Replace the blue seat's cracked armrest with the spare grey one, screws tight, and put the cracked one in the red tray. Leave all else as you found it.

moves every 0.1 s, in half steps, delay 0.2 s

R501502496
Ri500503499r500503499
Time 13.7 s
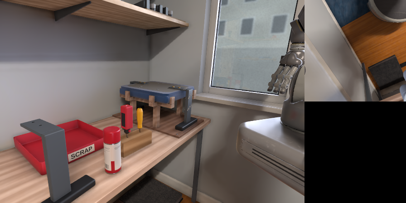C515 R668537463500600500406500465152t500408676i530590678m500590678r470590678e631429377

Ri500513494r500513494
R501500498i500520490r500520490
Ri500528482r500528482
Ri500522485r500522485
Ri500515489r500515489
Ri500508494r500508494
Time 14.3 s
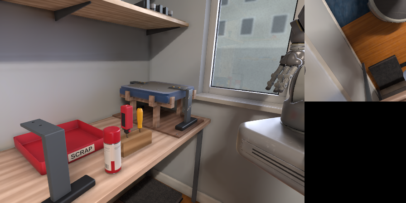C515 R668537463500600500406500465152t500408676i530609669m500590678r470609669e631429377

hold
Rt500501500m500499500
R495500496500502500500t500509500m500491500
R484496497502506501500t500512500m500488500
R469492498502516501500t500511500m500489500
R454490498502530501500t500509499m500490499
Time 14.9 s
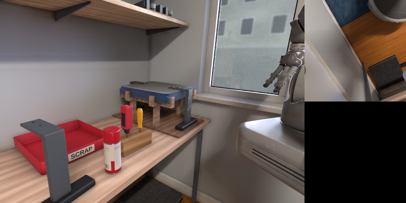C515 R668536463500600500406500466152t500409676i530624658m500588679r470624658e631429377

R446488499504542501500t500508499m500489499
R441486500504550501500t500507500m500489500
R443486501504552501500t500507500m500488500
R447488502504554499500t500507500m500488500
R451488501504554499500t500507500m500488500
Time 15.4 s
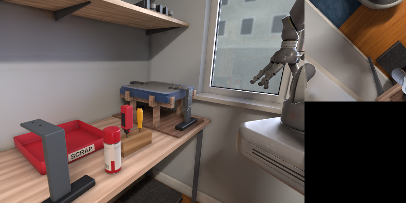C515 R655533464500600503400501497121t500425676i530624658m500569678r470624658e623426374

R454488500504554499500t500508500m500488500
R456490501504554499500t500508500m500488500
R458492501504554499500t500509500m500488495
R458490499504554499500t500510500m500489491
R456488499505554497500t500510500m500494493
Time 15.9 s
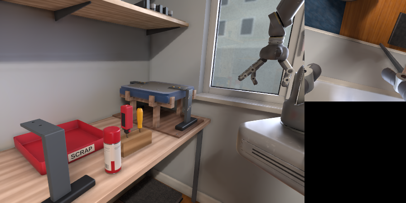C515 R641530465504600506412501548094t500434676i530624658m500551678r470624658e615424369

R453488497503554497500t500510499m500497495
R451488495503554497500t500509499m500500498
R447486494503554497500t500511494
R443482488501554496500t500505497m500499499
R442480486501548498500t500508500i500499501m500489497r500499501
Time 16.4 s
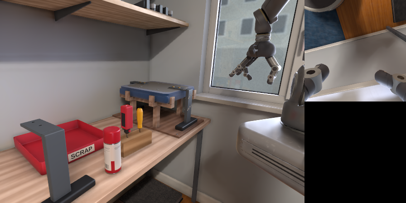C515 R628526465510599506449500586070t500447676i530624658m500540669r470624658e610423366

R444482484501540498500t500502497i500501499m500500501r500501499
R452484487501530498500t500505498m500497500
R463490490500518500500t500510497i500498502m500492498r500498502
R481494494500508500500t500500496i500502498m500504500r500502498
R495498496t500499496
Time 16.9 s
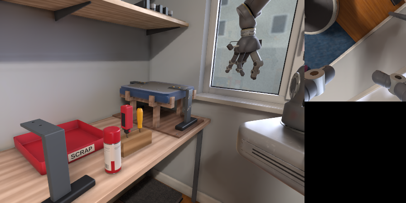C515 R613521462515599502489500599057t500456672i530623658m500537669r470623658e606423363

hold
Rm500504501
Ri500503497r500503497
hold
R501502496
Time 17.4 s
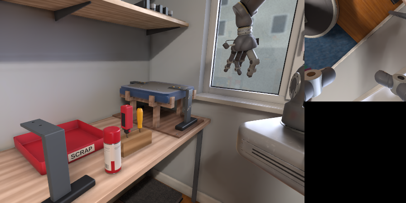C515 R610520462515599501493500600059t500458667i530622659m500541669r470622659e606423363

R504502495
R504502495
Rr500504496
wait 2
R501502496
R501512496e511514525
R501528496e511532525
R503542497e511544525
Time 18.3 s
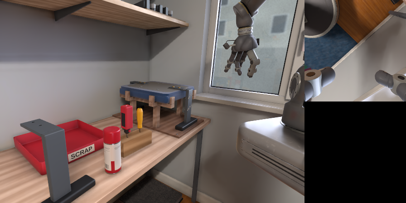C515 R610521461515599501492500600060t500457667i530622659m500541669r470622659e606423363

R501550498e510546526
R501552496e512544527
R501546496e511542525
R503538497e509542524
R501528498e508542520
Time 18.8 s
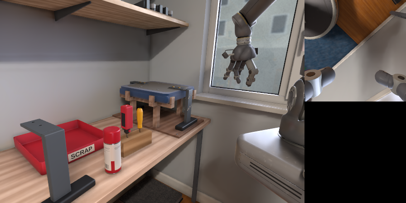C515 R610532461515599501492500600060t500457667i530622659m500541669r470622659e606433363

Re508528520
hold
hold
hold
R501504496
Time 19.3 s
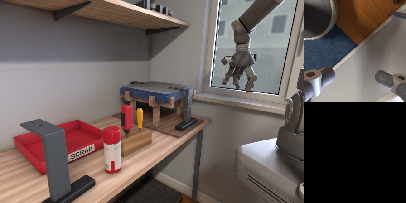C515 R610538461515599501492500600060t500457667i530622659m500541669r470622659e606441363

B500500501
B500500510
B500500527
R499500497 B500500544
B500500556
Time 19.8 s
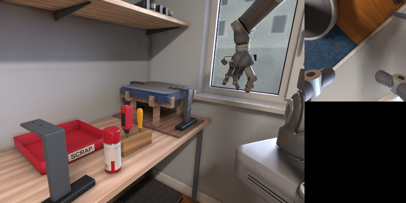C515 R609538461515599501491500600060t500457667i530622659m500541669r470622659e606440363

B500500560
R501502496 B500500556
B500500546
B500500531
B501500514
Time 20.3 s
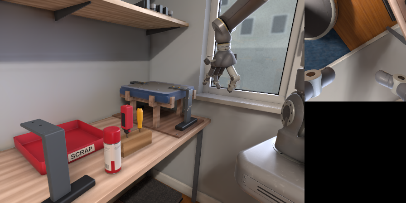C515 R584538458515599504472500596060t500457667i530622659m500541669r470622659e601440361

R506502500 B505500510
B513500520
R499502497 B523501536
B532502548
B539502556
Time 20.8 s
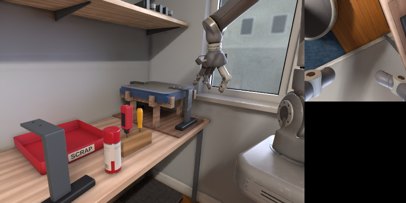C515 R573538458514599506464500593060t500457667i530622659m500541669r470622659e597440363

B544503562
R501500498 B546503568
B547503569
B545503566
B541503562
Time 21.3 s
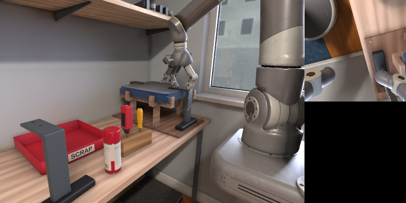C515 R531538462512599509443500582060t500457667i530622659m500541669r470622659e578440375

B535502552
B529502541
R506502500 B520501528
B510501513
R508500501
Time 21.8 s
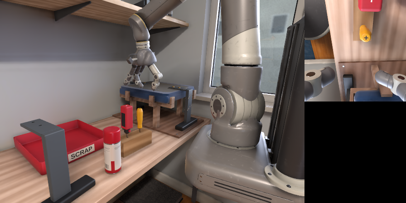C515 R491538457511599511426500568060t500457667i530622659m500541669r470622659e556440382

hold
hold
hold
hold
hold
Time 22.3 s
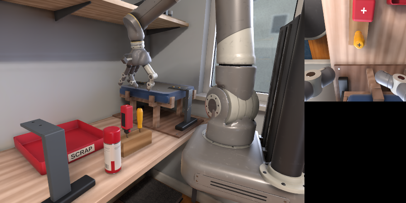C515 R488538456510599512425500566060t500457667i530622659m500541669r470622659e553440383

R501502498 B500500500
R494500492
R485500482
R468510469
R455520458
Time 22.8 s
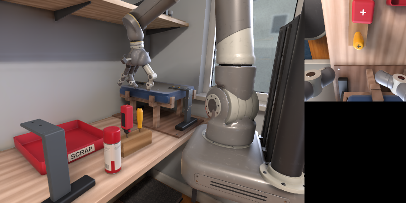C515 R487538456510599512425500566060t500457667i530622659m500541669r470622659e553440383

R447532449
R449536444
R458536449
R469532459
R483526474
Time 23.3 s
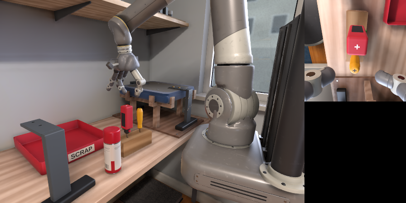C515 R474544444511599512425500566060t500457667i530622659m500541669r470622659e550441387

R494520487
hold
R503504499
hold
hold
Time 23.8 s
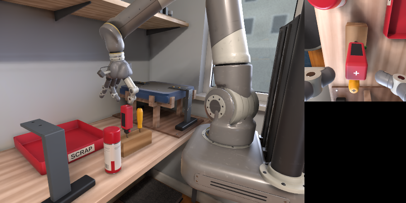C515 R469550438510599512425500566060t500457667i530622659m500541669r470622659e547442390

R510510509
R517524518
R521538526497500501500
R521548526t500502497i500503497m500496494r500503498
R516556516t500505492m500495492
R507554504m500495493
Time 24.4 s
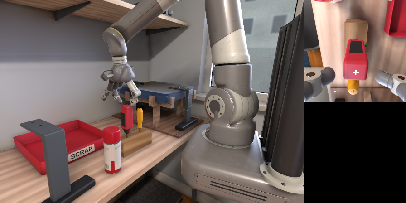C515 R471555442510599511425500566060t500457667i530622659m500541669r470622659e546442392

R503542499i500503497m500496496
R503528499m500495498
R504516499t500501499
Rt500501499m500496499
Rt500503500m500495500
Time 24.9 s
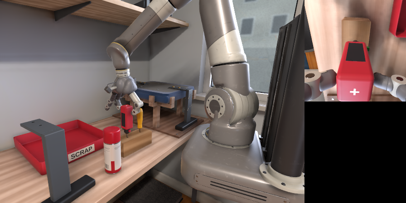C515 R473568444510599510425500566047t500463658i530621660m500533661r470625657e543444399

Rt500503500m500495500
Rt500504501m500495500
Rt500499501m500499499
Rt500505499i500502498m500489495r500496503
Rt500512495i500498501m500479489r500493506
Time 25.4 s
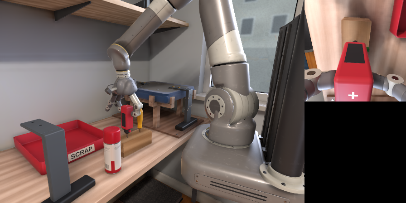C515 R473568444510599511425500566039t500465658i530621660m500528661r470625657e543444399

Rt500518492i500495504m500472484r500493506
Rt500517493i500493505m500474486r500492506
Rt500520491i500495504m500472485r500492506
Rt500519492i500497502r500492506
R501498498i500499500r500492505
R501496498r500492505
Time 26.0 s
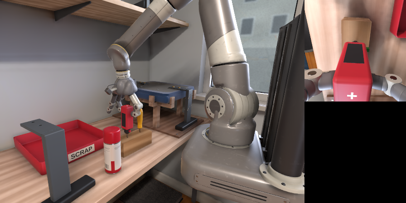C515 R473568444510599511425500566035t500467657i530609669m500525659r470615665e543444399

Ri500501499m500471485r500492505
Rr500492505
Rr500492504
hold
R503488499r500496502
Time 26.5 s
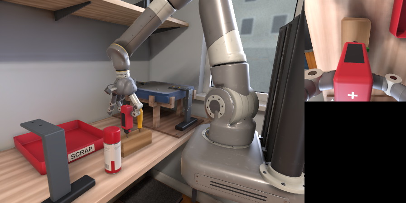C515 R473568444510599511425500566035t500467658i530603673m500525660r470603672e543444399

R503468499r500496502
R503446499
R503426499
R503414499500498500500
R503410499500496500500
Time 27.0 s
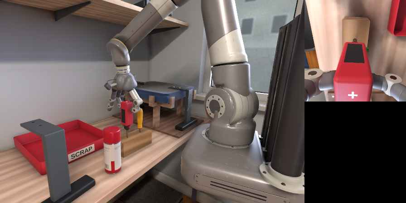C515 R473562444510599511425500566035t500467658i530603673m500525660r470595676e545443395

R500406500500492500500
R499400502500488500500
R505398510500486500500
R514402523501486498500
R525412541499486497500
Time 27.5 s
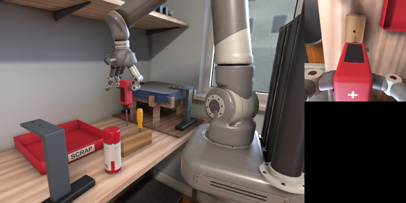C515 R472536444508599512421499561035t500467658i530603673m500525660r470595677e551441384

R536426558498484499500
R547438570500482500500
R554450574500480500500
R559460578500480500500
R560466582501478498500
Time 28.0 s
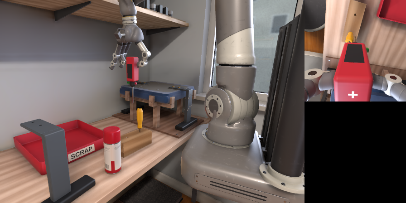C515 R479513457506599513412499548035t500467658i530603673m500525660r470595677e553440382

R562470581501478498500
R562474581500478500500
R565478580500478500500
R567482580500478500500e501510561
R567484580502478501500
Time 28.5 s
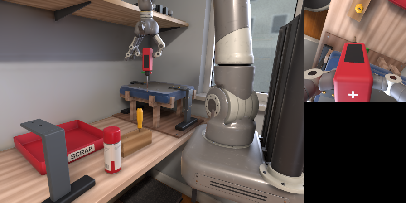C515 R495503479504599513404500528035t500467658i530603673m500525660r470595677e554441388

R571486579502480501500
R570492575500482500500
R570496575501484498500
R574498576503484499500
R577500573502486501500
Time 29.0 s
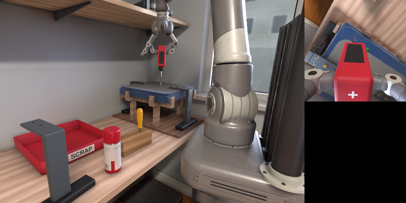C515 R514499502501599514400499508035t500467658i530603673m500525660r470595677e556443401

R577504569500488500500
R575506566500490500500
R570506558502492501500
R561506547503494499500
R545508531503494499500
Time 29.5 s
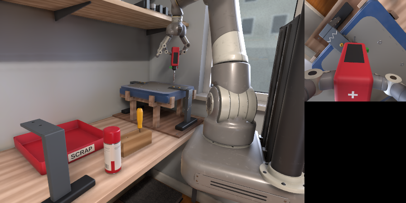C515 R534500522499599513400500495035t500467658i530603673m500525660r470595677e560449417

R526514517
R515510505
Re501510515
R501500496
hold
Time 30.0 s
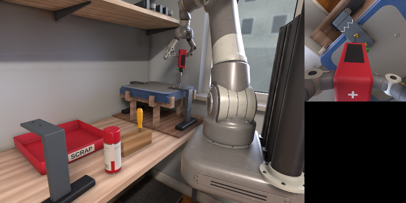C515 R545503531499599514400500491035t500467658i530603673m500525660r470595677e563452423

hold
hold
hold
R504502495
hold
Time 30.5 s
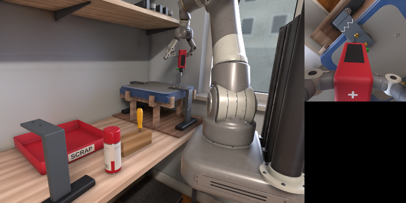C515 R544503531499599515400500491035t500467658i530603673m500525660r470595677e564452423

hold
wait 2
R497506497
R493514496
R495518496
R499516496
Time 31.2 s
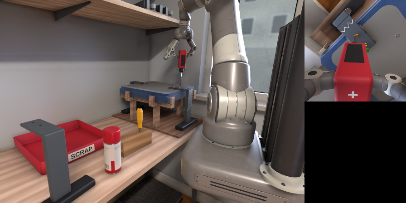C515 R544504530499599515400500491035t500467658i530603673m500525660r470595677e564452423

R503516497
hold
Rt500519492m500472486
hold
hold
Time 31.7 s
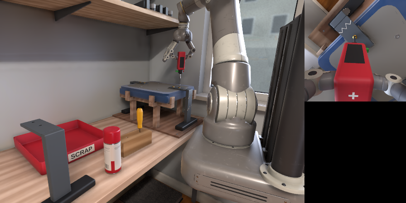C515 R543506530499599515400500491035t500467657i530603673m500525659r470595677e564452422

R504512499
hold
R504512499498500499500
hold
hold
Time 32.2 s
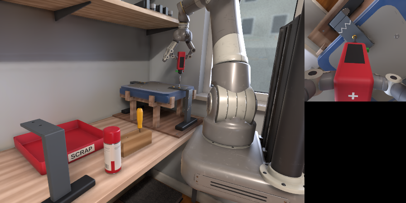C515 R543506530498599515400500491035t500467657i530603673m500526659r470595677e564452422

hold
hold
hold
hold
hold
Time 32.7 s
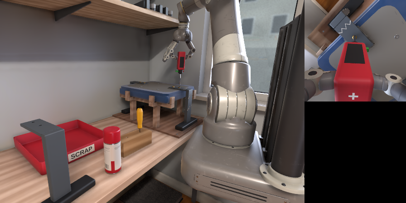C515 R543506530498599515400500491035t500467657i530603673m500526659r470595677e564452422

hold
R503508499
hold
R503510499
R503512499
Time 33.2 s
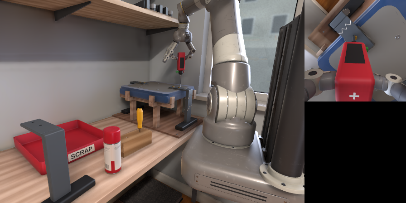C515 R543507530499599515400500491035t500468657i530603673m500526660r470595677e564452422

hold
R504512499
hold
R503514499
hold
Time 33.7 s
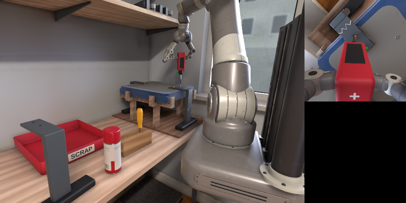C515 R543507530499599515400500491035t500468657i530603673m500526660r470595677e564452422

hold
hold
hold
hold
hold
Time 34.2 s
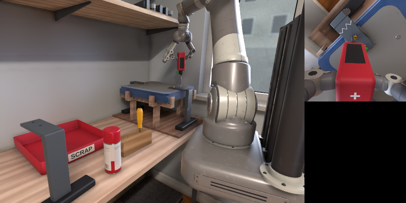C515 R543507530499599515400501491035t500468656i530603673m500526660r470595677e564452422

hold
hold
hold
hold
hold
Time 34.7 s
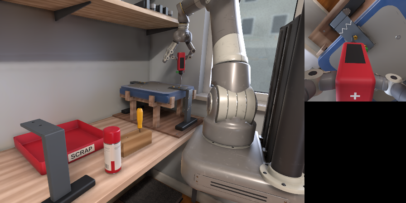C515 R543507530499599515400501491035t500468656i530603673m500526660r470595677e564452422

Rt500518493i500505497m500470485
hold
hold
hold
hold
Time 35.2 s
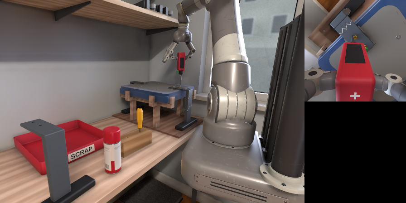C515 R543507530499599515400501491035t500468656i530605672m500526660r470595677e564452422

hold
hold
R503516499
hold
hold
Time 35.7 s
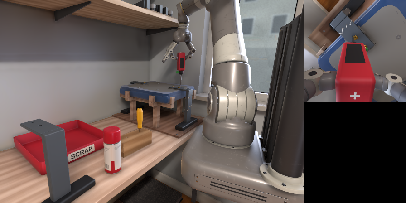C515 R543507530499599515400501491035t500468656i530608670m500526660r470595677e564452422

hold
hold
hold
hold
hold
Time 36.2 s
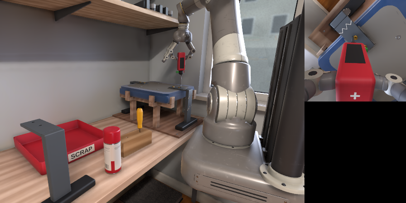C515 R543507530499599515400501491035t500468656i530608670m500526660r470595677e564452422

hold
hold
hold
hold
hold
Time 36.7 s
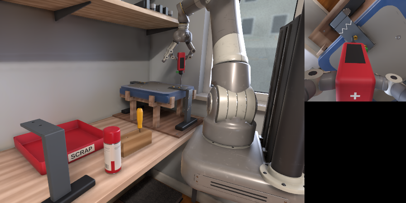C515 R543507530499599515400501491035t500468656i530608670m500526660r470595677e564452422

hold
hold
hold
hold
Rm500470484
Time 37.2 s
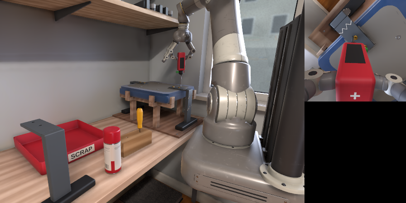C515 R543507530499599515400501491035t500468656i530608670m500526660r470595677e564452422

hold
hold
hold
hold
hold
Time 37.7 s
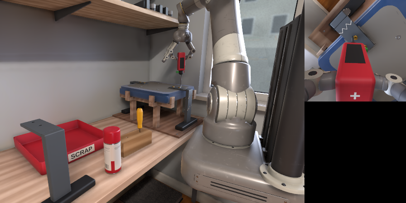C515 R543507530499599515400501491035t500468656i530608670m500526660r470595677e564452422

hold
hold
hold
hold
hold
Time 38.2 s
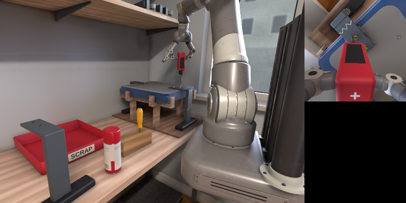C515 R543507530499599515400501491035t500468656i530608670m500526660r470595677e564452422

hold
hold
hold
hold
hold
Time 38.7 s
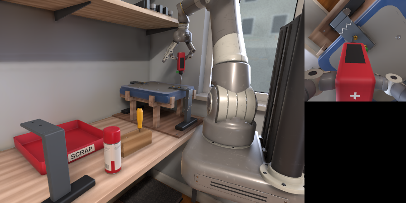C515 R543507530499599515400501491035t500468656i530608670m500526660r470595677e564452422

hold
hold
hold
hold
R503512499
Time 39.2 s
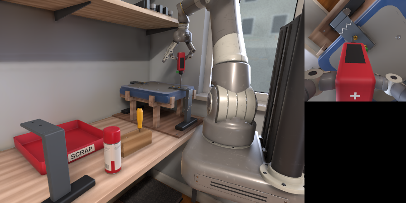C515 R543507530499599515400501491035t500468656i530608670m500526660r470595677e564452422

R503506499
R502496501
R502484501497500501500
R503480503496500501500m500470482
R503486505494500500500
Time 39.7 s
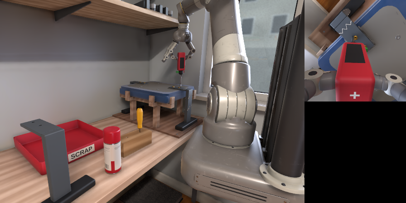C515 R543507530499599514400500491035t500468657i530608670m500526660r470595677e563452422

R501498509492500499500
R499502508492500499500
R499502504
hold
hold
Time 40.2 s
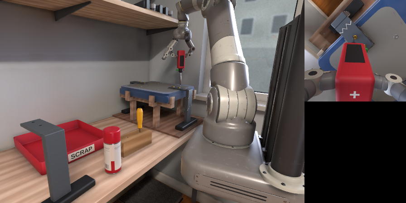C515 R543504532499600508400500491035t500468657i530608670m500526660r470595677e562456430

R506498496503500503500
R506496496505502504500
R504496493503502503500
R502496494503500505500
hold
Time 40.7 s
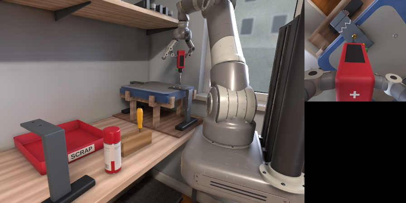C515 R543504532498599510400499492035t500468657i530608670m500526660r470595677e563456429

hold
hold
hold
hold
R503502497
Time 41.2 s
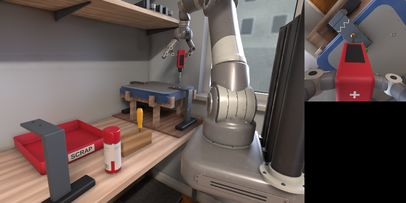C515 R543503532496599511400497492035t500468657i530608670m500526660r470595677e564455427

R503508497
R503514499
R503516499
R503518499
R503516497
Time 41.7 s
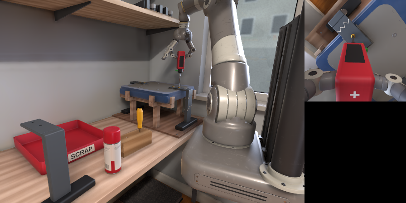C515 R543506532496599511400497492035t500468657i530608670m500526660r470595677e564455427

R503516497
Rt500517494
R501512498
hold
hold
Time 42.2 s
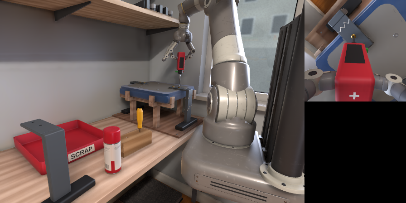C515 R543507532496599512400497492035t500468657i530608670m500526660r470595677e564454427

hold
R503514499
hold
hold
hold
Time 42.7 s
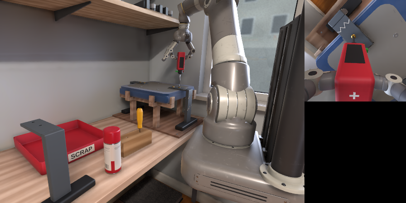C515 R543507532496599512400497492035t500468657i530608670m500526659r470595677e564454426

hold
hold
hold
hold
R500516500
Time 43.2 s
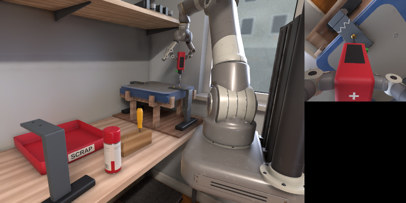C515 R543506532496599512400497492035t500467656i530608670m500525659r470595677e564454426

R500516500
hold
R503514499
hold
hold
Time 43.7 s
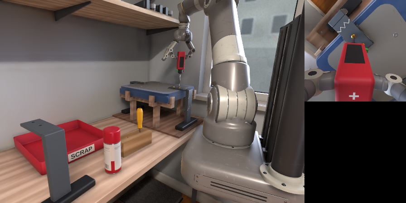C515 R543506532496599512400497492035t500467656i530608670m500525659r470595677e564454427

hold
hold
R500514500
hold
hold
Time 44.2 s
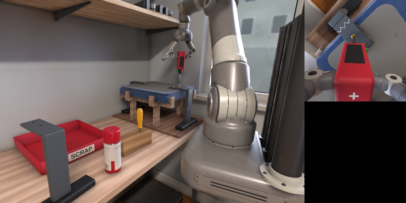C515 R543506532496599512400497492035t500467656i530608670m500525659r470595677e564454427

hold
R503512499
hold
R503514499
hold
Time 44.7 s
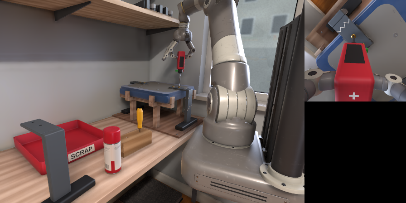C515 R543506532496599512400497492035t500467657i530608670m500525659r470595677e564455427

hold
R501512498
hold
hold
hold
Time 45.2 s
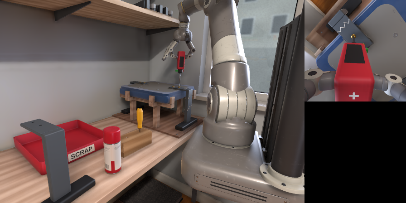C515 R543506532496599512400497492035t500467657i530608670m500525659r470595677e564454427

hold
hold
hold
hold
hold
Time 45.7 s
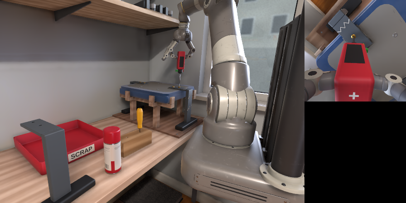C515 R543506532496599512400497492035t500467657i530608670m500525659r470595677e564454427

hold
hold
hold
hold
hold
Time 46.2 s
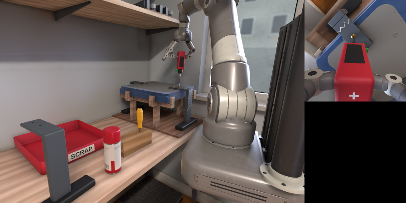C515 R543506532496599512400497492035t500467657i530608670m500525659r470595677e564454427

hold
hold
R503508499
R503504499
R500492500
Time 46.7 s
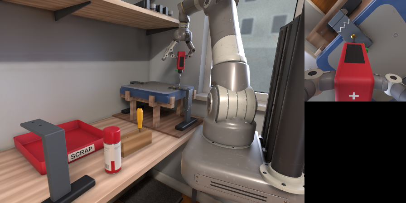C515 R543506532496599512400497492035t500467657i530608670m500525659r470595677e564454427

R498482499
R492482506
R484490512
R476502517
R471506520
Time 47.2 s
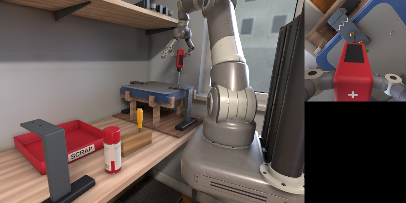C515 R541503534496599511400497492035t500467658i530608670m500525660r470595677e563456429

R474506517
R482504511
R492502504502498501500
R501500498
hold
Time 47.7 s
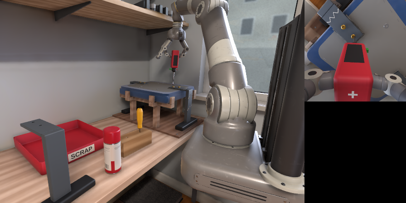C515 R534504539496599511400497491035t500467658i530608670m500525660r470595677e559461436

hold
R503502497
R509506499
R513512500
R509516499
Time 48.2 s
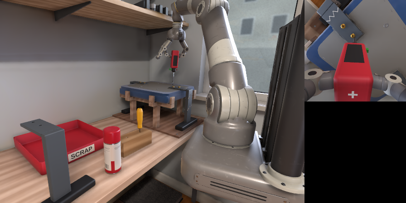C515 R534504539496599512400497491035t500467658i530608670m500525660r470595677e559461436

R503514497
R503512497
R503516497
R503516499
hold
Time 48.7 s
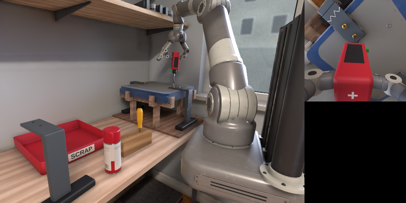C515 R535507539496599512400497491035t500467657i530608670m500525659r470595677e560460435

hold
hold
hold
hold
hold
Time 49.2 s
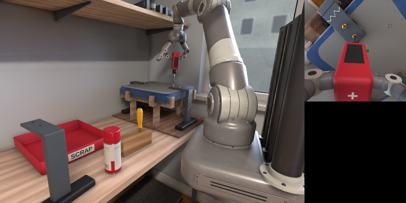C515 R535507539496599512400497491035t500467657i530608670m500525659r470595677e560460435

hold
hold
Rt500518493m500471485
hold
R503516499
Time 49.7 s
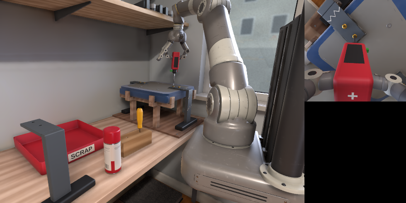C515 R535507539496599512400497491035t500467657i530608670m500525659r470595677e560460435

R503514499
hold
hold
hold
R502514501
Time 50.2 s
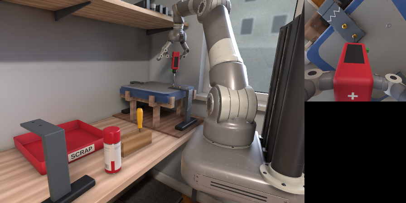C515 R535506539496599512400497491035t500467657i530608670m500525659r470595677e560460435

hold
hold
hold
hold
R503514499
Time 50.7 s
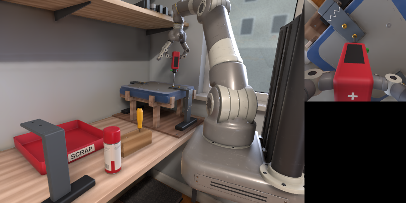C515 R535506539496599512400497491035t500467657i530608670m500525659r470595677e560460435

hold
R503514499
hold
hold
hold
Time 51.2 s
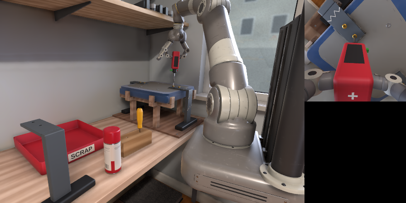C515 R535506539496599512400497491035t500467657i530608670m500525659r470595677e560460435

hold
hold
hold
hold
hold
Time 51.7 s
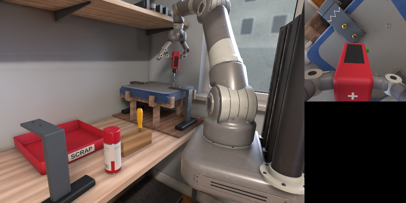C515 R535506539496599512400497491035t500467657i530608670m500525659r470595677e560460435

hold
hold
hold
hold
hold
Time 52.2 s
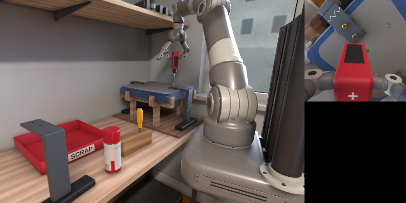C515 R535506539496599512400497491035t500467657i530608670m500525659r470595677e560460435

hold
hold
R503510499
R503504499
R503490499
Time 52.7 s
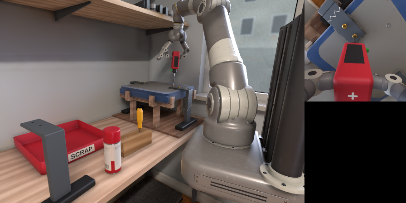C515 R535506539496599512400497491035t500467657i530608670m500525659r470595677e560460435

R501474496
R497468484500502500500
R490476465500504500500
R478482443500506500500
R468486423500508500500
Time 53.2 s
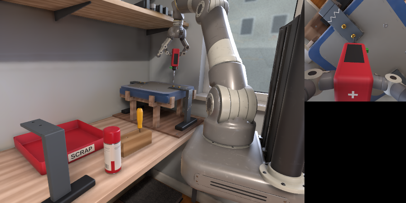C515 R534501537496599512400497492035t500467657i530608670m500525660r470595677e559461435

R457490411498512499500
R450494408498512499500
R445498411500514500500
R444498413500516500500
R441500414498516499500
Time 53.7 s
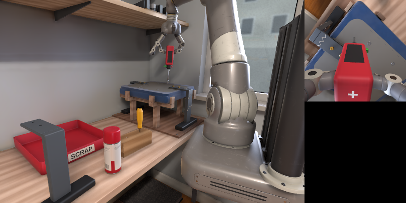C515 R522498516497599512400497502035t500467657i530608670m500525660r470595677e557449415

R441504416498518499500
R441504416498520499500
R441504414498520499500
R441508414498520499500
R443512417498520499500
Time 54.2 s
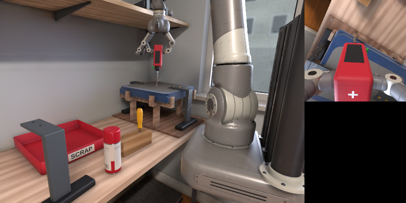C515 R505499492500599513402498520035t500467657i530608670m500525660r470595677e554443397

R445520417498522499500
R447528418498522499500
R450540421498522499500
R454548422497520501500
R458558428499520502500
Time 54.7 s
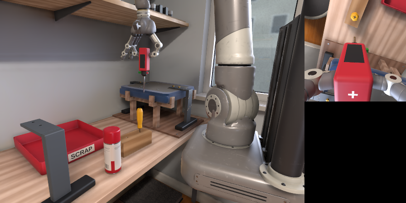C515 R489505469504599512408499540035t500467657i530608670m500525660r470595677e554441386

R463564431500518500500
R468572437498516499500
R472580445497516501500t500519492
R479588455499514502500
R484590464499512502500
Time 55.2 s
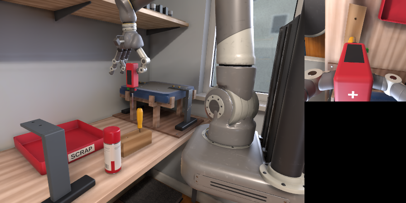C515 R477524451507599510417500556035t500467657i530608670m500525660r470595677e553441382

R490584474499512502500
R496572486500510500500
R501554492e478508548
R501536496499502502500e483506539
R504516499
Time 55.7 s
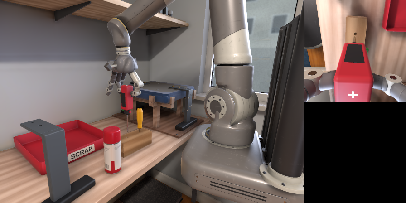C515 R473547443509599509424500565035t500467658i530608670m500525660r470594677e549441387

hold
hold
hold
hold
hold
hold
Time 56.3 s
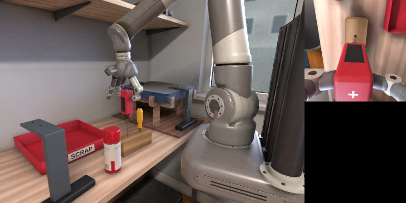C515 R473550443508599509425500566035t500467658i530608670m500525660r470594677e549442389

R504498501
hold
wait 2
R500512500
R497528501
R500544500
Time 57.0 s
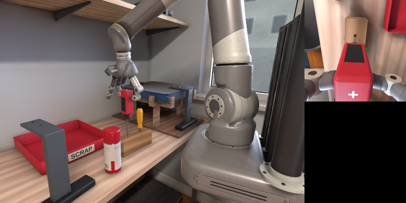C515 R473550444508599509425500566035t500467658i530608670m500525660r470595677e549442389

R503552499
R505552497
R504548499t500514494m500478489
R503538499t500505498m500492497
R503524499t500499500m500500501
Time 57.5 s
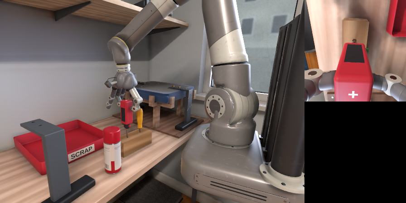C515 R473564444508599509425500566035t500467658i530608670m500525660r470594677e545443395

R503512497t500498500m500501500
Rt500497499m500502499
Rt500496500m500503499
Rt500492507i500508494m500515508r500515492
Rt500489513i500511492m500515510r500519489
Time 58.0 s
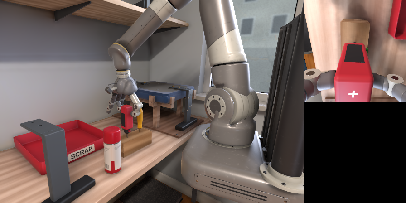C515 R473568444508599509424500566041t500464658i530608670m500528660r470594677e543444398

Rt500497508i500509493m500510508r500519489
Rt500500502m500502502r500516489
Rt500502499i500505496r500513490
R503496499t500499501i500506495m500501502
R503478499t500494508m500505509
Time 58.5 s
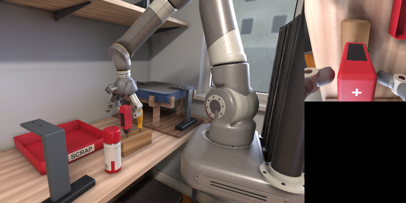C515 R473568444508599509424500566061t500457667i530614666m500541669r470617663e543444398

R503458499i500505496
R503442499i500508493m500503506r500501499
R504436501t500499503i500505496r500501499
R505446504i500504496
R510462507500496500500
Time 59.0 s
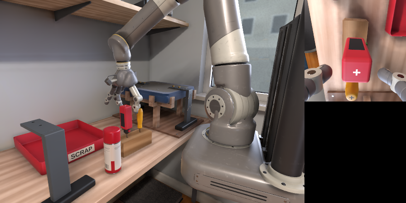C515 R473558444507599509424499565073t500451675i530622660m500547678r470624658e546443394

R526472525500490500500i500502498
R542474547500486500500
R555474564500480500500
R564472575500474500500
R565472578500470500500
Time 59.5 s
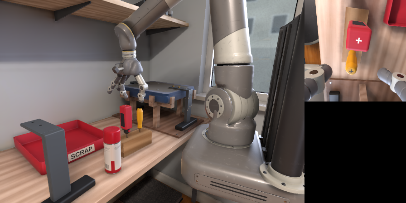C515 R479548452506599510419499559072t500451676i530625657m500547678r470625657e550441388

R565474573500466500500
R562478568500464500500
R560480561502464501500
R556482556503464499500
R552482553501464498500
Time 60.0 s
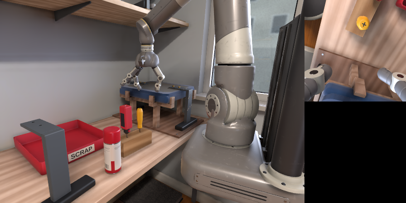C515 R496540472502599511405499530072t500451676i530625656m500547678r470625657e554441388

R551486552500464500500
R549488549502464501500
R549486545502464501500
R547484544500464500500
R550488547500466500500
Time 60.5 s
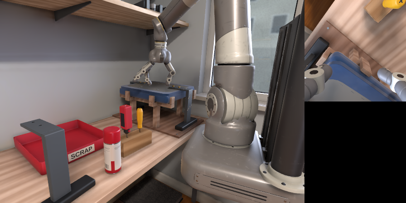C515 R510536487498599512400498495072t500451676i530625656m500547678r470625657e556441391

R550490547500466500500e510510547
R553488544500464500500
R557490544502464501500
R560496542502464501500
R566502542500464500500
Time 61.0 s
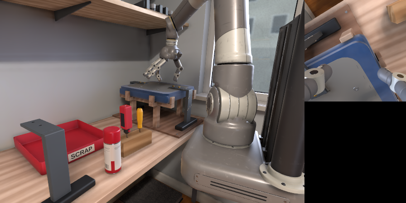C515 R523531500494599510408498461072t500451676i530625656m500547678r470625657e558443398

R575508541499466502500
R581514536500466500500
R588520532500464500500
R591528531500464500500
R584536527500470500500
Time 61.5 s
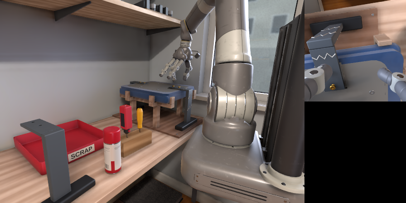C515 R543533511490599507426497432072t500451676i530625656m500547678r470625657e564445407

R568540518500476500500
R543538510502482501500
R522532503502490501500
R509518499
hold
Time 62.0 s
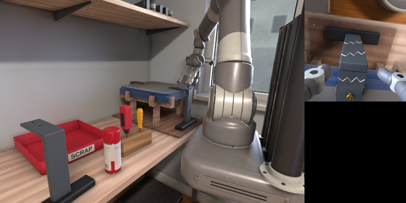C515 R561543516488599504445496417072t500451676i530625656m500547678r470625657e571449416

hold
R492512504
R484524510501502498500
R484538510
R492544504500502500500t500504494m500496494
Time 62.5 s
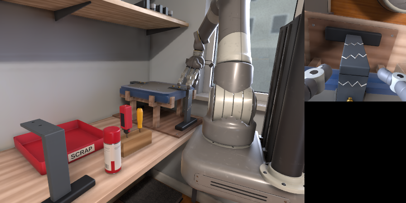C515 R560545517488599504445497416072t500451676i530625656m500547678r470625657e571450418

R500538500t500509489m500488482
R501528498t500511483
R501514498t500510492i500499501m500497500r500499501
R503504499t500510499i500494505m500489503r500495505
Rt500515501i500493506m500476499r500493506
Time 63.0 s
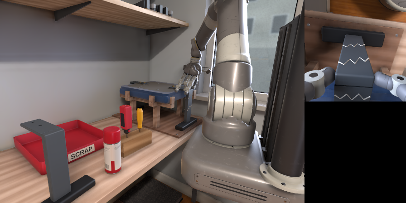C515 R558555518489599504444497417053t500460665i530625656m500536663r470625657e571452422

Rt500519499i500493506m500463487r500493506
Ri500492506m500465486r500492506
Rt500521490i500492506m500466481r500492506
R503502499500500500500t500521490i500492506r500492506
Ri500492505r500492505
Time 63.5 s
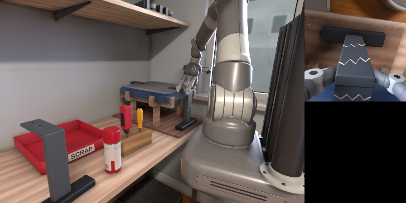C515 R558555518489599505444498417049t500462668i530616664m500535669r470616665e571452421

R503498499i500492505r500492505
R503484499t500520492i500492505m500467483
R501470498i500492505r500493504
R499462491
R497458478
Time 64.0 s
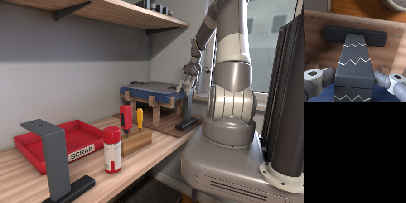C515 R558553518489599504444498417049t500462666i530604672m500534667r470605672e571452421

R491456455r500497501
R483454434
R479446422r500497501
R479436420r500496501
R480426424
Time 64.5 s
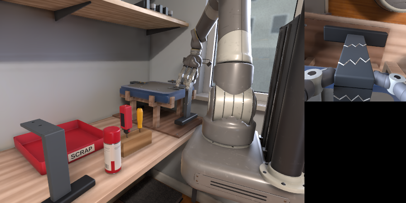C515 R554542507489599505444498417049t500461666i530599675m500534667r470598675e568446410

R478418430
R475412440
R473410447
R467406458
R464404468
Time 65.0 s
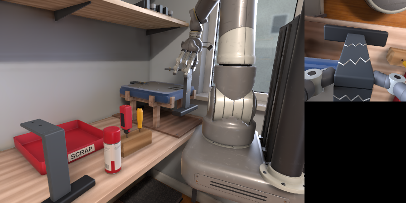C515 R547520489489599505444498417049t500461666i530599675m500534667r470595676e561441387

R457406478499500502500
R450408486
R442410492499500502500
R435418498501500503500
R425428503501500504500
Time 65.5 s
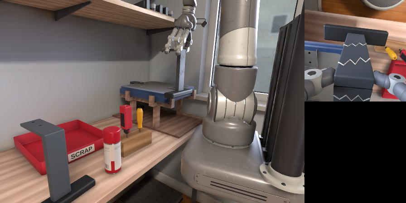C515 R534494482488599505444498417049t500461666i530599675m500534667r470595676e558440379

R417440503501500504500t500521493m500468483r500500501
R409458496503500505500
R404474486503500505500
R403492475504498506500
R403508467504498506500
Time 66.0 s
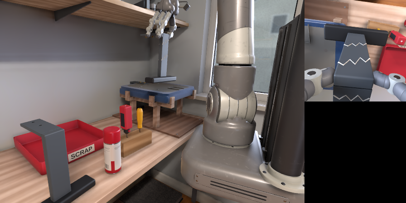C515 R511478482486599507444498417049t500460667i530599675m500533666r470595676e558441387

R408520458504500508500
R412530453505500510500
R417536450505500510500
R422540448506500508500
R422544448506500508500
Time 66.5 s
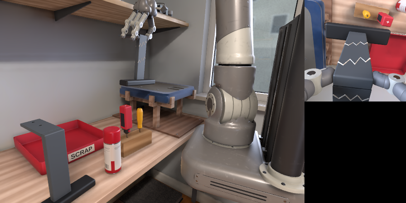C515 R483483472481598510444498417049t500460667i530599675m500532666r470595677e555441386

R425546447507500511500
R427548447507500511500
R429550448507500511500
R429552448507498511500
R429554448507498511500
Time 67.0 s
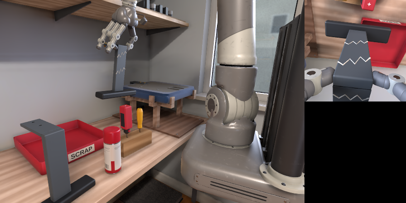C515 R461496458475595515444498417049t500460667i530599675m500532666r470595677e554440380

R430556448505500510500
R430558450505500510500
R431558453505500510500e477506553
R431558453505500510500e471510564
R432560455505500510500
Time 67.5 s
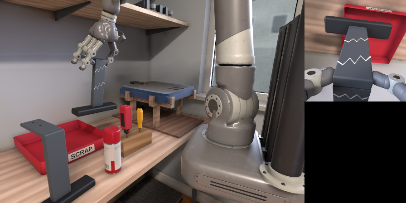C515 R439513444468593520444498417049t500460667i530599675m500532666r470595677e552440382

R431562453505498510500
R432562455506498508500
R436562458504498508500
R446554464502498507500
R461544471503500505500
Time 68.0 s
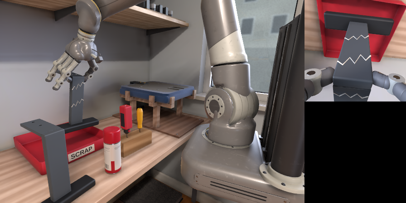C515 R419530432463590524444499417049t500460667i530599675m500532666r470595677e543443394

R476532482503500505500
R488524490
hold
R504500499
hold
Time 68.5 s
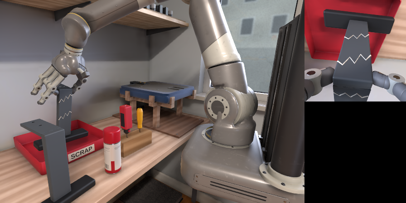C515 R410540427461589525444498417049t500460667i530599675m500532665r470595677e534447401

hold
hold
R505496497501500503500
R505502497500500500500
R503516497500502494500
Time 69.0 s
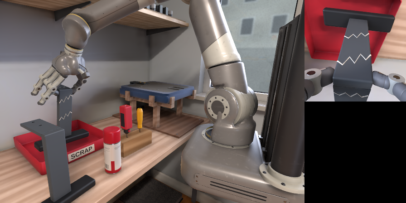C515 R410540427460588525444498417049t500460667i530599675m500532665r470595677e534447401

R501532498499504489500
R501542496498504487500
R503544497499504489500
R503542497500502494500
R505538497
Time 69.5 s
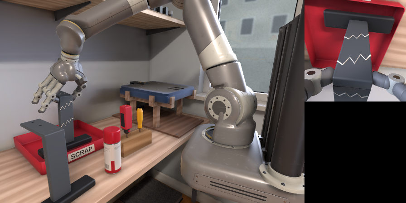C515 R409549426469592525442502419049t500460667i530599675m500532665r470595677e528450404

R504528499500500500500
R504514499
hold
hold
hold
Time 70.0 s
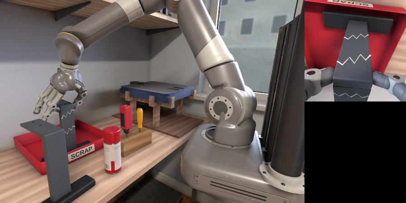C515 R409557426471592525441504419049t500460667i530599675m500532665r470595677e523453406

R503500499t500517495m500476488
Rt500506499m500491497
Rt500499501m500500501
Rt500499502m500501504
Rt500497505m500502506
Rt500498505m500502506
Rt500499504m500501505
Ri500508495m500502502r500510495
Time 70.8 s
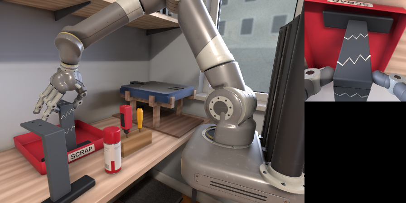C515 R409557426471592525441503419055t500457669i530599675m500535669r470595677e523453406

Rt500500499i500514491m500504501r500517491
Ri500519487m500505500r500517490
R503498499t500497503i500515489m500508505r500515490
R503480499t500496503i500512490r500512491
R503460499t500497503i500508494m500505504r500512491
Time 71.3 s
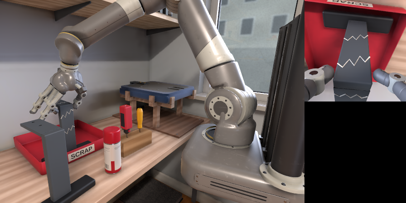C515 R410557426471592525441503419061t500455673i530611668m500539674r470609669e523453406

R504450499r500508493
R505450497i500503498m500501500r500505496e497504510
R510454482499500497500r500503497
R519462466497498497500
R528470438495496496500
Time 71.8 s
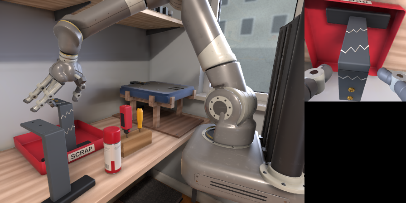C515 R410547426471592525442503419072t500451676i530624657m500546678r470621660e527451404

R534474419494496494500
R537484409492496493500
R537496403490496491500
R536502402490494491500
R536502402488492490500
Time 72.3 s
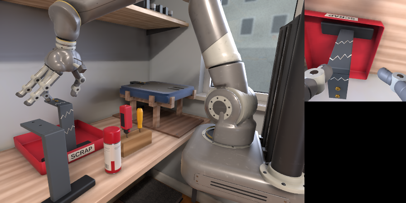C515 R417539408474595519444501417072t500451676i530625657m500547678r470622659e533446396

R537504405489494488500
R537504405489494488500
R537510405490494491500
R538514407492494493500
R536518419494496494500
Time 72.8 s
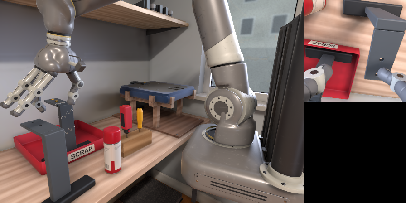C515 R426539381483598509449499414072t500451676i530625657m500547678r470622659e535444390

R530522434494496494500
R519526460
R512528483
R506518494498500499500
hold
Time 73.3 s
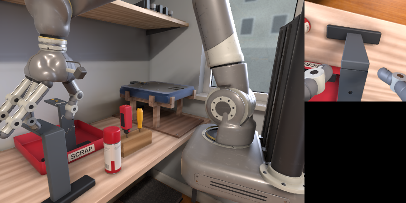C515 R434545361488599503453497412072t500451676i530625657m500547678r470622659e535444387

hold
hold
R493510508
R485522514
R486536512e453522535
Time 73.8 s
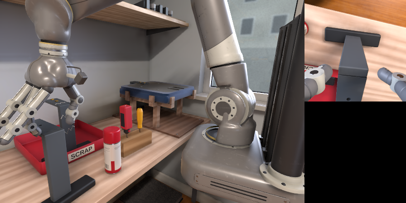C515 R435547360488599503453497412072t500451676i530625657m500547678r470622659e534444388

R494542506t500504494m500496494r500503497
R499538502t500509489m500488482
R503528499t500511483
R503514499t500512492i500499501m500493499r500502498
Rt500512499i500496504m500484502r500499501
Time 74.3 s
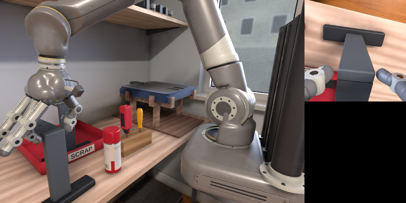C515 R431556363488599503452497412062t500455672i530625657m500541672r470622660e527448392

Rt500518500i500492506m500471497r500496504
Rt500519498i500491508m500465488r500493506
Rt500520494i500492506m500466483r500492506
Rt500521490i500492506m500467482r500492506
Ri500492505r500493505
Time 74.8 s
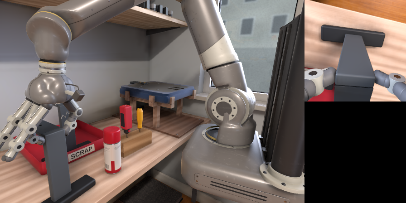C515 R431558363488599503452496412050t500462667i530618663m500535669r470617663e526448393

Ri500492505r500494504
Ri500492505
Rt500520492i500492505
R504498501i500492504r500497502
hold
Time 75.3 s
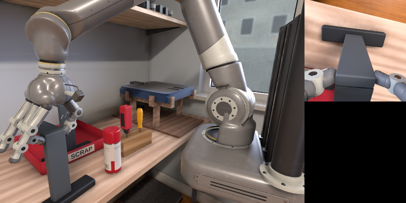C515 R431558363488599503453497412049t500462666i530606671m500535668r470607671e526448393

hold
Ri500496502r500499500
hold
hold
R502480501r500497502
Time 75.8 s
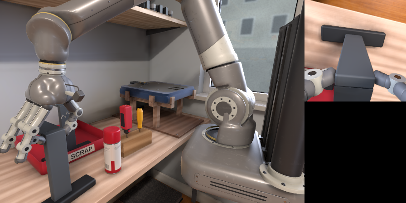C515 R431558363488599503453497412049t500462666i530597675m500534668r470604673e526448393

R502462501i500499500r500495502
R504438499
R506418502
R507400504500502500500m500468484r500496502
R508392507
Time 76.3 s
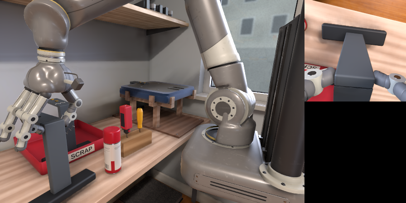C515 R431549363488599503453497412049t500461666i530594676m500534667r470599674e530446391

R507390511
R505390516
R505392523
R505394529
R502398540
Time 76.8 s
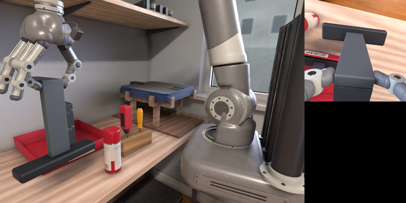C515 R432520366488599503452496412049t500461666i530594676m500534667r470595676e540443385

R499404554
R497416568
R498424579500502500500e458516547
R500432586t500521493m500468483r500499500
R504440592
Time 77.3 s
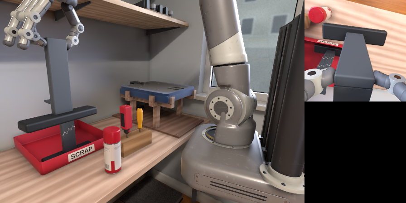C515 R431494380488599502452496412049t500461666i530594676m500534667r470595676e540443385

R522444589503502499500
R540448584
R564460575500502500500
R581476568500502500500
R591494563
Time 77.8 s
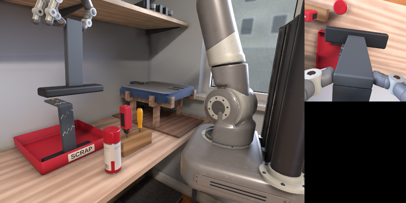C515 R436478404488599503451496413049t500460667i530594676m500533666r470594676e539444391

R593508557
R592522555501502498500
R590530554
R590538554
R589542551
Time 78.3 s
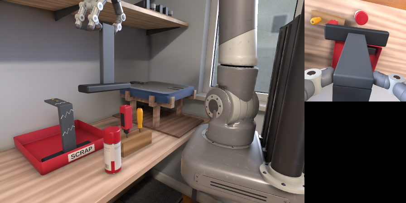C515 R459481422488599502450496414049t500460667i530594676m500533666r470594676e554440375

R585544550501502498500
R583546550
R583548550503502499500
R581550549e494500498
R578552550500502500500e491498508
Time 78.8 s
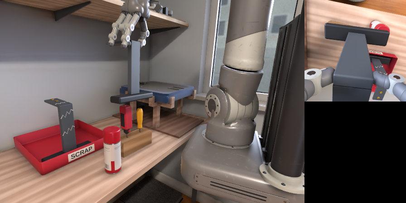C515 R482494436488599503449496414049t500460667i530594676m500533666r470594676e560441362

R578552552e495496517
R580552553501502498500e495496523
R578552550
R576554550
R576554552
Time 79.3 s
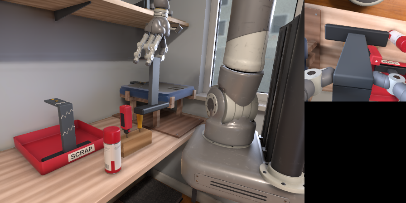C515 R504509451488599503448496415049t500460667i530594676m500533666r470594676e560441359

R578552552502502501500
R576550552
R575550553
R577550556
R579548555501502498500
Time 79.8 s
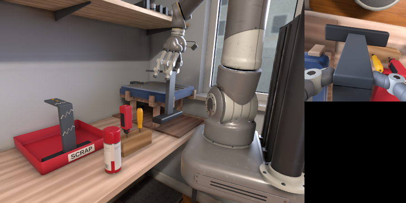C515 R524525466488599503447496415049t500460667i530594676m500533666r470594676e560440366

R577544554
R577542556
R575540555
R557526539
R535510522
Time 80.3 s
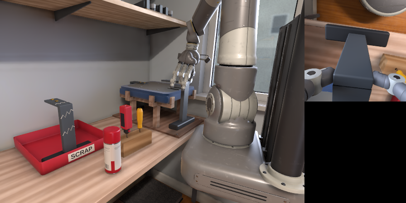C515 R545539482489599503447496415049t500460667i530594676m500532666r470594676e560440382

R523504514
R522504516502502501500
R524506516
R525506514e510504526
R525506514e517506526
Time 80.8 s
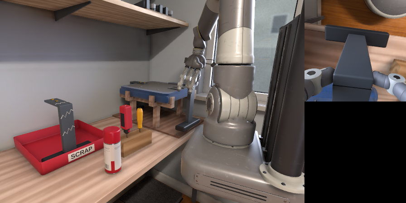C515 R554543489489599504446497416049t500460667i530594676m500532666r470594676e561441391

R533506521e526508531
R536506524e529508534
R536506524e529508534
R536506524e529510533
R540506525e531514533
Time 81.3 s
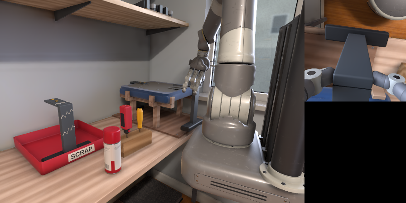C515 R562546495489599504446497416049t500460667i530594676m500532666r470594676e567442397

R550504533e540518538
R554502536e546520540
R541504528e533516534
R519506519e517512526
R498512512
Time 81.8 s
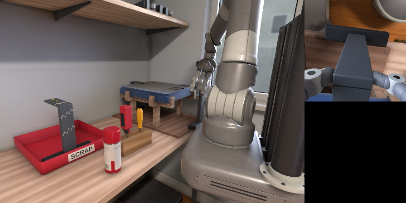C515 R574548504488599504446497416049t500460667i530594676m500532666r470594676e578446406

R491516508
R495510503
hold
hold
Rm500469483
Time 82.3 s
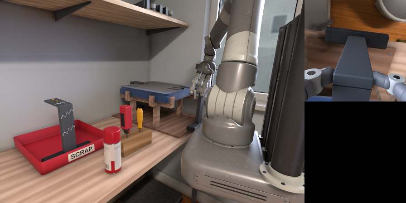C515 R574552507489599504446497416049t500460667i530594676m500532666r470594676e581448410

hold
hold
R501498496
hold
hold
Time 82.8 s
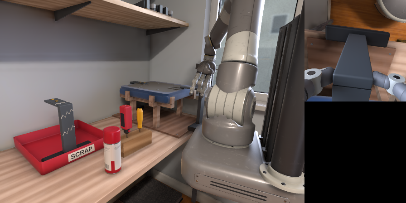C515 R574551506489599504446497416049t500460667i530594676m500532665r470594676e581448410

R490500505503502499500
R479502512505502497500
R472502514505502497500
R474500515505502497500
R474500515
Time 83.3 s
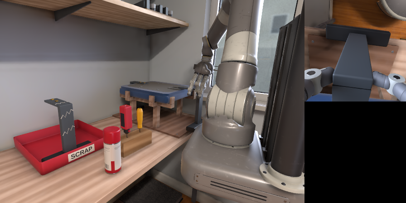C515 R571552509490599506445500416049t500459667i530594676m500532665r470594676e580448410

R476502517503500499500
R476504517
R476502517502500501500
R476502517
R477504518
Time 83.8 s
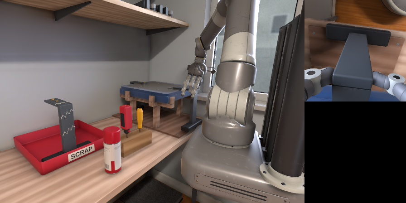C515 R563554514492599509445503417049t500459667i530594676m500532665r470594676e578449414

R480502517
R484504512
R490502505
hold
hold
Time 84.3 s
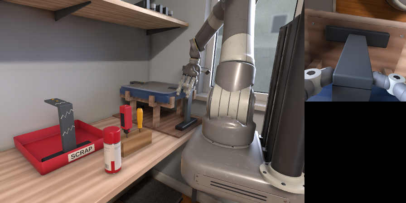C515 R557555518492599509444503417049t500460667i530594676m500532665r470594676e578452419

R501498498500500500500
hold
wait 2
R501502498t500519494m500473487
Rt500508498m500488496
Rt500499501m500500501
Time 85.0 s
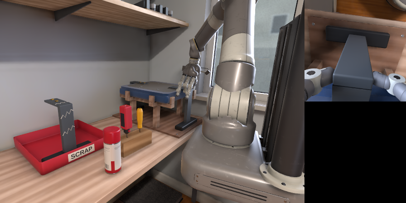C515 R557555518493599510444504417049t500460667i530594676m500532665r470594676e577451419

Rt500498503m500501504
R501502498t500498504m500502506
Rt500498506m500502507
Rt500499504
hold
Rt500501500i500514493m500503501r500514493
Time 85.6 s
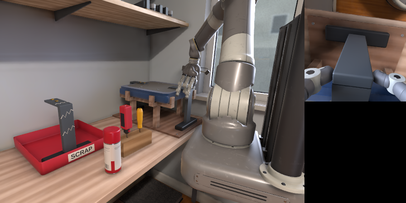C515 R557555518492599510444504417056t500456671i530594676m500536671r470594676e577452419

Rt500501498i500517491m500505500r500520489
R503500499t500498500i500517490m500507502r500523486
R503484499t500496503i500516489m500508505r500516489
R502464501499500502500t500496503i500514489m500506504r500512491
R500454500i500511491r500507494
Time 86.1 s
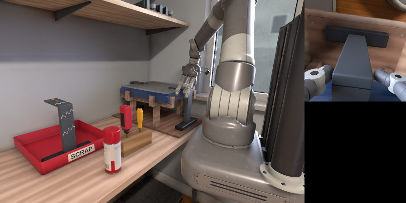C515 R557555518492599509444503417062t500455673i530609669m500540674r470612667e577452419

R501454498r500504496
R493460489r500502498
R480468477499500497500i500502499r500504496
R460472460497500497500r500503497
R442470444495500496500t500503496m500497496r500504497
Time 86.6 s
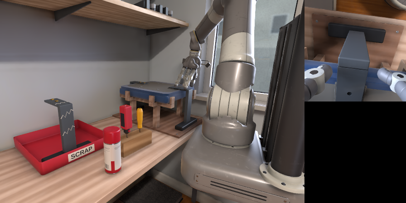C515 R556544518491599509444503417072t500451676i530624657m500546678r470621660e576449415

R433468432495500496500t500508490m500489484
R431468427495502496500t500511484m500488483
R431470427493502496500t500511485m500490487
R431472427491500495500t500509490m500490495
R431472426493500496500m500490499
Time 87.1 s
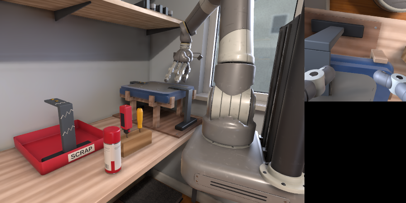C515 R540535502495600506444502417054t500458668i530625657m500536665r470624658e566444403

R433470426494500498500t500503498m500495499
R440472432494500498500t500502500m500496500
R449476442t500504502
R462480456t500504501m500499500
R474484469t500507499i500498502m500493497r500497503
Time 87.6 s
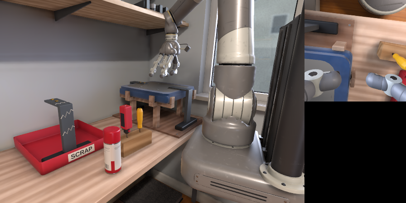C515 R521527483499600501443500418034t500468656i530625657m500526660r470625657e559441389

R488492484t500504500i500499500m500499500r500499500
R499498496498500499500t500504498i500498502m500492497r500497503
Rt500499501i500501499m500502502r500501499
Rt500500501i500504496m500502501r500504496
Ri500503497r500504496
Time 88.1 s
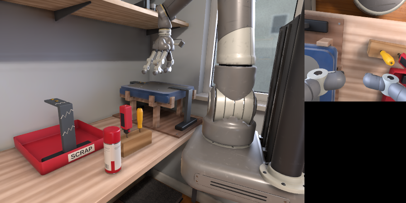C515 R514523476500600500443500418024t500474657i530622660m500521659r470622660e557440384

Ri500503497
Ri500504496m500501500r500504496
R504502499m500501500
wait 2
Ri500503497
hold
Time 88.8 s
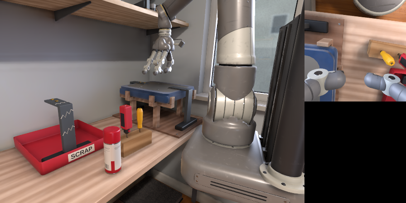C515 R514523476500600500443500418026t500474658i530622660m500524660r470622660e557440385

R505504497
R505516497e504516520
R503532499i500503497e503534522
R503542499e503544522
R503542499e504544520
R504536499i500503497e504540520
R503520499e504526520
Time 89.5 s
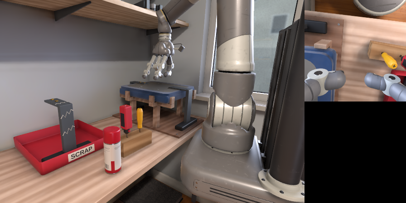C515 R514529476500600500443500418026t500474658i530620661m500524660r470622660e557446385

Ri500503497
Ri500503497
Ri500503497
Ri500507494
hold
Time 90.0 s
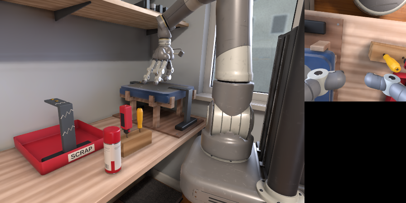C515 R514534476500600500443500418026t500474658i530618663m500524660r470622660e557451385

Ri500507494 B505500496
B516500487
B525500479
B525499479
B514500487
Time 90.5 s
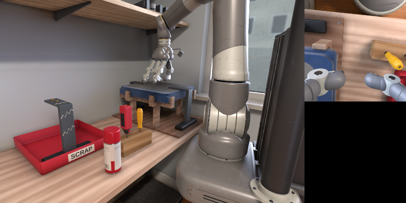C515 R513534479500600500441500419026t500474658i530624657m500524660r470622660e554451386

hold
hold
hold
hold
hold
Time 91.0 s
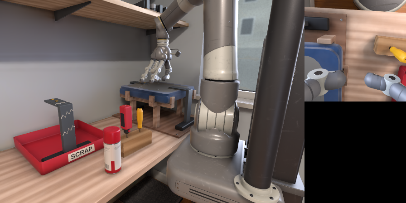C515 R512534483500600500439500421026t500474658i530625657m500524660r470622660e549451390

hold
hold
R482504490
R457506482
R433510474
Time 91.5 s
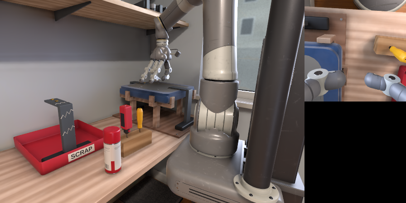C515 R511534483500600500439500421026t500474658i530625657m500524660r470622660e549451390

R417514469
R409518463
R407522456
R409522450
R412522447
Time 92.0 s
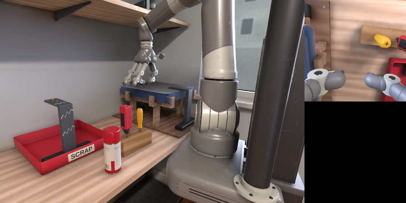C515 R489538476500600500438500421026t500474658i530625657m500524660r470622660e548452394

R413522443
R416520442
R415518439e478516562
R416514440e472520567
R416512440
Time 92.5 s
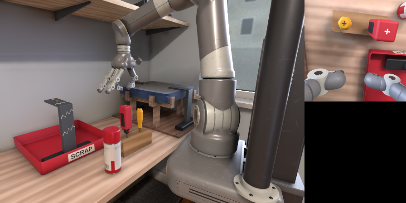C515 R464544461501600500439500421026t500474658i530625657m500524660r470622660e545453401

R416510440
R415508439
R415506439
R414502441
R411500444
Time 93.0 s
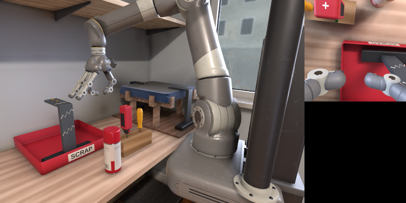C515 R439546444501600500439500421026t500474658i530625657m500524660r470622660e536458412

R408498452
R403496461
R400492477
R401492494
R413494516
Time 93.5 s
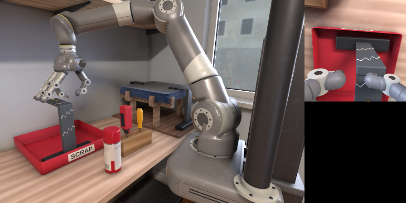C515 R413545432501600500439500421026t500474658i530625657m500524660r470622660e516467420

R426496533
R440498542
R451502547
R468510542502500501500
R487518527
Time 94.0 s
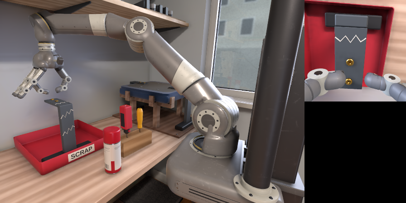C515 R390544439500600499439500421026t500474658i530625657m500524660r470622660e491484421

R498516514
hold
hold
hold
hold
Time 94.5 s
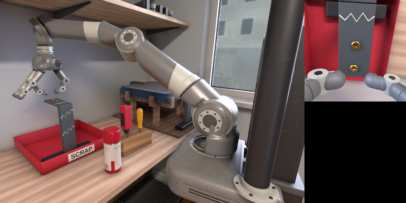C515 R386546445501600500438501421026t500474658i530625657m500524660r470622660e483493420

hold
hold
R505502497
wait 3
R507516498t500505500m500495500r500503497
R507530498499502502500
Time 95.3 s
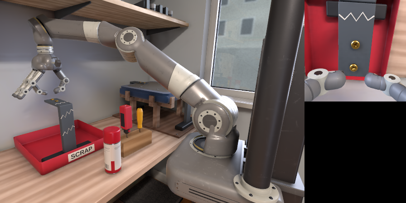C515 R386546445500600500438501421026t500474658i530625657m500524660r470622660e483493420

R507532498m500495500
R507526498t500501499i500499500m500498499r500503497e489524513
R504516495t500501500i500500499m500499500
Rt500500499i500500499m500498499
Rt500502498i500497503m500495498r500501499
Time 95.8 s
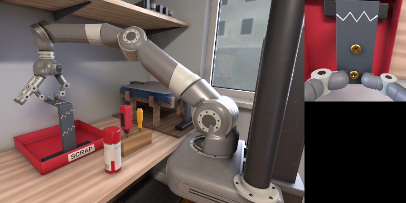C515 R386552445500600500438500422017t500479658i530624657m500519660r470621660e485493423

Ri500495504m500494498r500497503
Rt500503499i500492506m500493498r500494505
Rt500502501i500503498m500499502r500506495
Rt500503501m500498502
Rt500504501m500498502
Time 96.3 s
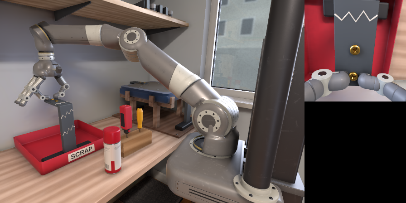C515 R386553445500600500438500422010t500480656i530619661m500513658r470617663e485493424

Rt500504501m500496501
Rt500500501m500499500
Rt500501499i500499500m500496498r500500499
Rt500503497i500496504m500494496r500496503
Rt500504496i500492507m500493495r500492506
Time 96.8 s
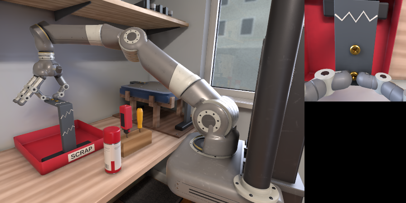C515 R386552445500600500438500422006t500483659i530624658m500512661r470623659e485493423

Rt500505497i500492507r500492506
Rt500506497i500491506m500492496r500495504
Ri500493505r500498501
Ri500495503
Rr500499500
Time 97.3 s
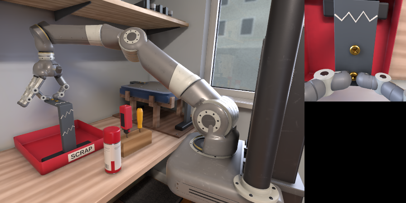C515 R386553445500600500438500422006t500482658i530613667m500512660r470609670e485493424

hold
hold
hold
R507504498
hold
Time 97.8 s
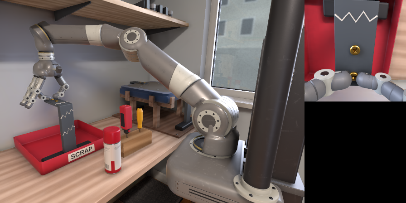C515 R386553445500600500438500422006t500482658i530602674m500512660r470602674e485493423

hold
hold
R505492497
R505478497
R506472496
R511472493
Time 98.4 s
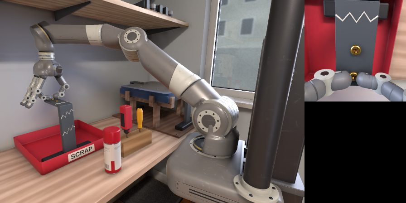C515 R386552445500600500438500422006t500483658i530602674m500512660r470601674e485493423

R521474480
R533476462500502500500
R550482449
R566490444500502500500
R581492444e568446503
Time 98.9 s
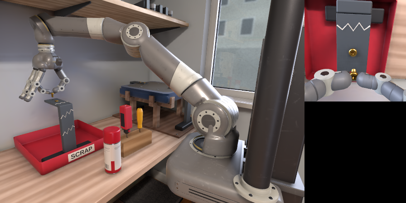C515 R389544440500600500437500422006t500483658i530602674m500512660r470601674e489487421

R590494449497502501500
R599500460498504499500
R605502475498504499500
R606504492498504499500
R606506509
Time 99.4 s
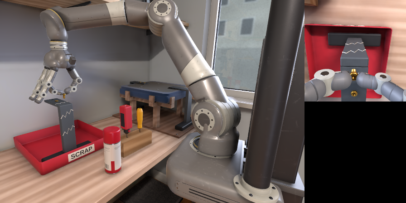C515 R411542427499600500435500424006t500483658i530602674m500512660r470601674e513468418

R603506525498504499500
R599506538
R592508553501504498500
R585508561501506498500
R581506568499506497500
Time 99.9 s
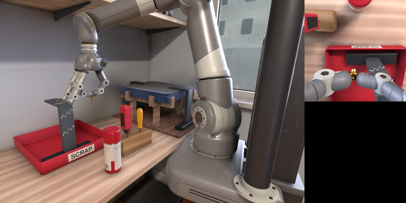C515 R439544431498600500433499426006t500483658i530602674m500512660r470601674e537455404

R577502573499504497500
R575502574501506498500
R574502576500506500500
R572500576500504500500
R572500578501506498500e511506545
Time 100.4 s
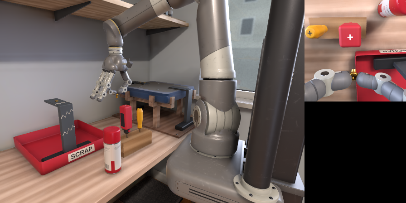C515 R461546450499600500429499430006t500483658i530602674m500512660r470601674e544452395

R569498579501506498500e513508550
R569496579502506501500e513510550
R569494579503506499500
R570494577501504498500
R570494577500504500500
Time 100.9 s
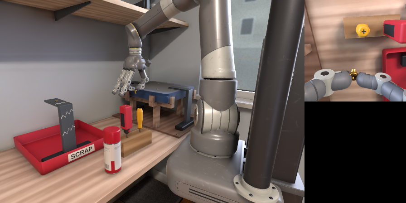C515 R480545473499600499426499433006t500483658i530602674m500512660r470601674e548453399

R569494579502506501500
R570494577
R570494577501504498500
R568494576501504498500
R567494578500504500500
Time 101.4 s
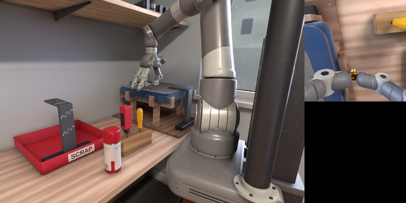C515 R499543495499600500423499437006t500483658i530602674m500512660r470601674e552455410

R570494577502504501500
R570494577503504499500e520534569
R568496576
R568498576502502501500
R562504568502504501500
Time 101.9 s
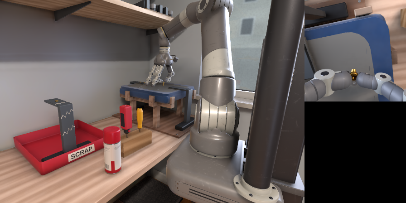C515 R518541518499600499420499440006t500483658i530602674m500512660r470601674e558462425

R555508558
R538516539
R521522519
R509518505
hold
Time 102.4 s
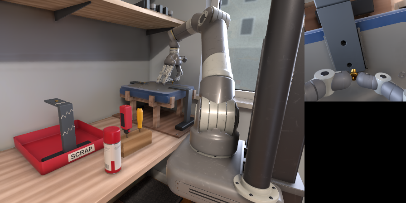C515 R534542536499600499419499441006t500483658i530602674m500512660r470601674e562471439

hold
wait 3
R501500496
hold
R501500496
hold
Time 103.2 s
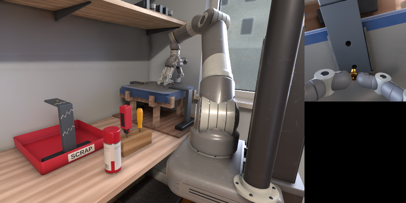C515 R535544536499600500419500441006t500483658i530602674m500512660r470601674e563471439

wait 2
R501506496
R501510496
R502512494
R502512494
R501512496
R503512497
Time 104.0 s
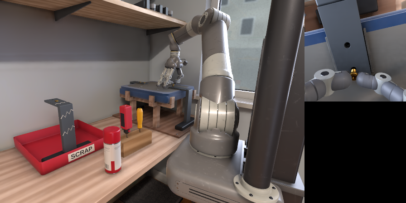C515 R534546536499600500419499441006t500483658i530602674m500512660r470601674e563471439

R503512497
R501510496
hold
hold
Rt500505497i500506497m500493496r500506497
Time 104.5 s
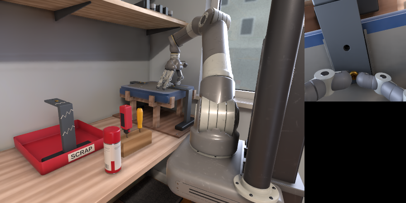C515 R535549536499600500419500441006t500483658i530602674m500512660r470601674e563471439

Rt500502499i500502499m500497499r500503498
Rt500499500i500499500m500501500r500499500
Rt500498500i500497502m500502500r500497502
Rt500497500m500504500r500495503
Rt500496500i500499501m500505500r500497502
Ri500504498r500504498
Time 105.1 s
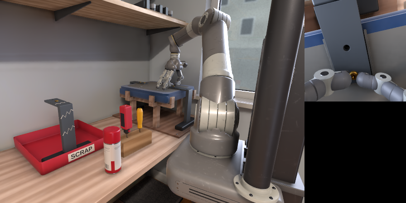C515 R535549536499600500419500441007t500482658i530603674m500512660r470602674e563471439

Rt500499500i500510493m500503500r500513491
Ri500516489r500514491
R503490499t500495500i500512491m500507500r500517487
R501476496i500510493r500515488
R492470485i500512490r500510492
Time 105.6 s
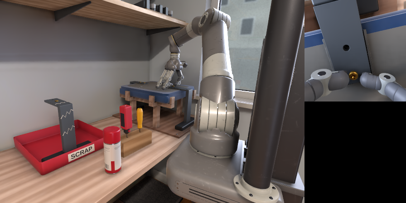C515 R534549536499600500419500441015t500479658i530608670m500517660r470607671e563471439

R479470472t500498500i500512490
R461474452500498500500i500509492r500504497
R446480432498496499500r500505496
R435488420498496499500i500504496r500505496e479474462
R430496417500496500500r500505495e479476460
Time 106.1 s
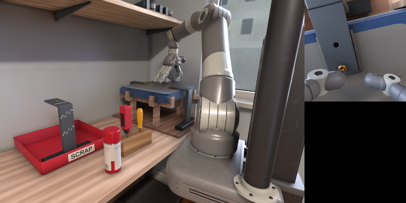C515 R529542530499600500420499441026t500474658i530621660m500524660r470617663e561467434

R429502419500496500500i500503497r500504496
R428506418500494500500i500503497r500504496
R425512419500494500500
R426514422497494501500i500503497
R424514423497494501500
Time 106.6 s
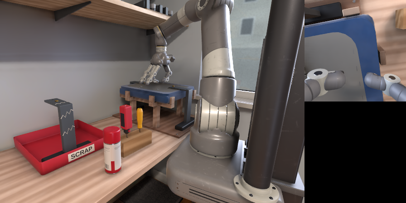C515 R510541509500600501422500437026t500474658i530620661m500524660r470620661e555459418

R423514425500494500500i500503497
R424514423500494500500i500503497
R423512425499494502500i500506494r500505496
R423510425499494502500e483504513
R423510425499494502500
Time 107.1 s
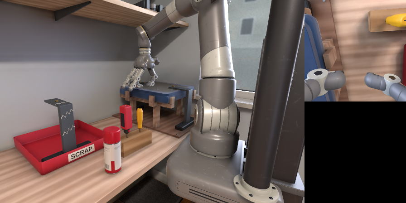C515 R488545488500600500426501433026t500474658i530618663m500524660r470621660e549455409

R423508427499494502500r500501499
R421504426498492499500
R421502426498494499500
R421502426499494502500
R421500426501494503500
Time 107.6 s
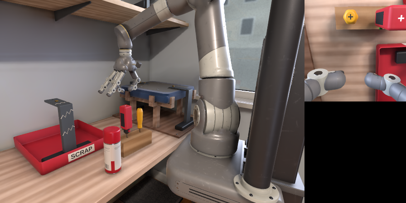C515 R465547468501600500430501429026t500474658i530619662m500524660r470625657e544455408

R420498428499494502500
R419496430499494502500
R419496432499496502500
R416496433500496500500
R414498435500496500500e423540545
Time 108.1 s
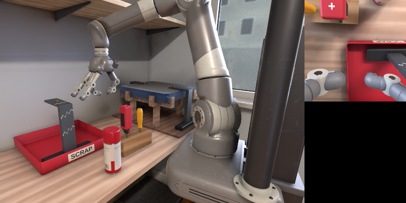C515 R442547448501600500434500425026t500474658i530619662m500524660r470625657e535458412

R409500444499496502500
R407500456
R403502475499498502500
R403502501
R416500519499498502500
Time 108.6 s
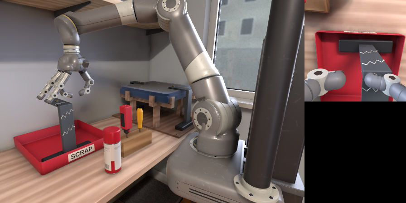C515 R416546432501600500436500423026t500474658i530619662m500524660r470625657e516467420

R438496530
R462500528501498503500
R482508517
R496508507
hold
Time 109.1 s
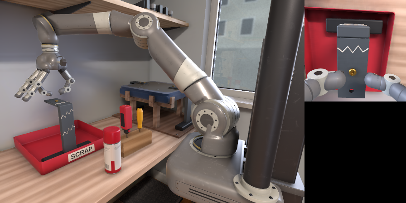C515 R395545437501600499437500422026t500474658i530619662m500524660r470625657e495481422

R504500499
hold
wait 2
R504502499
R506502500
hold
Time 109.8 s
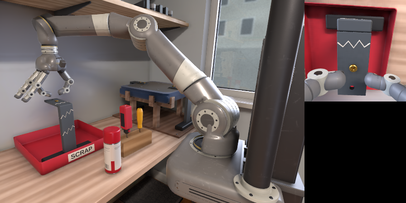C515 R394546438500600500437500422026t500474658i530619662m500524660r470625657e494482422

hold
hold
R503516497t500505500m500495500
R503530497500498500500
R503532499m500495500
R503524499t500500499i500505495m500498499r500499501
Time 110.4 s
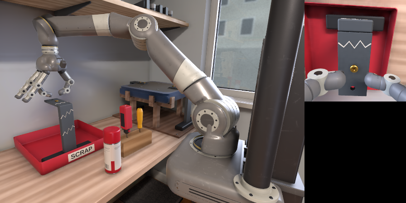C515 R394547438500600500437500422025t500475658i530619662m500523660r470625657e494482422

R503514497t500502499i500503497m500495498r500496503
Rt500498500i500506495m500499499r500499500
Rt500501500i500505496m500497499r500498501
Rt500502501i500506494m500498501r500503498
Rt500505500m500496501
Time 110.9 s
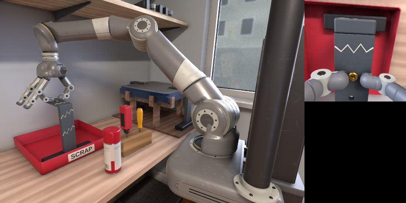C515 R394553438501600500438500421015t500479657i530618663m500517659r470622659e494483423

Rt500505500i500502498m500496501
Rt500505500m500495500
Rt500499500m500495500
Rt500500499m500499500
Rt500502498i500498502m500496497r500498501
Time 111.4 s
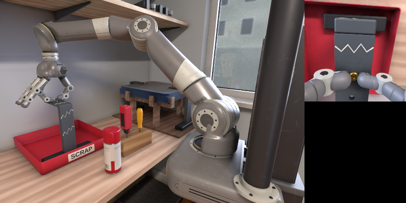C515 R394553438500600500438500422007t500482658i530625657m500513660r470625657e494483423

Rt500505497i500493506m500495496r500495505
Ri500493506m500493496r500493506
Ri500492506m500494497r500492506
Rt500505498i500492506m500493497r500492506
Ri500492506r500492506
Ri500492505r500492505
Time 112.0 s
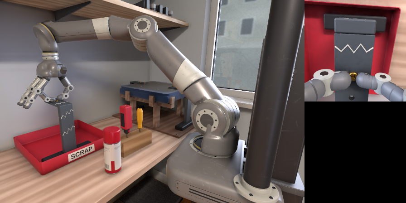C515 R394553438501600500438500421006t500482658i530618663m500511660r470618662e494483423

R504500499i500492505r500492505
R504490499i500492505r500492505
R503476499t500505497i500492505r500492505
R503470497i500492505r500492505
R509472492
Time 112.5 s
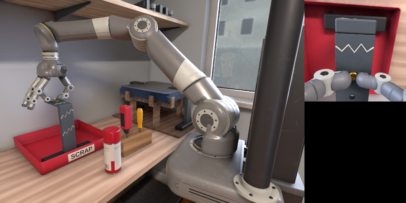C515 R394552438501600500438500422006t500482658i530606671m500511660r470606670e494483423

R522474478e503498499
R539478462e523482499
R564484451502502501500e546462494
R583492445
R597498453500502500500
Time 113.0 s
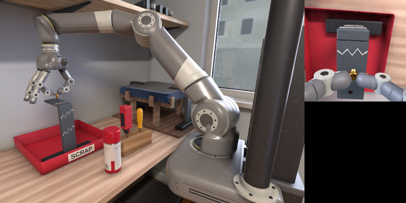C515 R398544434500600500438500422006t500482658i530598675m500511660r470599675e499478421

R601504472498502499500
R606508498498504499500
R605508521
R599506540498502499500
R591506556498504499500
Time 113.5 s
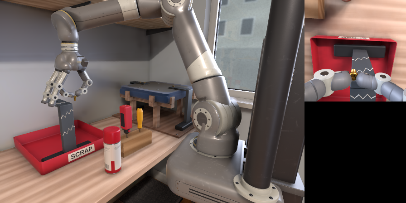C515 R424544425500600501436501423006t500482658i530598675m500511660r470598675e524461413

R586506565499504497500
R582504570499504497500
R580504572501506498500
R579502574
R577500575500504500500
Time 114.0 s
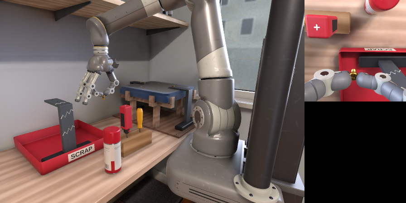C515 R448546441500600500434500425006t500482658i530598675m500511660r470598675e540454401

R574498576500506500500
R574498578501506498500
R574496576501506498500e512508542
R574496576501506498500
R576494579500506500500
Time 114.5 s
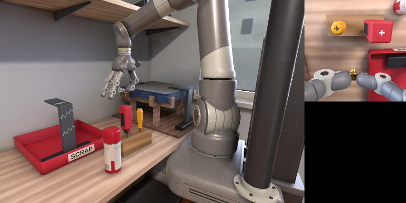C515 R469545462500600500430500429006t500482658i530598675m500511660r470598675e545453398

R572492578500506500500
R572492576503506499500
R574492576503506499500
R575492574500506500500
R575494574500506500500
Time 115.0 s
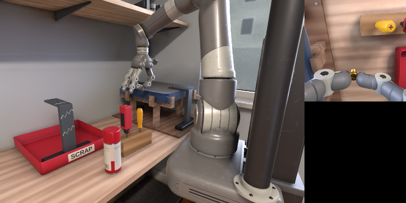C515 R489543485500600500426500433006t500482658i530598675m500511660r470598675e549454405

R575494574e520520561
R576492572503504499500e522524562
R578494571503506499500
R581496570501506498500
R582496566500504500500
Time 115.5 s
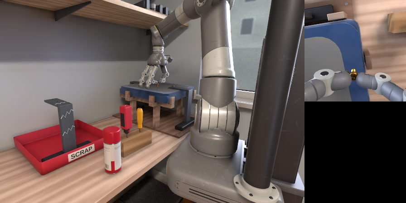C515 R510541506500600500423500436006t500482658i530598675m500511660r470598675e555458416

R585500563502504501500
R587502557503504499500
R578508544501504498500
R566514531
R545518517502502501500
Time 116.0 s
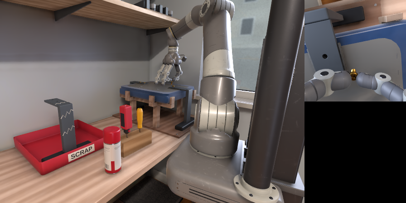C515 R532540525500600500420500440006t500482658i530598675m500511660r470598675e561464428

R526520504
R511514497
hold
R501500498
hold
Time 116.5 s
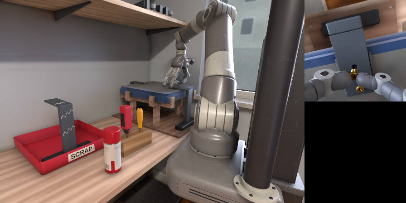C515 R543545530500600500419500441006t500482658i530598675m500511660r470598675e565466432

hold
hold
R501500496
R499500496
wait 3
R503504497
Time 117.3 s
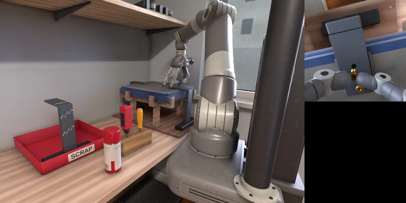C515 R543544530500600500419500441006t500482658i530598675m500511660r470598675e565466431

R504508495
R504512495
R502512494
R502510494
R502510494
R503512497
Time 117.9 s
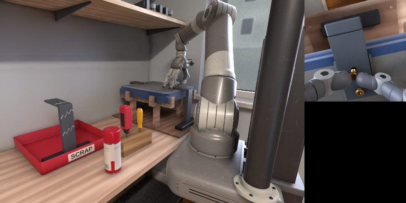C515 R543547529500600500419500441006t500482658i530598675m500511660r470598675e565466431

R503512499
R501510496
R501506496t500505498i500500499m500492496
hold
hold
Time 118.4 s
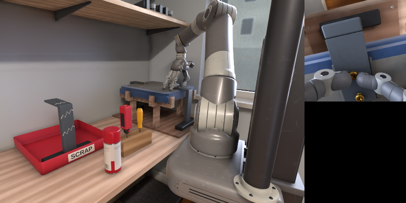C515 R543549529500600500419500441006t500482658i530598675m500512660r470598675e565466431

Rt500503499i500500501m500495498
Rt500501500i500500501m500499500
Rt500499500m500501500
Rt500497500i500499500m500503500
Rt500496500i500500499m500505500
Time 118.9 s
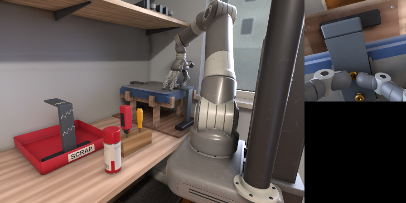C515 R543549529500600500419500441006t500482658i530599675m500512660r470598675e565466431

Rt500496500i500499500m500504500
Rt500498500
Rt500501500
R503494499t500496500i500507496m500507500r500506497
R503476499t500493500i500512493m500510500r500513492
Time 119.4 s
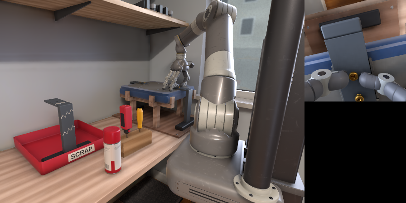C515 R543549529500600500419500441014t500479658i530598675m500516660r470598675e565466431

R498460493i500517489r500516490
R489452482i500516489m500505500r500514491
R483454476t500498500i500514490r500513490
R483468476i500510492r500509492e491496495
R489482482i500506495r500505496e495500503
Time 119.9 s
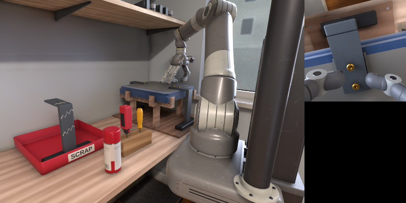C515 R542540527500600500419500441029t500473658i530616664m500525660r470616665e564465429

R497494491i500503497r500505496
R499498496
Rr500505496
Rr500503497
Rt500499502m500501501
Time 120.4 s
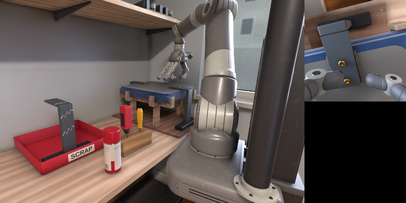C515 R539536524500600500419500441030t500472658i530624657m500525660r470622660e563463426

Rt500489511m500512510r500503497
Rt500469520m500535519r500504496
Rt500449518m500554517
Rt500446509m500548509
Rr500503497
Rt500480496m500516497
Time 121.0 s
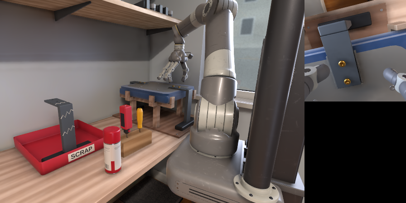C515 R539536524500600500419500441106t500437679i530624657m500567680r470622660e563463426

Rt500493497
hold
R497502495500502500500t500505499m500494499
R487502489502504501500t500511500m500488500
R469502484504506501500t500511500m500488500
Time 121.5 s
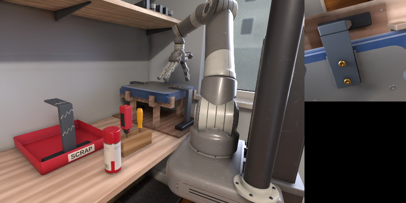C515 R539536524500600500419500441152t500409676i530624657m500590678r470621661e563463426

R447506477506512500500t500510500m500488500
R426512474508518501500t500508500m500488500
R414514468510522501500t500507500m500488500
R407516464512524502500t500506499m500488500
R402516458513524500500t500507499m500488500
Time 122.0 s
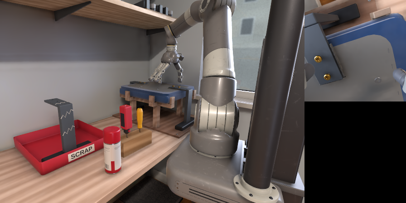C515 R525538520500600505413503452124t500423677i530624657m500570678r470621661e559460422

R403514454513526500500t500507499m500488500
R408514452515528500500t500508500m500488500
R412514447515528499500t500509500m500488500
R412512440514528496500t500509500m500495500
R416512435514530496500t500510500m500495500
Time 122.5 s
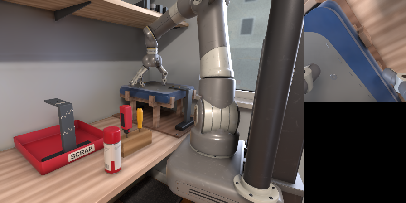C515 R498543509504598518403508476097t500433676i530624657m500553678r470621661e550456413

R422510429514530496500t500510500m500497500e468504507
R428508422514530494500t500510500
R431506419513532494500t500510500
R435504414513532494500t500501500m500495500
R440502413511530491500t500508499i500496504m500482497r500501499
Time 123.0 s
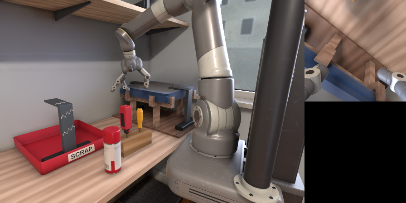C515 R476545490516595528401515507077t500446676i530624657m500546678r470621661e542455408

R445504409509530490500t500504500i500501500m500500499r500504496
R448506408509528490500t500504500m500504500r500503497
R453504405509526490500
R458506402507526492500m500505501r500503497e436528524
R464512402505522491500e436528522
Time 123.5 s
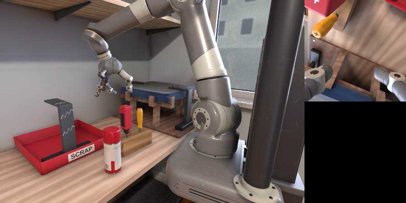C515 R459546465533589531409521537067t500452676i530624658m500543677r470620662e530458408

R472522403504520493500r500503497e439528514
R484534407504518493500r500503497e442526511
R501552418502514492500r500503497
R517570440502512494500r500503497
R531586464501510496500r500504496
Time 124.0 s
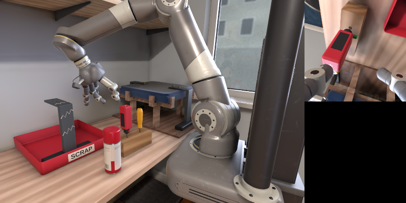C515 R452552439545584529420524555070t500452676i530623658m500545678r470617664e517462409

R539588483499508497500
R540578500498506499500r500506495
R536564507500504500500
R529546509e486520529
R518528508500502500500r500505496
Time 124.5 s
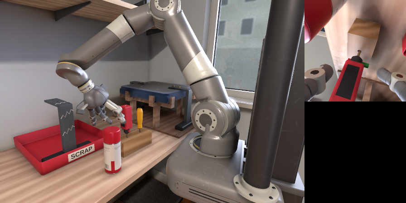C515 R460573433551582526426527562070t500452676i530623658m500545678r470616664e513465412

R510512503r500505496
Rr500505496
Rr500505496
hold
hold
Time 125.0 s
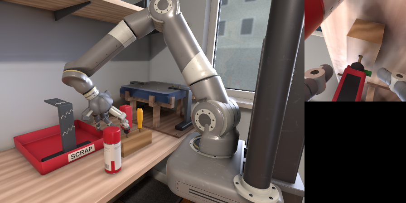C515 R463579434552582525427527563070t500452676i530623658m500545678r470622660e512467416

R510506509499500502500r500502498
R519514521
R524516524
R522516524t500501500m500499500r500502498
R519516521t500504499i500500499m500493499r500501499
R516514516t500501500i500501498m500499500r500502498
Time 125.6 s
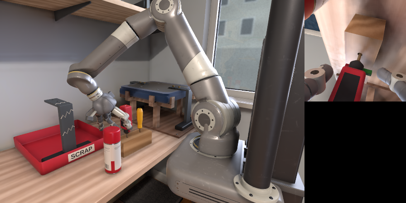C515 R466581438551582525427527563070t500452676i530623658m500545678r470623659e514466417

R510508507t500506500i500500499m500492499r500501499
Rt500500501i500505496m500502500r500504496
R503500499i500505496r500504496
Rt500504500i500506495m500497500r500503497
Rt500505500
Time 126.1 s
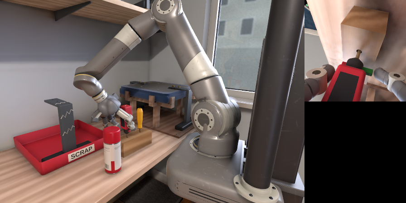C515 R469583442551582525427526563060t500456676i530619662m500540677r470621660e515466418

Rm500490501r500503497
Rt500505500m500496501
Rt500505500m500500501
Rt500503499m500497499
Rt500507499i500498502m500487497r500501499
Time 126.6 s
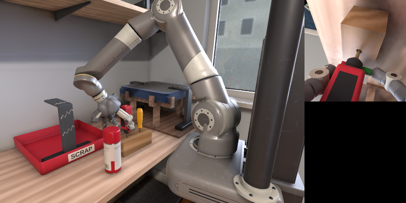C515 R469583442551582525427526563053t500460676i530624658m500536678r470621661e515466418

Rt500511497i500494505m500479494r500497502
Rt500513497i500490508m500477494r500494505
Rt500515497i500491507m500482495r500493505
Rt500512497i500492506m500488497r500495504
Rt500510498i500492505m500492498r500496503
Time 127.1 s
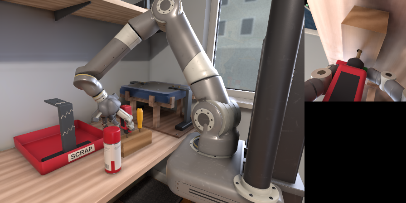C515 R470583442551582525427526563039t500464675i530619662m500526676r470615665e515466418

Rt500507499i500492505m500495500r500494504
Rt500504500i500495503m500497500r500497502
Rt500502500i500502499m500499500r500501500
Rt500499500i500506497m500500499r500504497
Rt500498499m500502499
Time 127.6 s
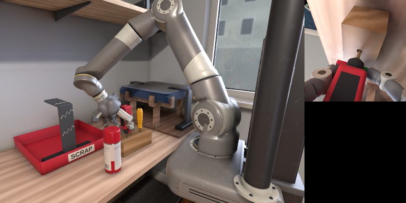C515 R469583442551582525427526563040t500464676i530607670m500527677r470607671e515466418

Rt500497499m500503499
Rt500497499m500504500
Rt500490500i500505496m500513501r500510493
Ri500507494m500513501r500510493
Rt500495500i500508494m500511501r500516488
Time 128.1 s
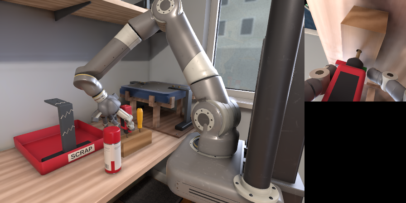C515 R469583442551582525427526562046t500460675i530613667m500530676r470607671e515466418

Rt500499500i500507494m500506501r500510492
R503500499499500502500t500504500i500506495m500500501r500509492
R503492499498500508500t500505500i500502498m500492500r500504496
R503482499498502514500t500503500i500502498m500498500r500503497
R505472497496502518500t500507499i500499501m500489498r500502498
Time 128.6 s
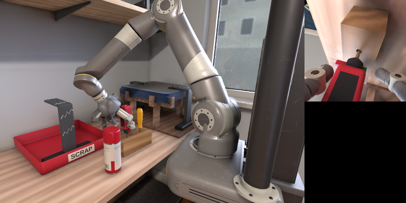C515 R469583442550583525426526562066t500454676i530623659m500543678r470621660e516466418

R507468498493502521500t500501500i500502499m500503500r500505496
R506468500493502523500
R506468500494504525500
R506468500493504523500
R506468500493502523500t500504500m500496500
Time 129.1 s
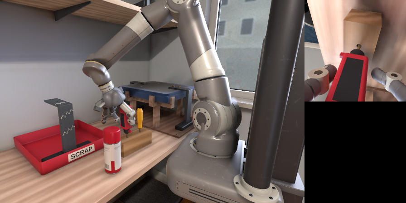C515 R470576442536591520424516563056t500459675i530624657m500538677r470623658e528459410

R506470500493502523500
R507470498493504521500
R505476497495502517500t500504500m500496500
R504484499496502513500t500504500m500496500
Rt500504500m500496500
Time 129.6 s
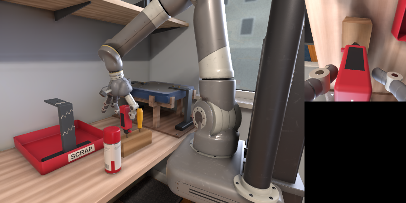C515 R470567442515598513423503564052t500461676i530624658m500537678r470625657e541453394

Rt500504500m500496500
Rt500504500m500496500
Rt500499500m500496500
Rt500499500m500496500
Rm500496500
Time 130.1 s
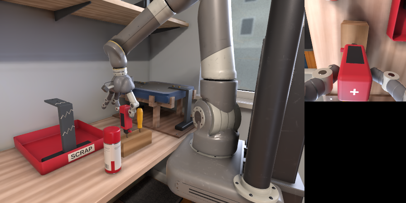C515 R470565442510599511424500565042t500466676i530624658m500531678r470625657e543452389

Rm500496500
R503500497t500504499m500494498r500499501
Rt500516496i500498502m500478493r500495504
Rt500527491i500494505m500464484r500493506
R503496499t500530489i500490508m500460480r500493506
R503478499t500530489i500491507m500459480r500492506
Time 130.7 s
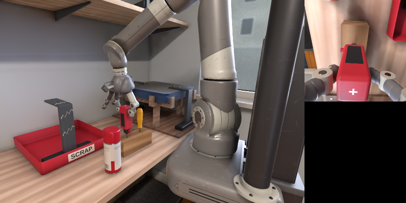C515 R470565442510599511424500565036t500466675i530623659m500526677r470622659e543452389

R503456499i500492506r500492506
R503434497i500492505r500492506
R503420499i500492505r500492505
R503410499500494500500i500492505r500492505
R504406501500486500500i500492505r500492505
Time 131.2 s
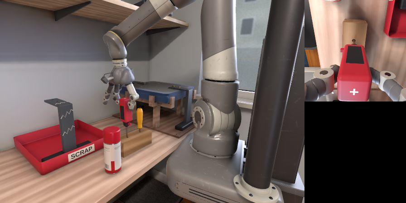C515 R470554442509599511424500565035t500468675i530610669m500526677r470612668e545451384

R506402508500480500500i500493504r500492505
R510400516501476498500
R515400526501476498500
R520404536500474500500
R528414551500474500500i500498501
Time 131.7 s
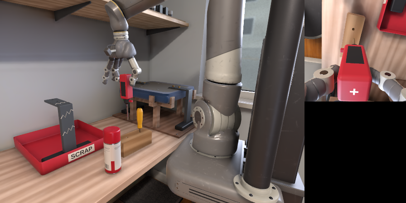C515 R471527445507599513414499551035t500468675i530600674m500526677r470600674e548451375

R537424562501474498500
R543436570501472498500
R548444574500470500500
R553454578500470500500
R557460579501470498500
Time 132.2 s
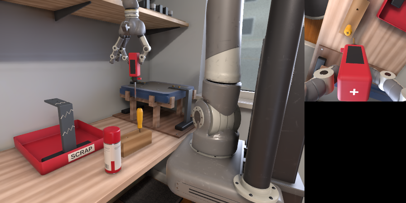C515 R480506461503599515403499526035t500468675i530598675m500526677r470599675e548451378

R559466580501470498500
R560470580500472500500
R564476581500474500500
R564480581503474499500
R567482578503476499500e505512575
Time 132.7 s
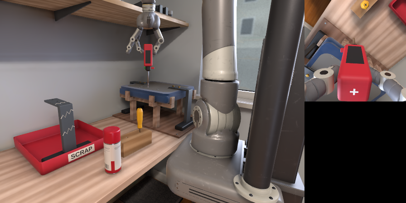C515 R496495484499599514400499498035t500468675i530598675m500526677r470599675e547451389

R568486576502478501500
R580492578502480501500
R579500574500482500500
R577508567501486498500
R577514567503490499500
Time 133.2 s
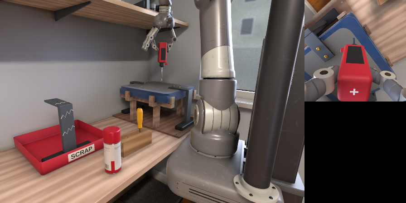C515 R515492507496599514403499476035t500468675i530598675m500526677r470599675e550454404

R578516565502494501500
R577516560502494501500
R567514547
R557514533
R539512517501500498500
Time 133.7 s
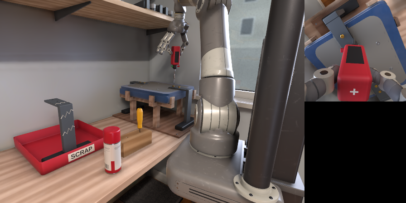C515 R536496525495599514405499468035t500468675i530598675m500526677r470599675e555459420

R522512503
R509508497
hold
hold
hold
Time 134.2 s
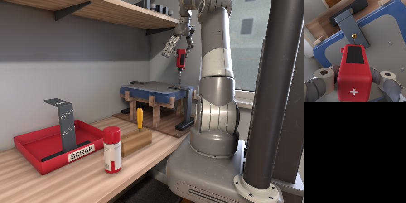C515 R543499529495599514405500468035t500468675i530598675m500526677r470599675e558462425

R500502494
R501510492
R501516492
R502516494
R501516496
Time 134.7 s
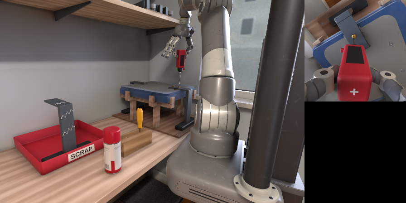C515 R542501529495599514405500468035t500468675i530598675m500526677r470599675e558461424

R501514496
R501514496
R503514499
hold
hold
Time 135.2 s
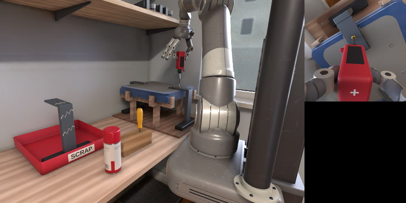C515 R542503528495599515405500468035t500468675i530598675m500526677r470599675e558460422

hold
hold
hold
hold
hold
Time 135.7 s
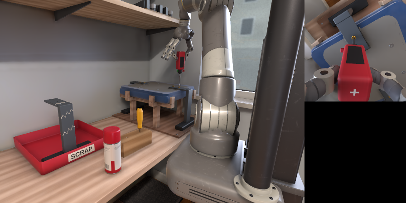C515 R542503528495599514405500468035t500468675i530598675m500526677r470599675e558460422

hold
hold
hold
hold
hold
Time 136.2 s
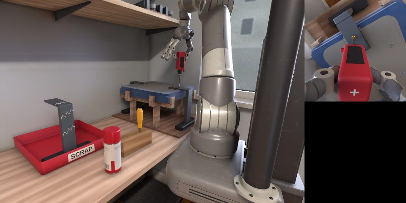C515 R542503528495599514405500468035t500468675i530598675m500526677r470599675e558460422

R503512499
hold
hold
hold
R503512499
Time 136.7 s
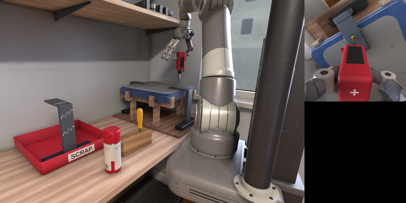C515 R542503528495599514405500468035t500468675i530598675m500526677r470599675e558460422

hold
hold
hold
R503512497
hold
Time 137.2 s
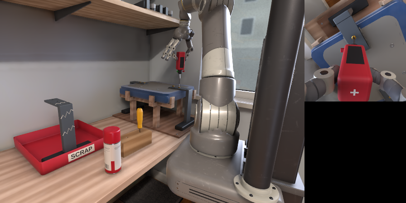C515 R542504528495599514405500468035t500468675i530598675m500526677r470599675e558460422

R501512498
hold
hold
R503512499
hold
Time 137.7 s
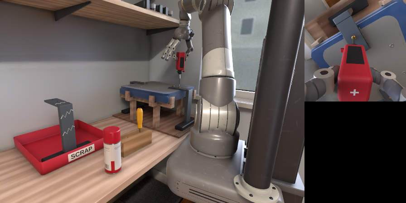C515 R542504528495599515405500468035t500468675i530598675m500526677r470599675e558460421

R503514499
hold
hold
hold
hold
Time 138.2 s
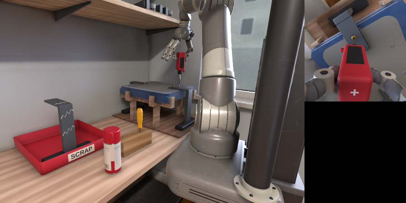C515 R542504528495599515405500468035t500468675i530598675m500526677r470599675e558460421

hold
hold
hold
hold
R505508497499500502500
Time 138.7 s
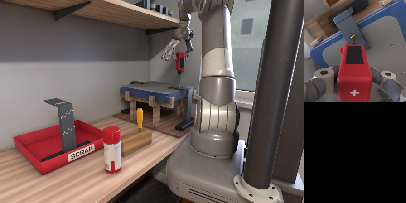C515 R542504529495599514406501466035t500468675i530598675m500526677r470599675e558460422

R505502497499496502500
R503490497
R501476498
R494468504500502500500
R486476510498502499500
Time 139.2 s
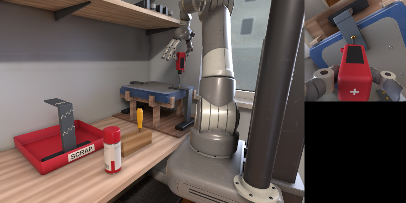C515 R542504529494599514407499464035t500468675i530598675m500526677r470599675e558461422

R476496524496504501500
R469502530496506501500
R473502525497504501500
R480502517497504501500
R492502506
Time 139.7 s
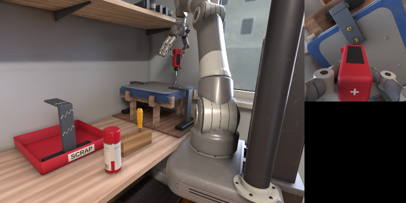C515 R536499535494599511406498467035t500468675i530598675m500526677r470599675e555466433

R499502497500500500500
hold
hold
hold
hold
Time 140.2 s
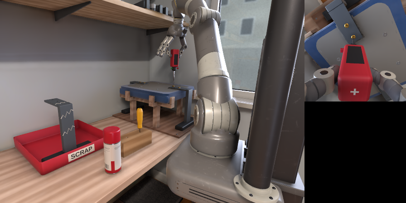C515 R534500537494599510405498468035t500468675i530598675m500526677r470599675e553470438

R504500495
hold
R504502495
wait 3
R500502494
R500508494
R500514494
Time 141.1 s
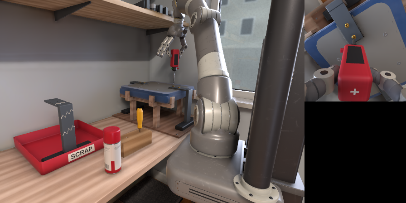C515 R534500537494599510405498468035t500468675i530598675m500526677r470599675e554470438

R499516496
R501514496
R502512494
R502514494
hold
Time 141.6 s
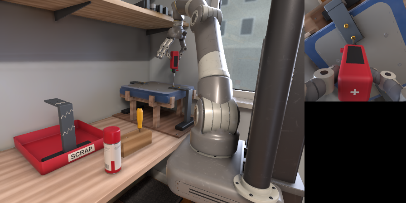C515 R534503537494599510405498468035t500468675i530598675m500526677r470599675e554468436

hold
hold
hold
hold
hold
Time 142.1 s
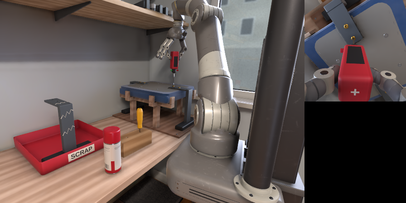C515 R534503536494599511405498468035t500468675i530598675m500526677r470599675e554468435

hold
Rt500528490i500499500m500457479r500500499
hold
hold
Ri500498501r500496501
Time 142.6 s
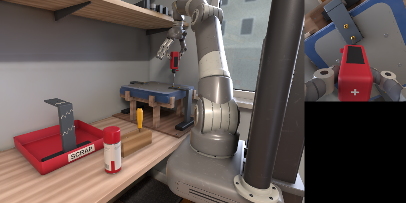C515 R534503536494599511405498468035t500468675i530598675m500526677r470599675e554468435

R501512498
hold
hold
hold
hold
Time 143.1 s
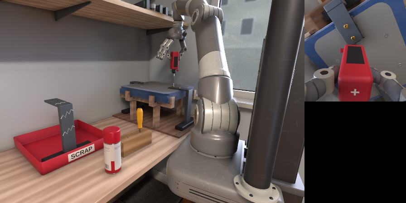C515 R534503536494599511405498468035t500468675i530595676m500526677r470595676e554468435

hold
R503512499
hold
hold
hold
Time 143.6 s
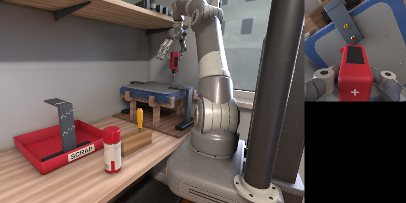C515 R534503536494599511405498468035t500468675i530595676m500526677r470595676e554468435

R501512496
hold
R501512498
hold
R503512499
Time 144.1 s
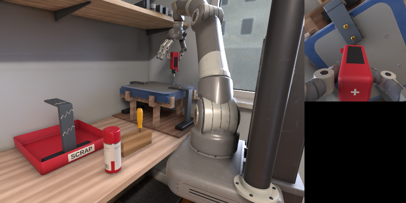C515 R534504536494599511405498468035t500468675i530595676m500526677r470595676e554468435

R503514499
hold
hold
R501514498
hold
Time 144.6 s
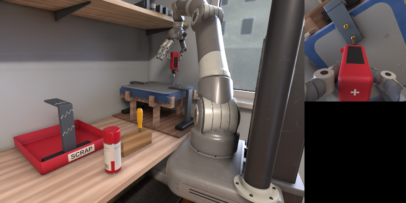C515 R534504536494599511405498468035t500468675i530595676m500526677r470595676e554468435

hold
R503514499
hold
hold
R503510497498500499500
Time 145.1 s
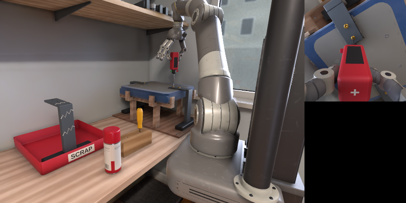C515 R534504536494599511406498467035t500468675i530595676m500526677r470595676e554468435

R503504497498496499500
R503490499499498502500
R502476494
R501464484500504500500
R493468468500506500500
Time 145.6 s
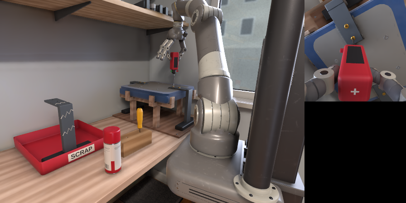C515 R534504537494599510407498464035t500468675i530595676m500526677r470595676e554469436

R481474448500510500500
R469476425500514500500
R455478412500516500500
R445486411500518500500
R440492412500518500500
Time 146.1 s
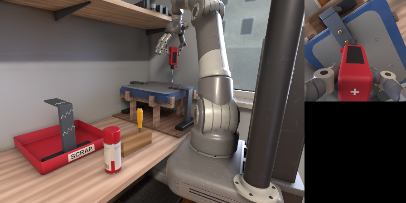C515 R530496526494599510404497471035t500468675i530595676m500526677r470595676e553463427

R438492411500520500500
R438494413500522500500
R436502417497524501500
R436508419497526501500
R436510417500528500500
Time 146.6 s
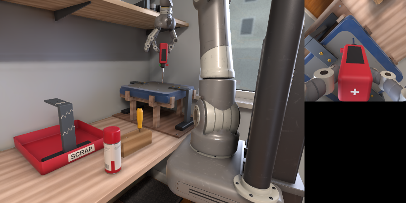C515 R512493503497599512400498490035t500468675i530595676m500526677r470595676e549454404

R437514415500530500500
R440520413499530502500
R443526417499530502500
R445530415497530501500
R449538416500528500500
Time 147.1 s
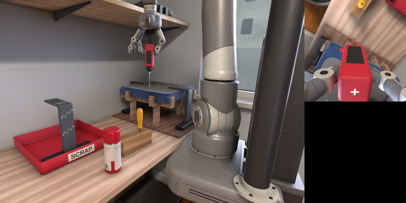C515 R494497480500599513402497518035t500468675i530595676m500526677r470595676e548451388

R455546418500526500500
R459554420499526502500
R464564428499524502500
R471574434499522502500
R477580442499520502500e489500501
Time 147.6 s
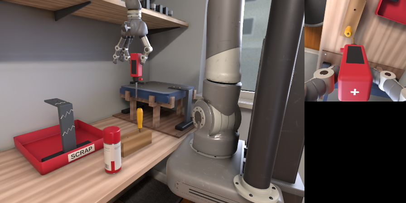C515 R480509458503599512410497544035t500468675i530595676m500526677r470595676e549451377

R484586453499518502500
R488592465499518502500
R493586475499514502500
R499574485499510502500
R501556492500508500500
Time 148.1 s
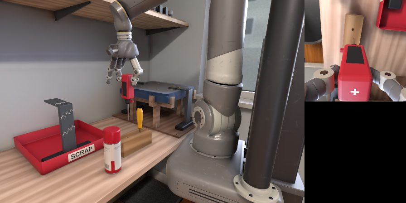C515 R473533444505599512421497561035t500468675i530595676m500526677r470595676e549451373

R501538496500504500500
R503518499
hold
hold
hold
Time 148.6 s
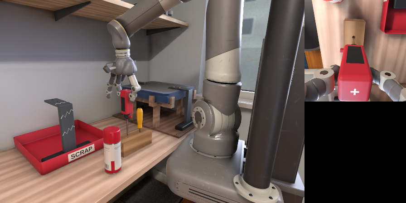C515 R472547442506599511425497566035t500468675i530595676m500526677r470595676e548451377

hold
R503496499
hold
hold
R503498499
hold
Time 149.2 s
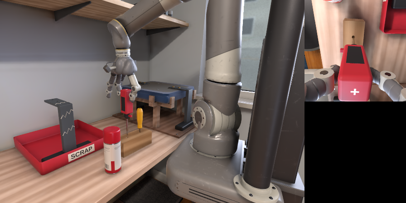C515 R472547442505599511425497566035t500468675i530595676m500526677r470595676e548451377

hold
R504514499
R504530499
R503544499
R503550497
R503552497
R503550497t500521493m500466485
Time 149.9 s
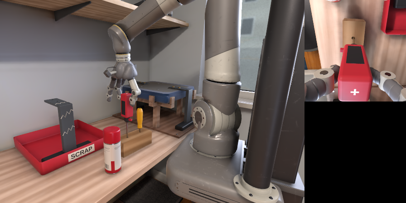C515 R472553443506599511425497566035t500468675i530595676m500526677r470595676e547451379

R503538497t500507498m500488496
R503524499t500499500m500501500
R503512497t500498500m500502500
Rt500497500m500503500
Rt500496500m500503500
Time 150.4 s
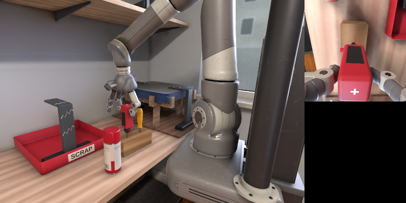C515 R472565442506599511425497566037t500467675i530595676m500527678r470595676e545451385

R503500499t500489500i500514492m500512500r500513493
Rt500491500i500520488m500511500r500520489
Rt500495500i500521487
Rt500499501i500516489m500503500r500517488
Ri500512491r500511492
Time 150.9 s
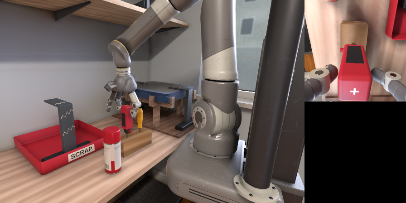C515 R472565442505599511425497566056t500459675i530605671m500537678r470604671e545451385

Rr500509493
R503498499t500496500i500504496m500505500r500505496
R503484499t500494500m500506500r500503498
R503468499i500501499
R503452497i500505496
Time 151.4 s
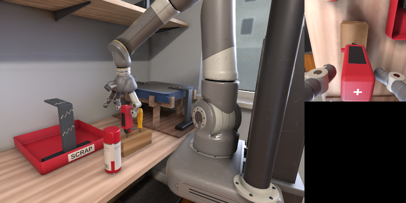C515 R472565442505599511425497566061t500457676i530624658m500541678r470623658e545451385

R501444496i500505496
R494450487
R486462479
R485476476
R487486481
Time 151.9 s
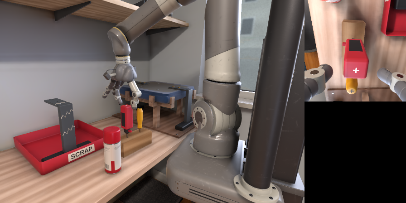C515 R471552441505599511425496566071t500452676i530625657m500546678r470625657e547451379

R495496490
R499500496
hold
hold
hold
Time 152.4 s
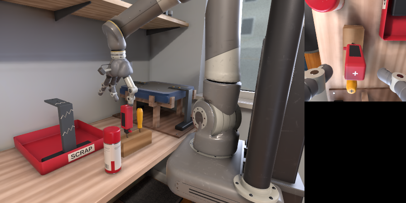C515 R468549438505599511425497566071t500452676i530623658m500546678r470625657e547451378

hold
hold
hold
hold
hold
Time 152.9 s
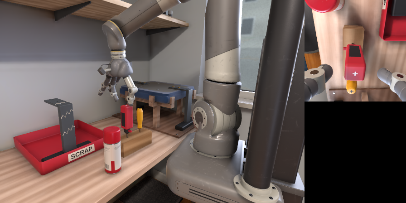C515 R468549438505599511425497566071t500452676i530623658m500546678r470625657e547451378

hold
hold
hold
hold
hold
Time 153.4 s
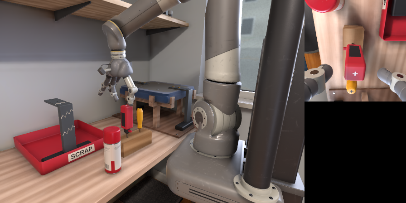C515 R468549438505599511425497566071t500452676i530623658m500546678r470625657e547451378

done
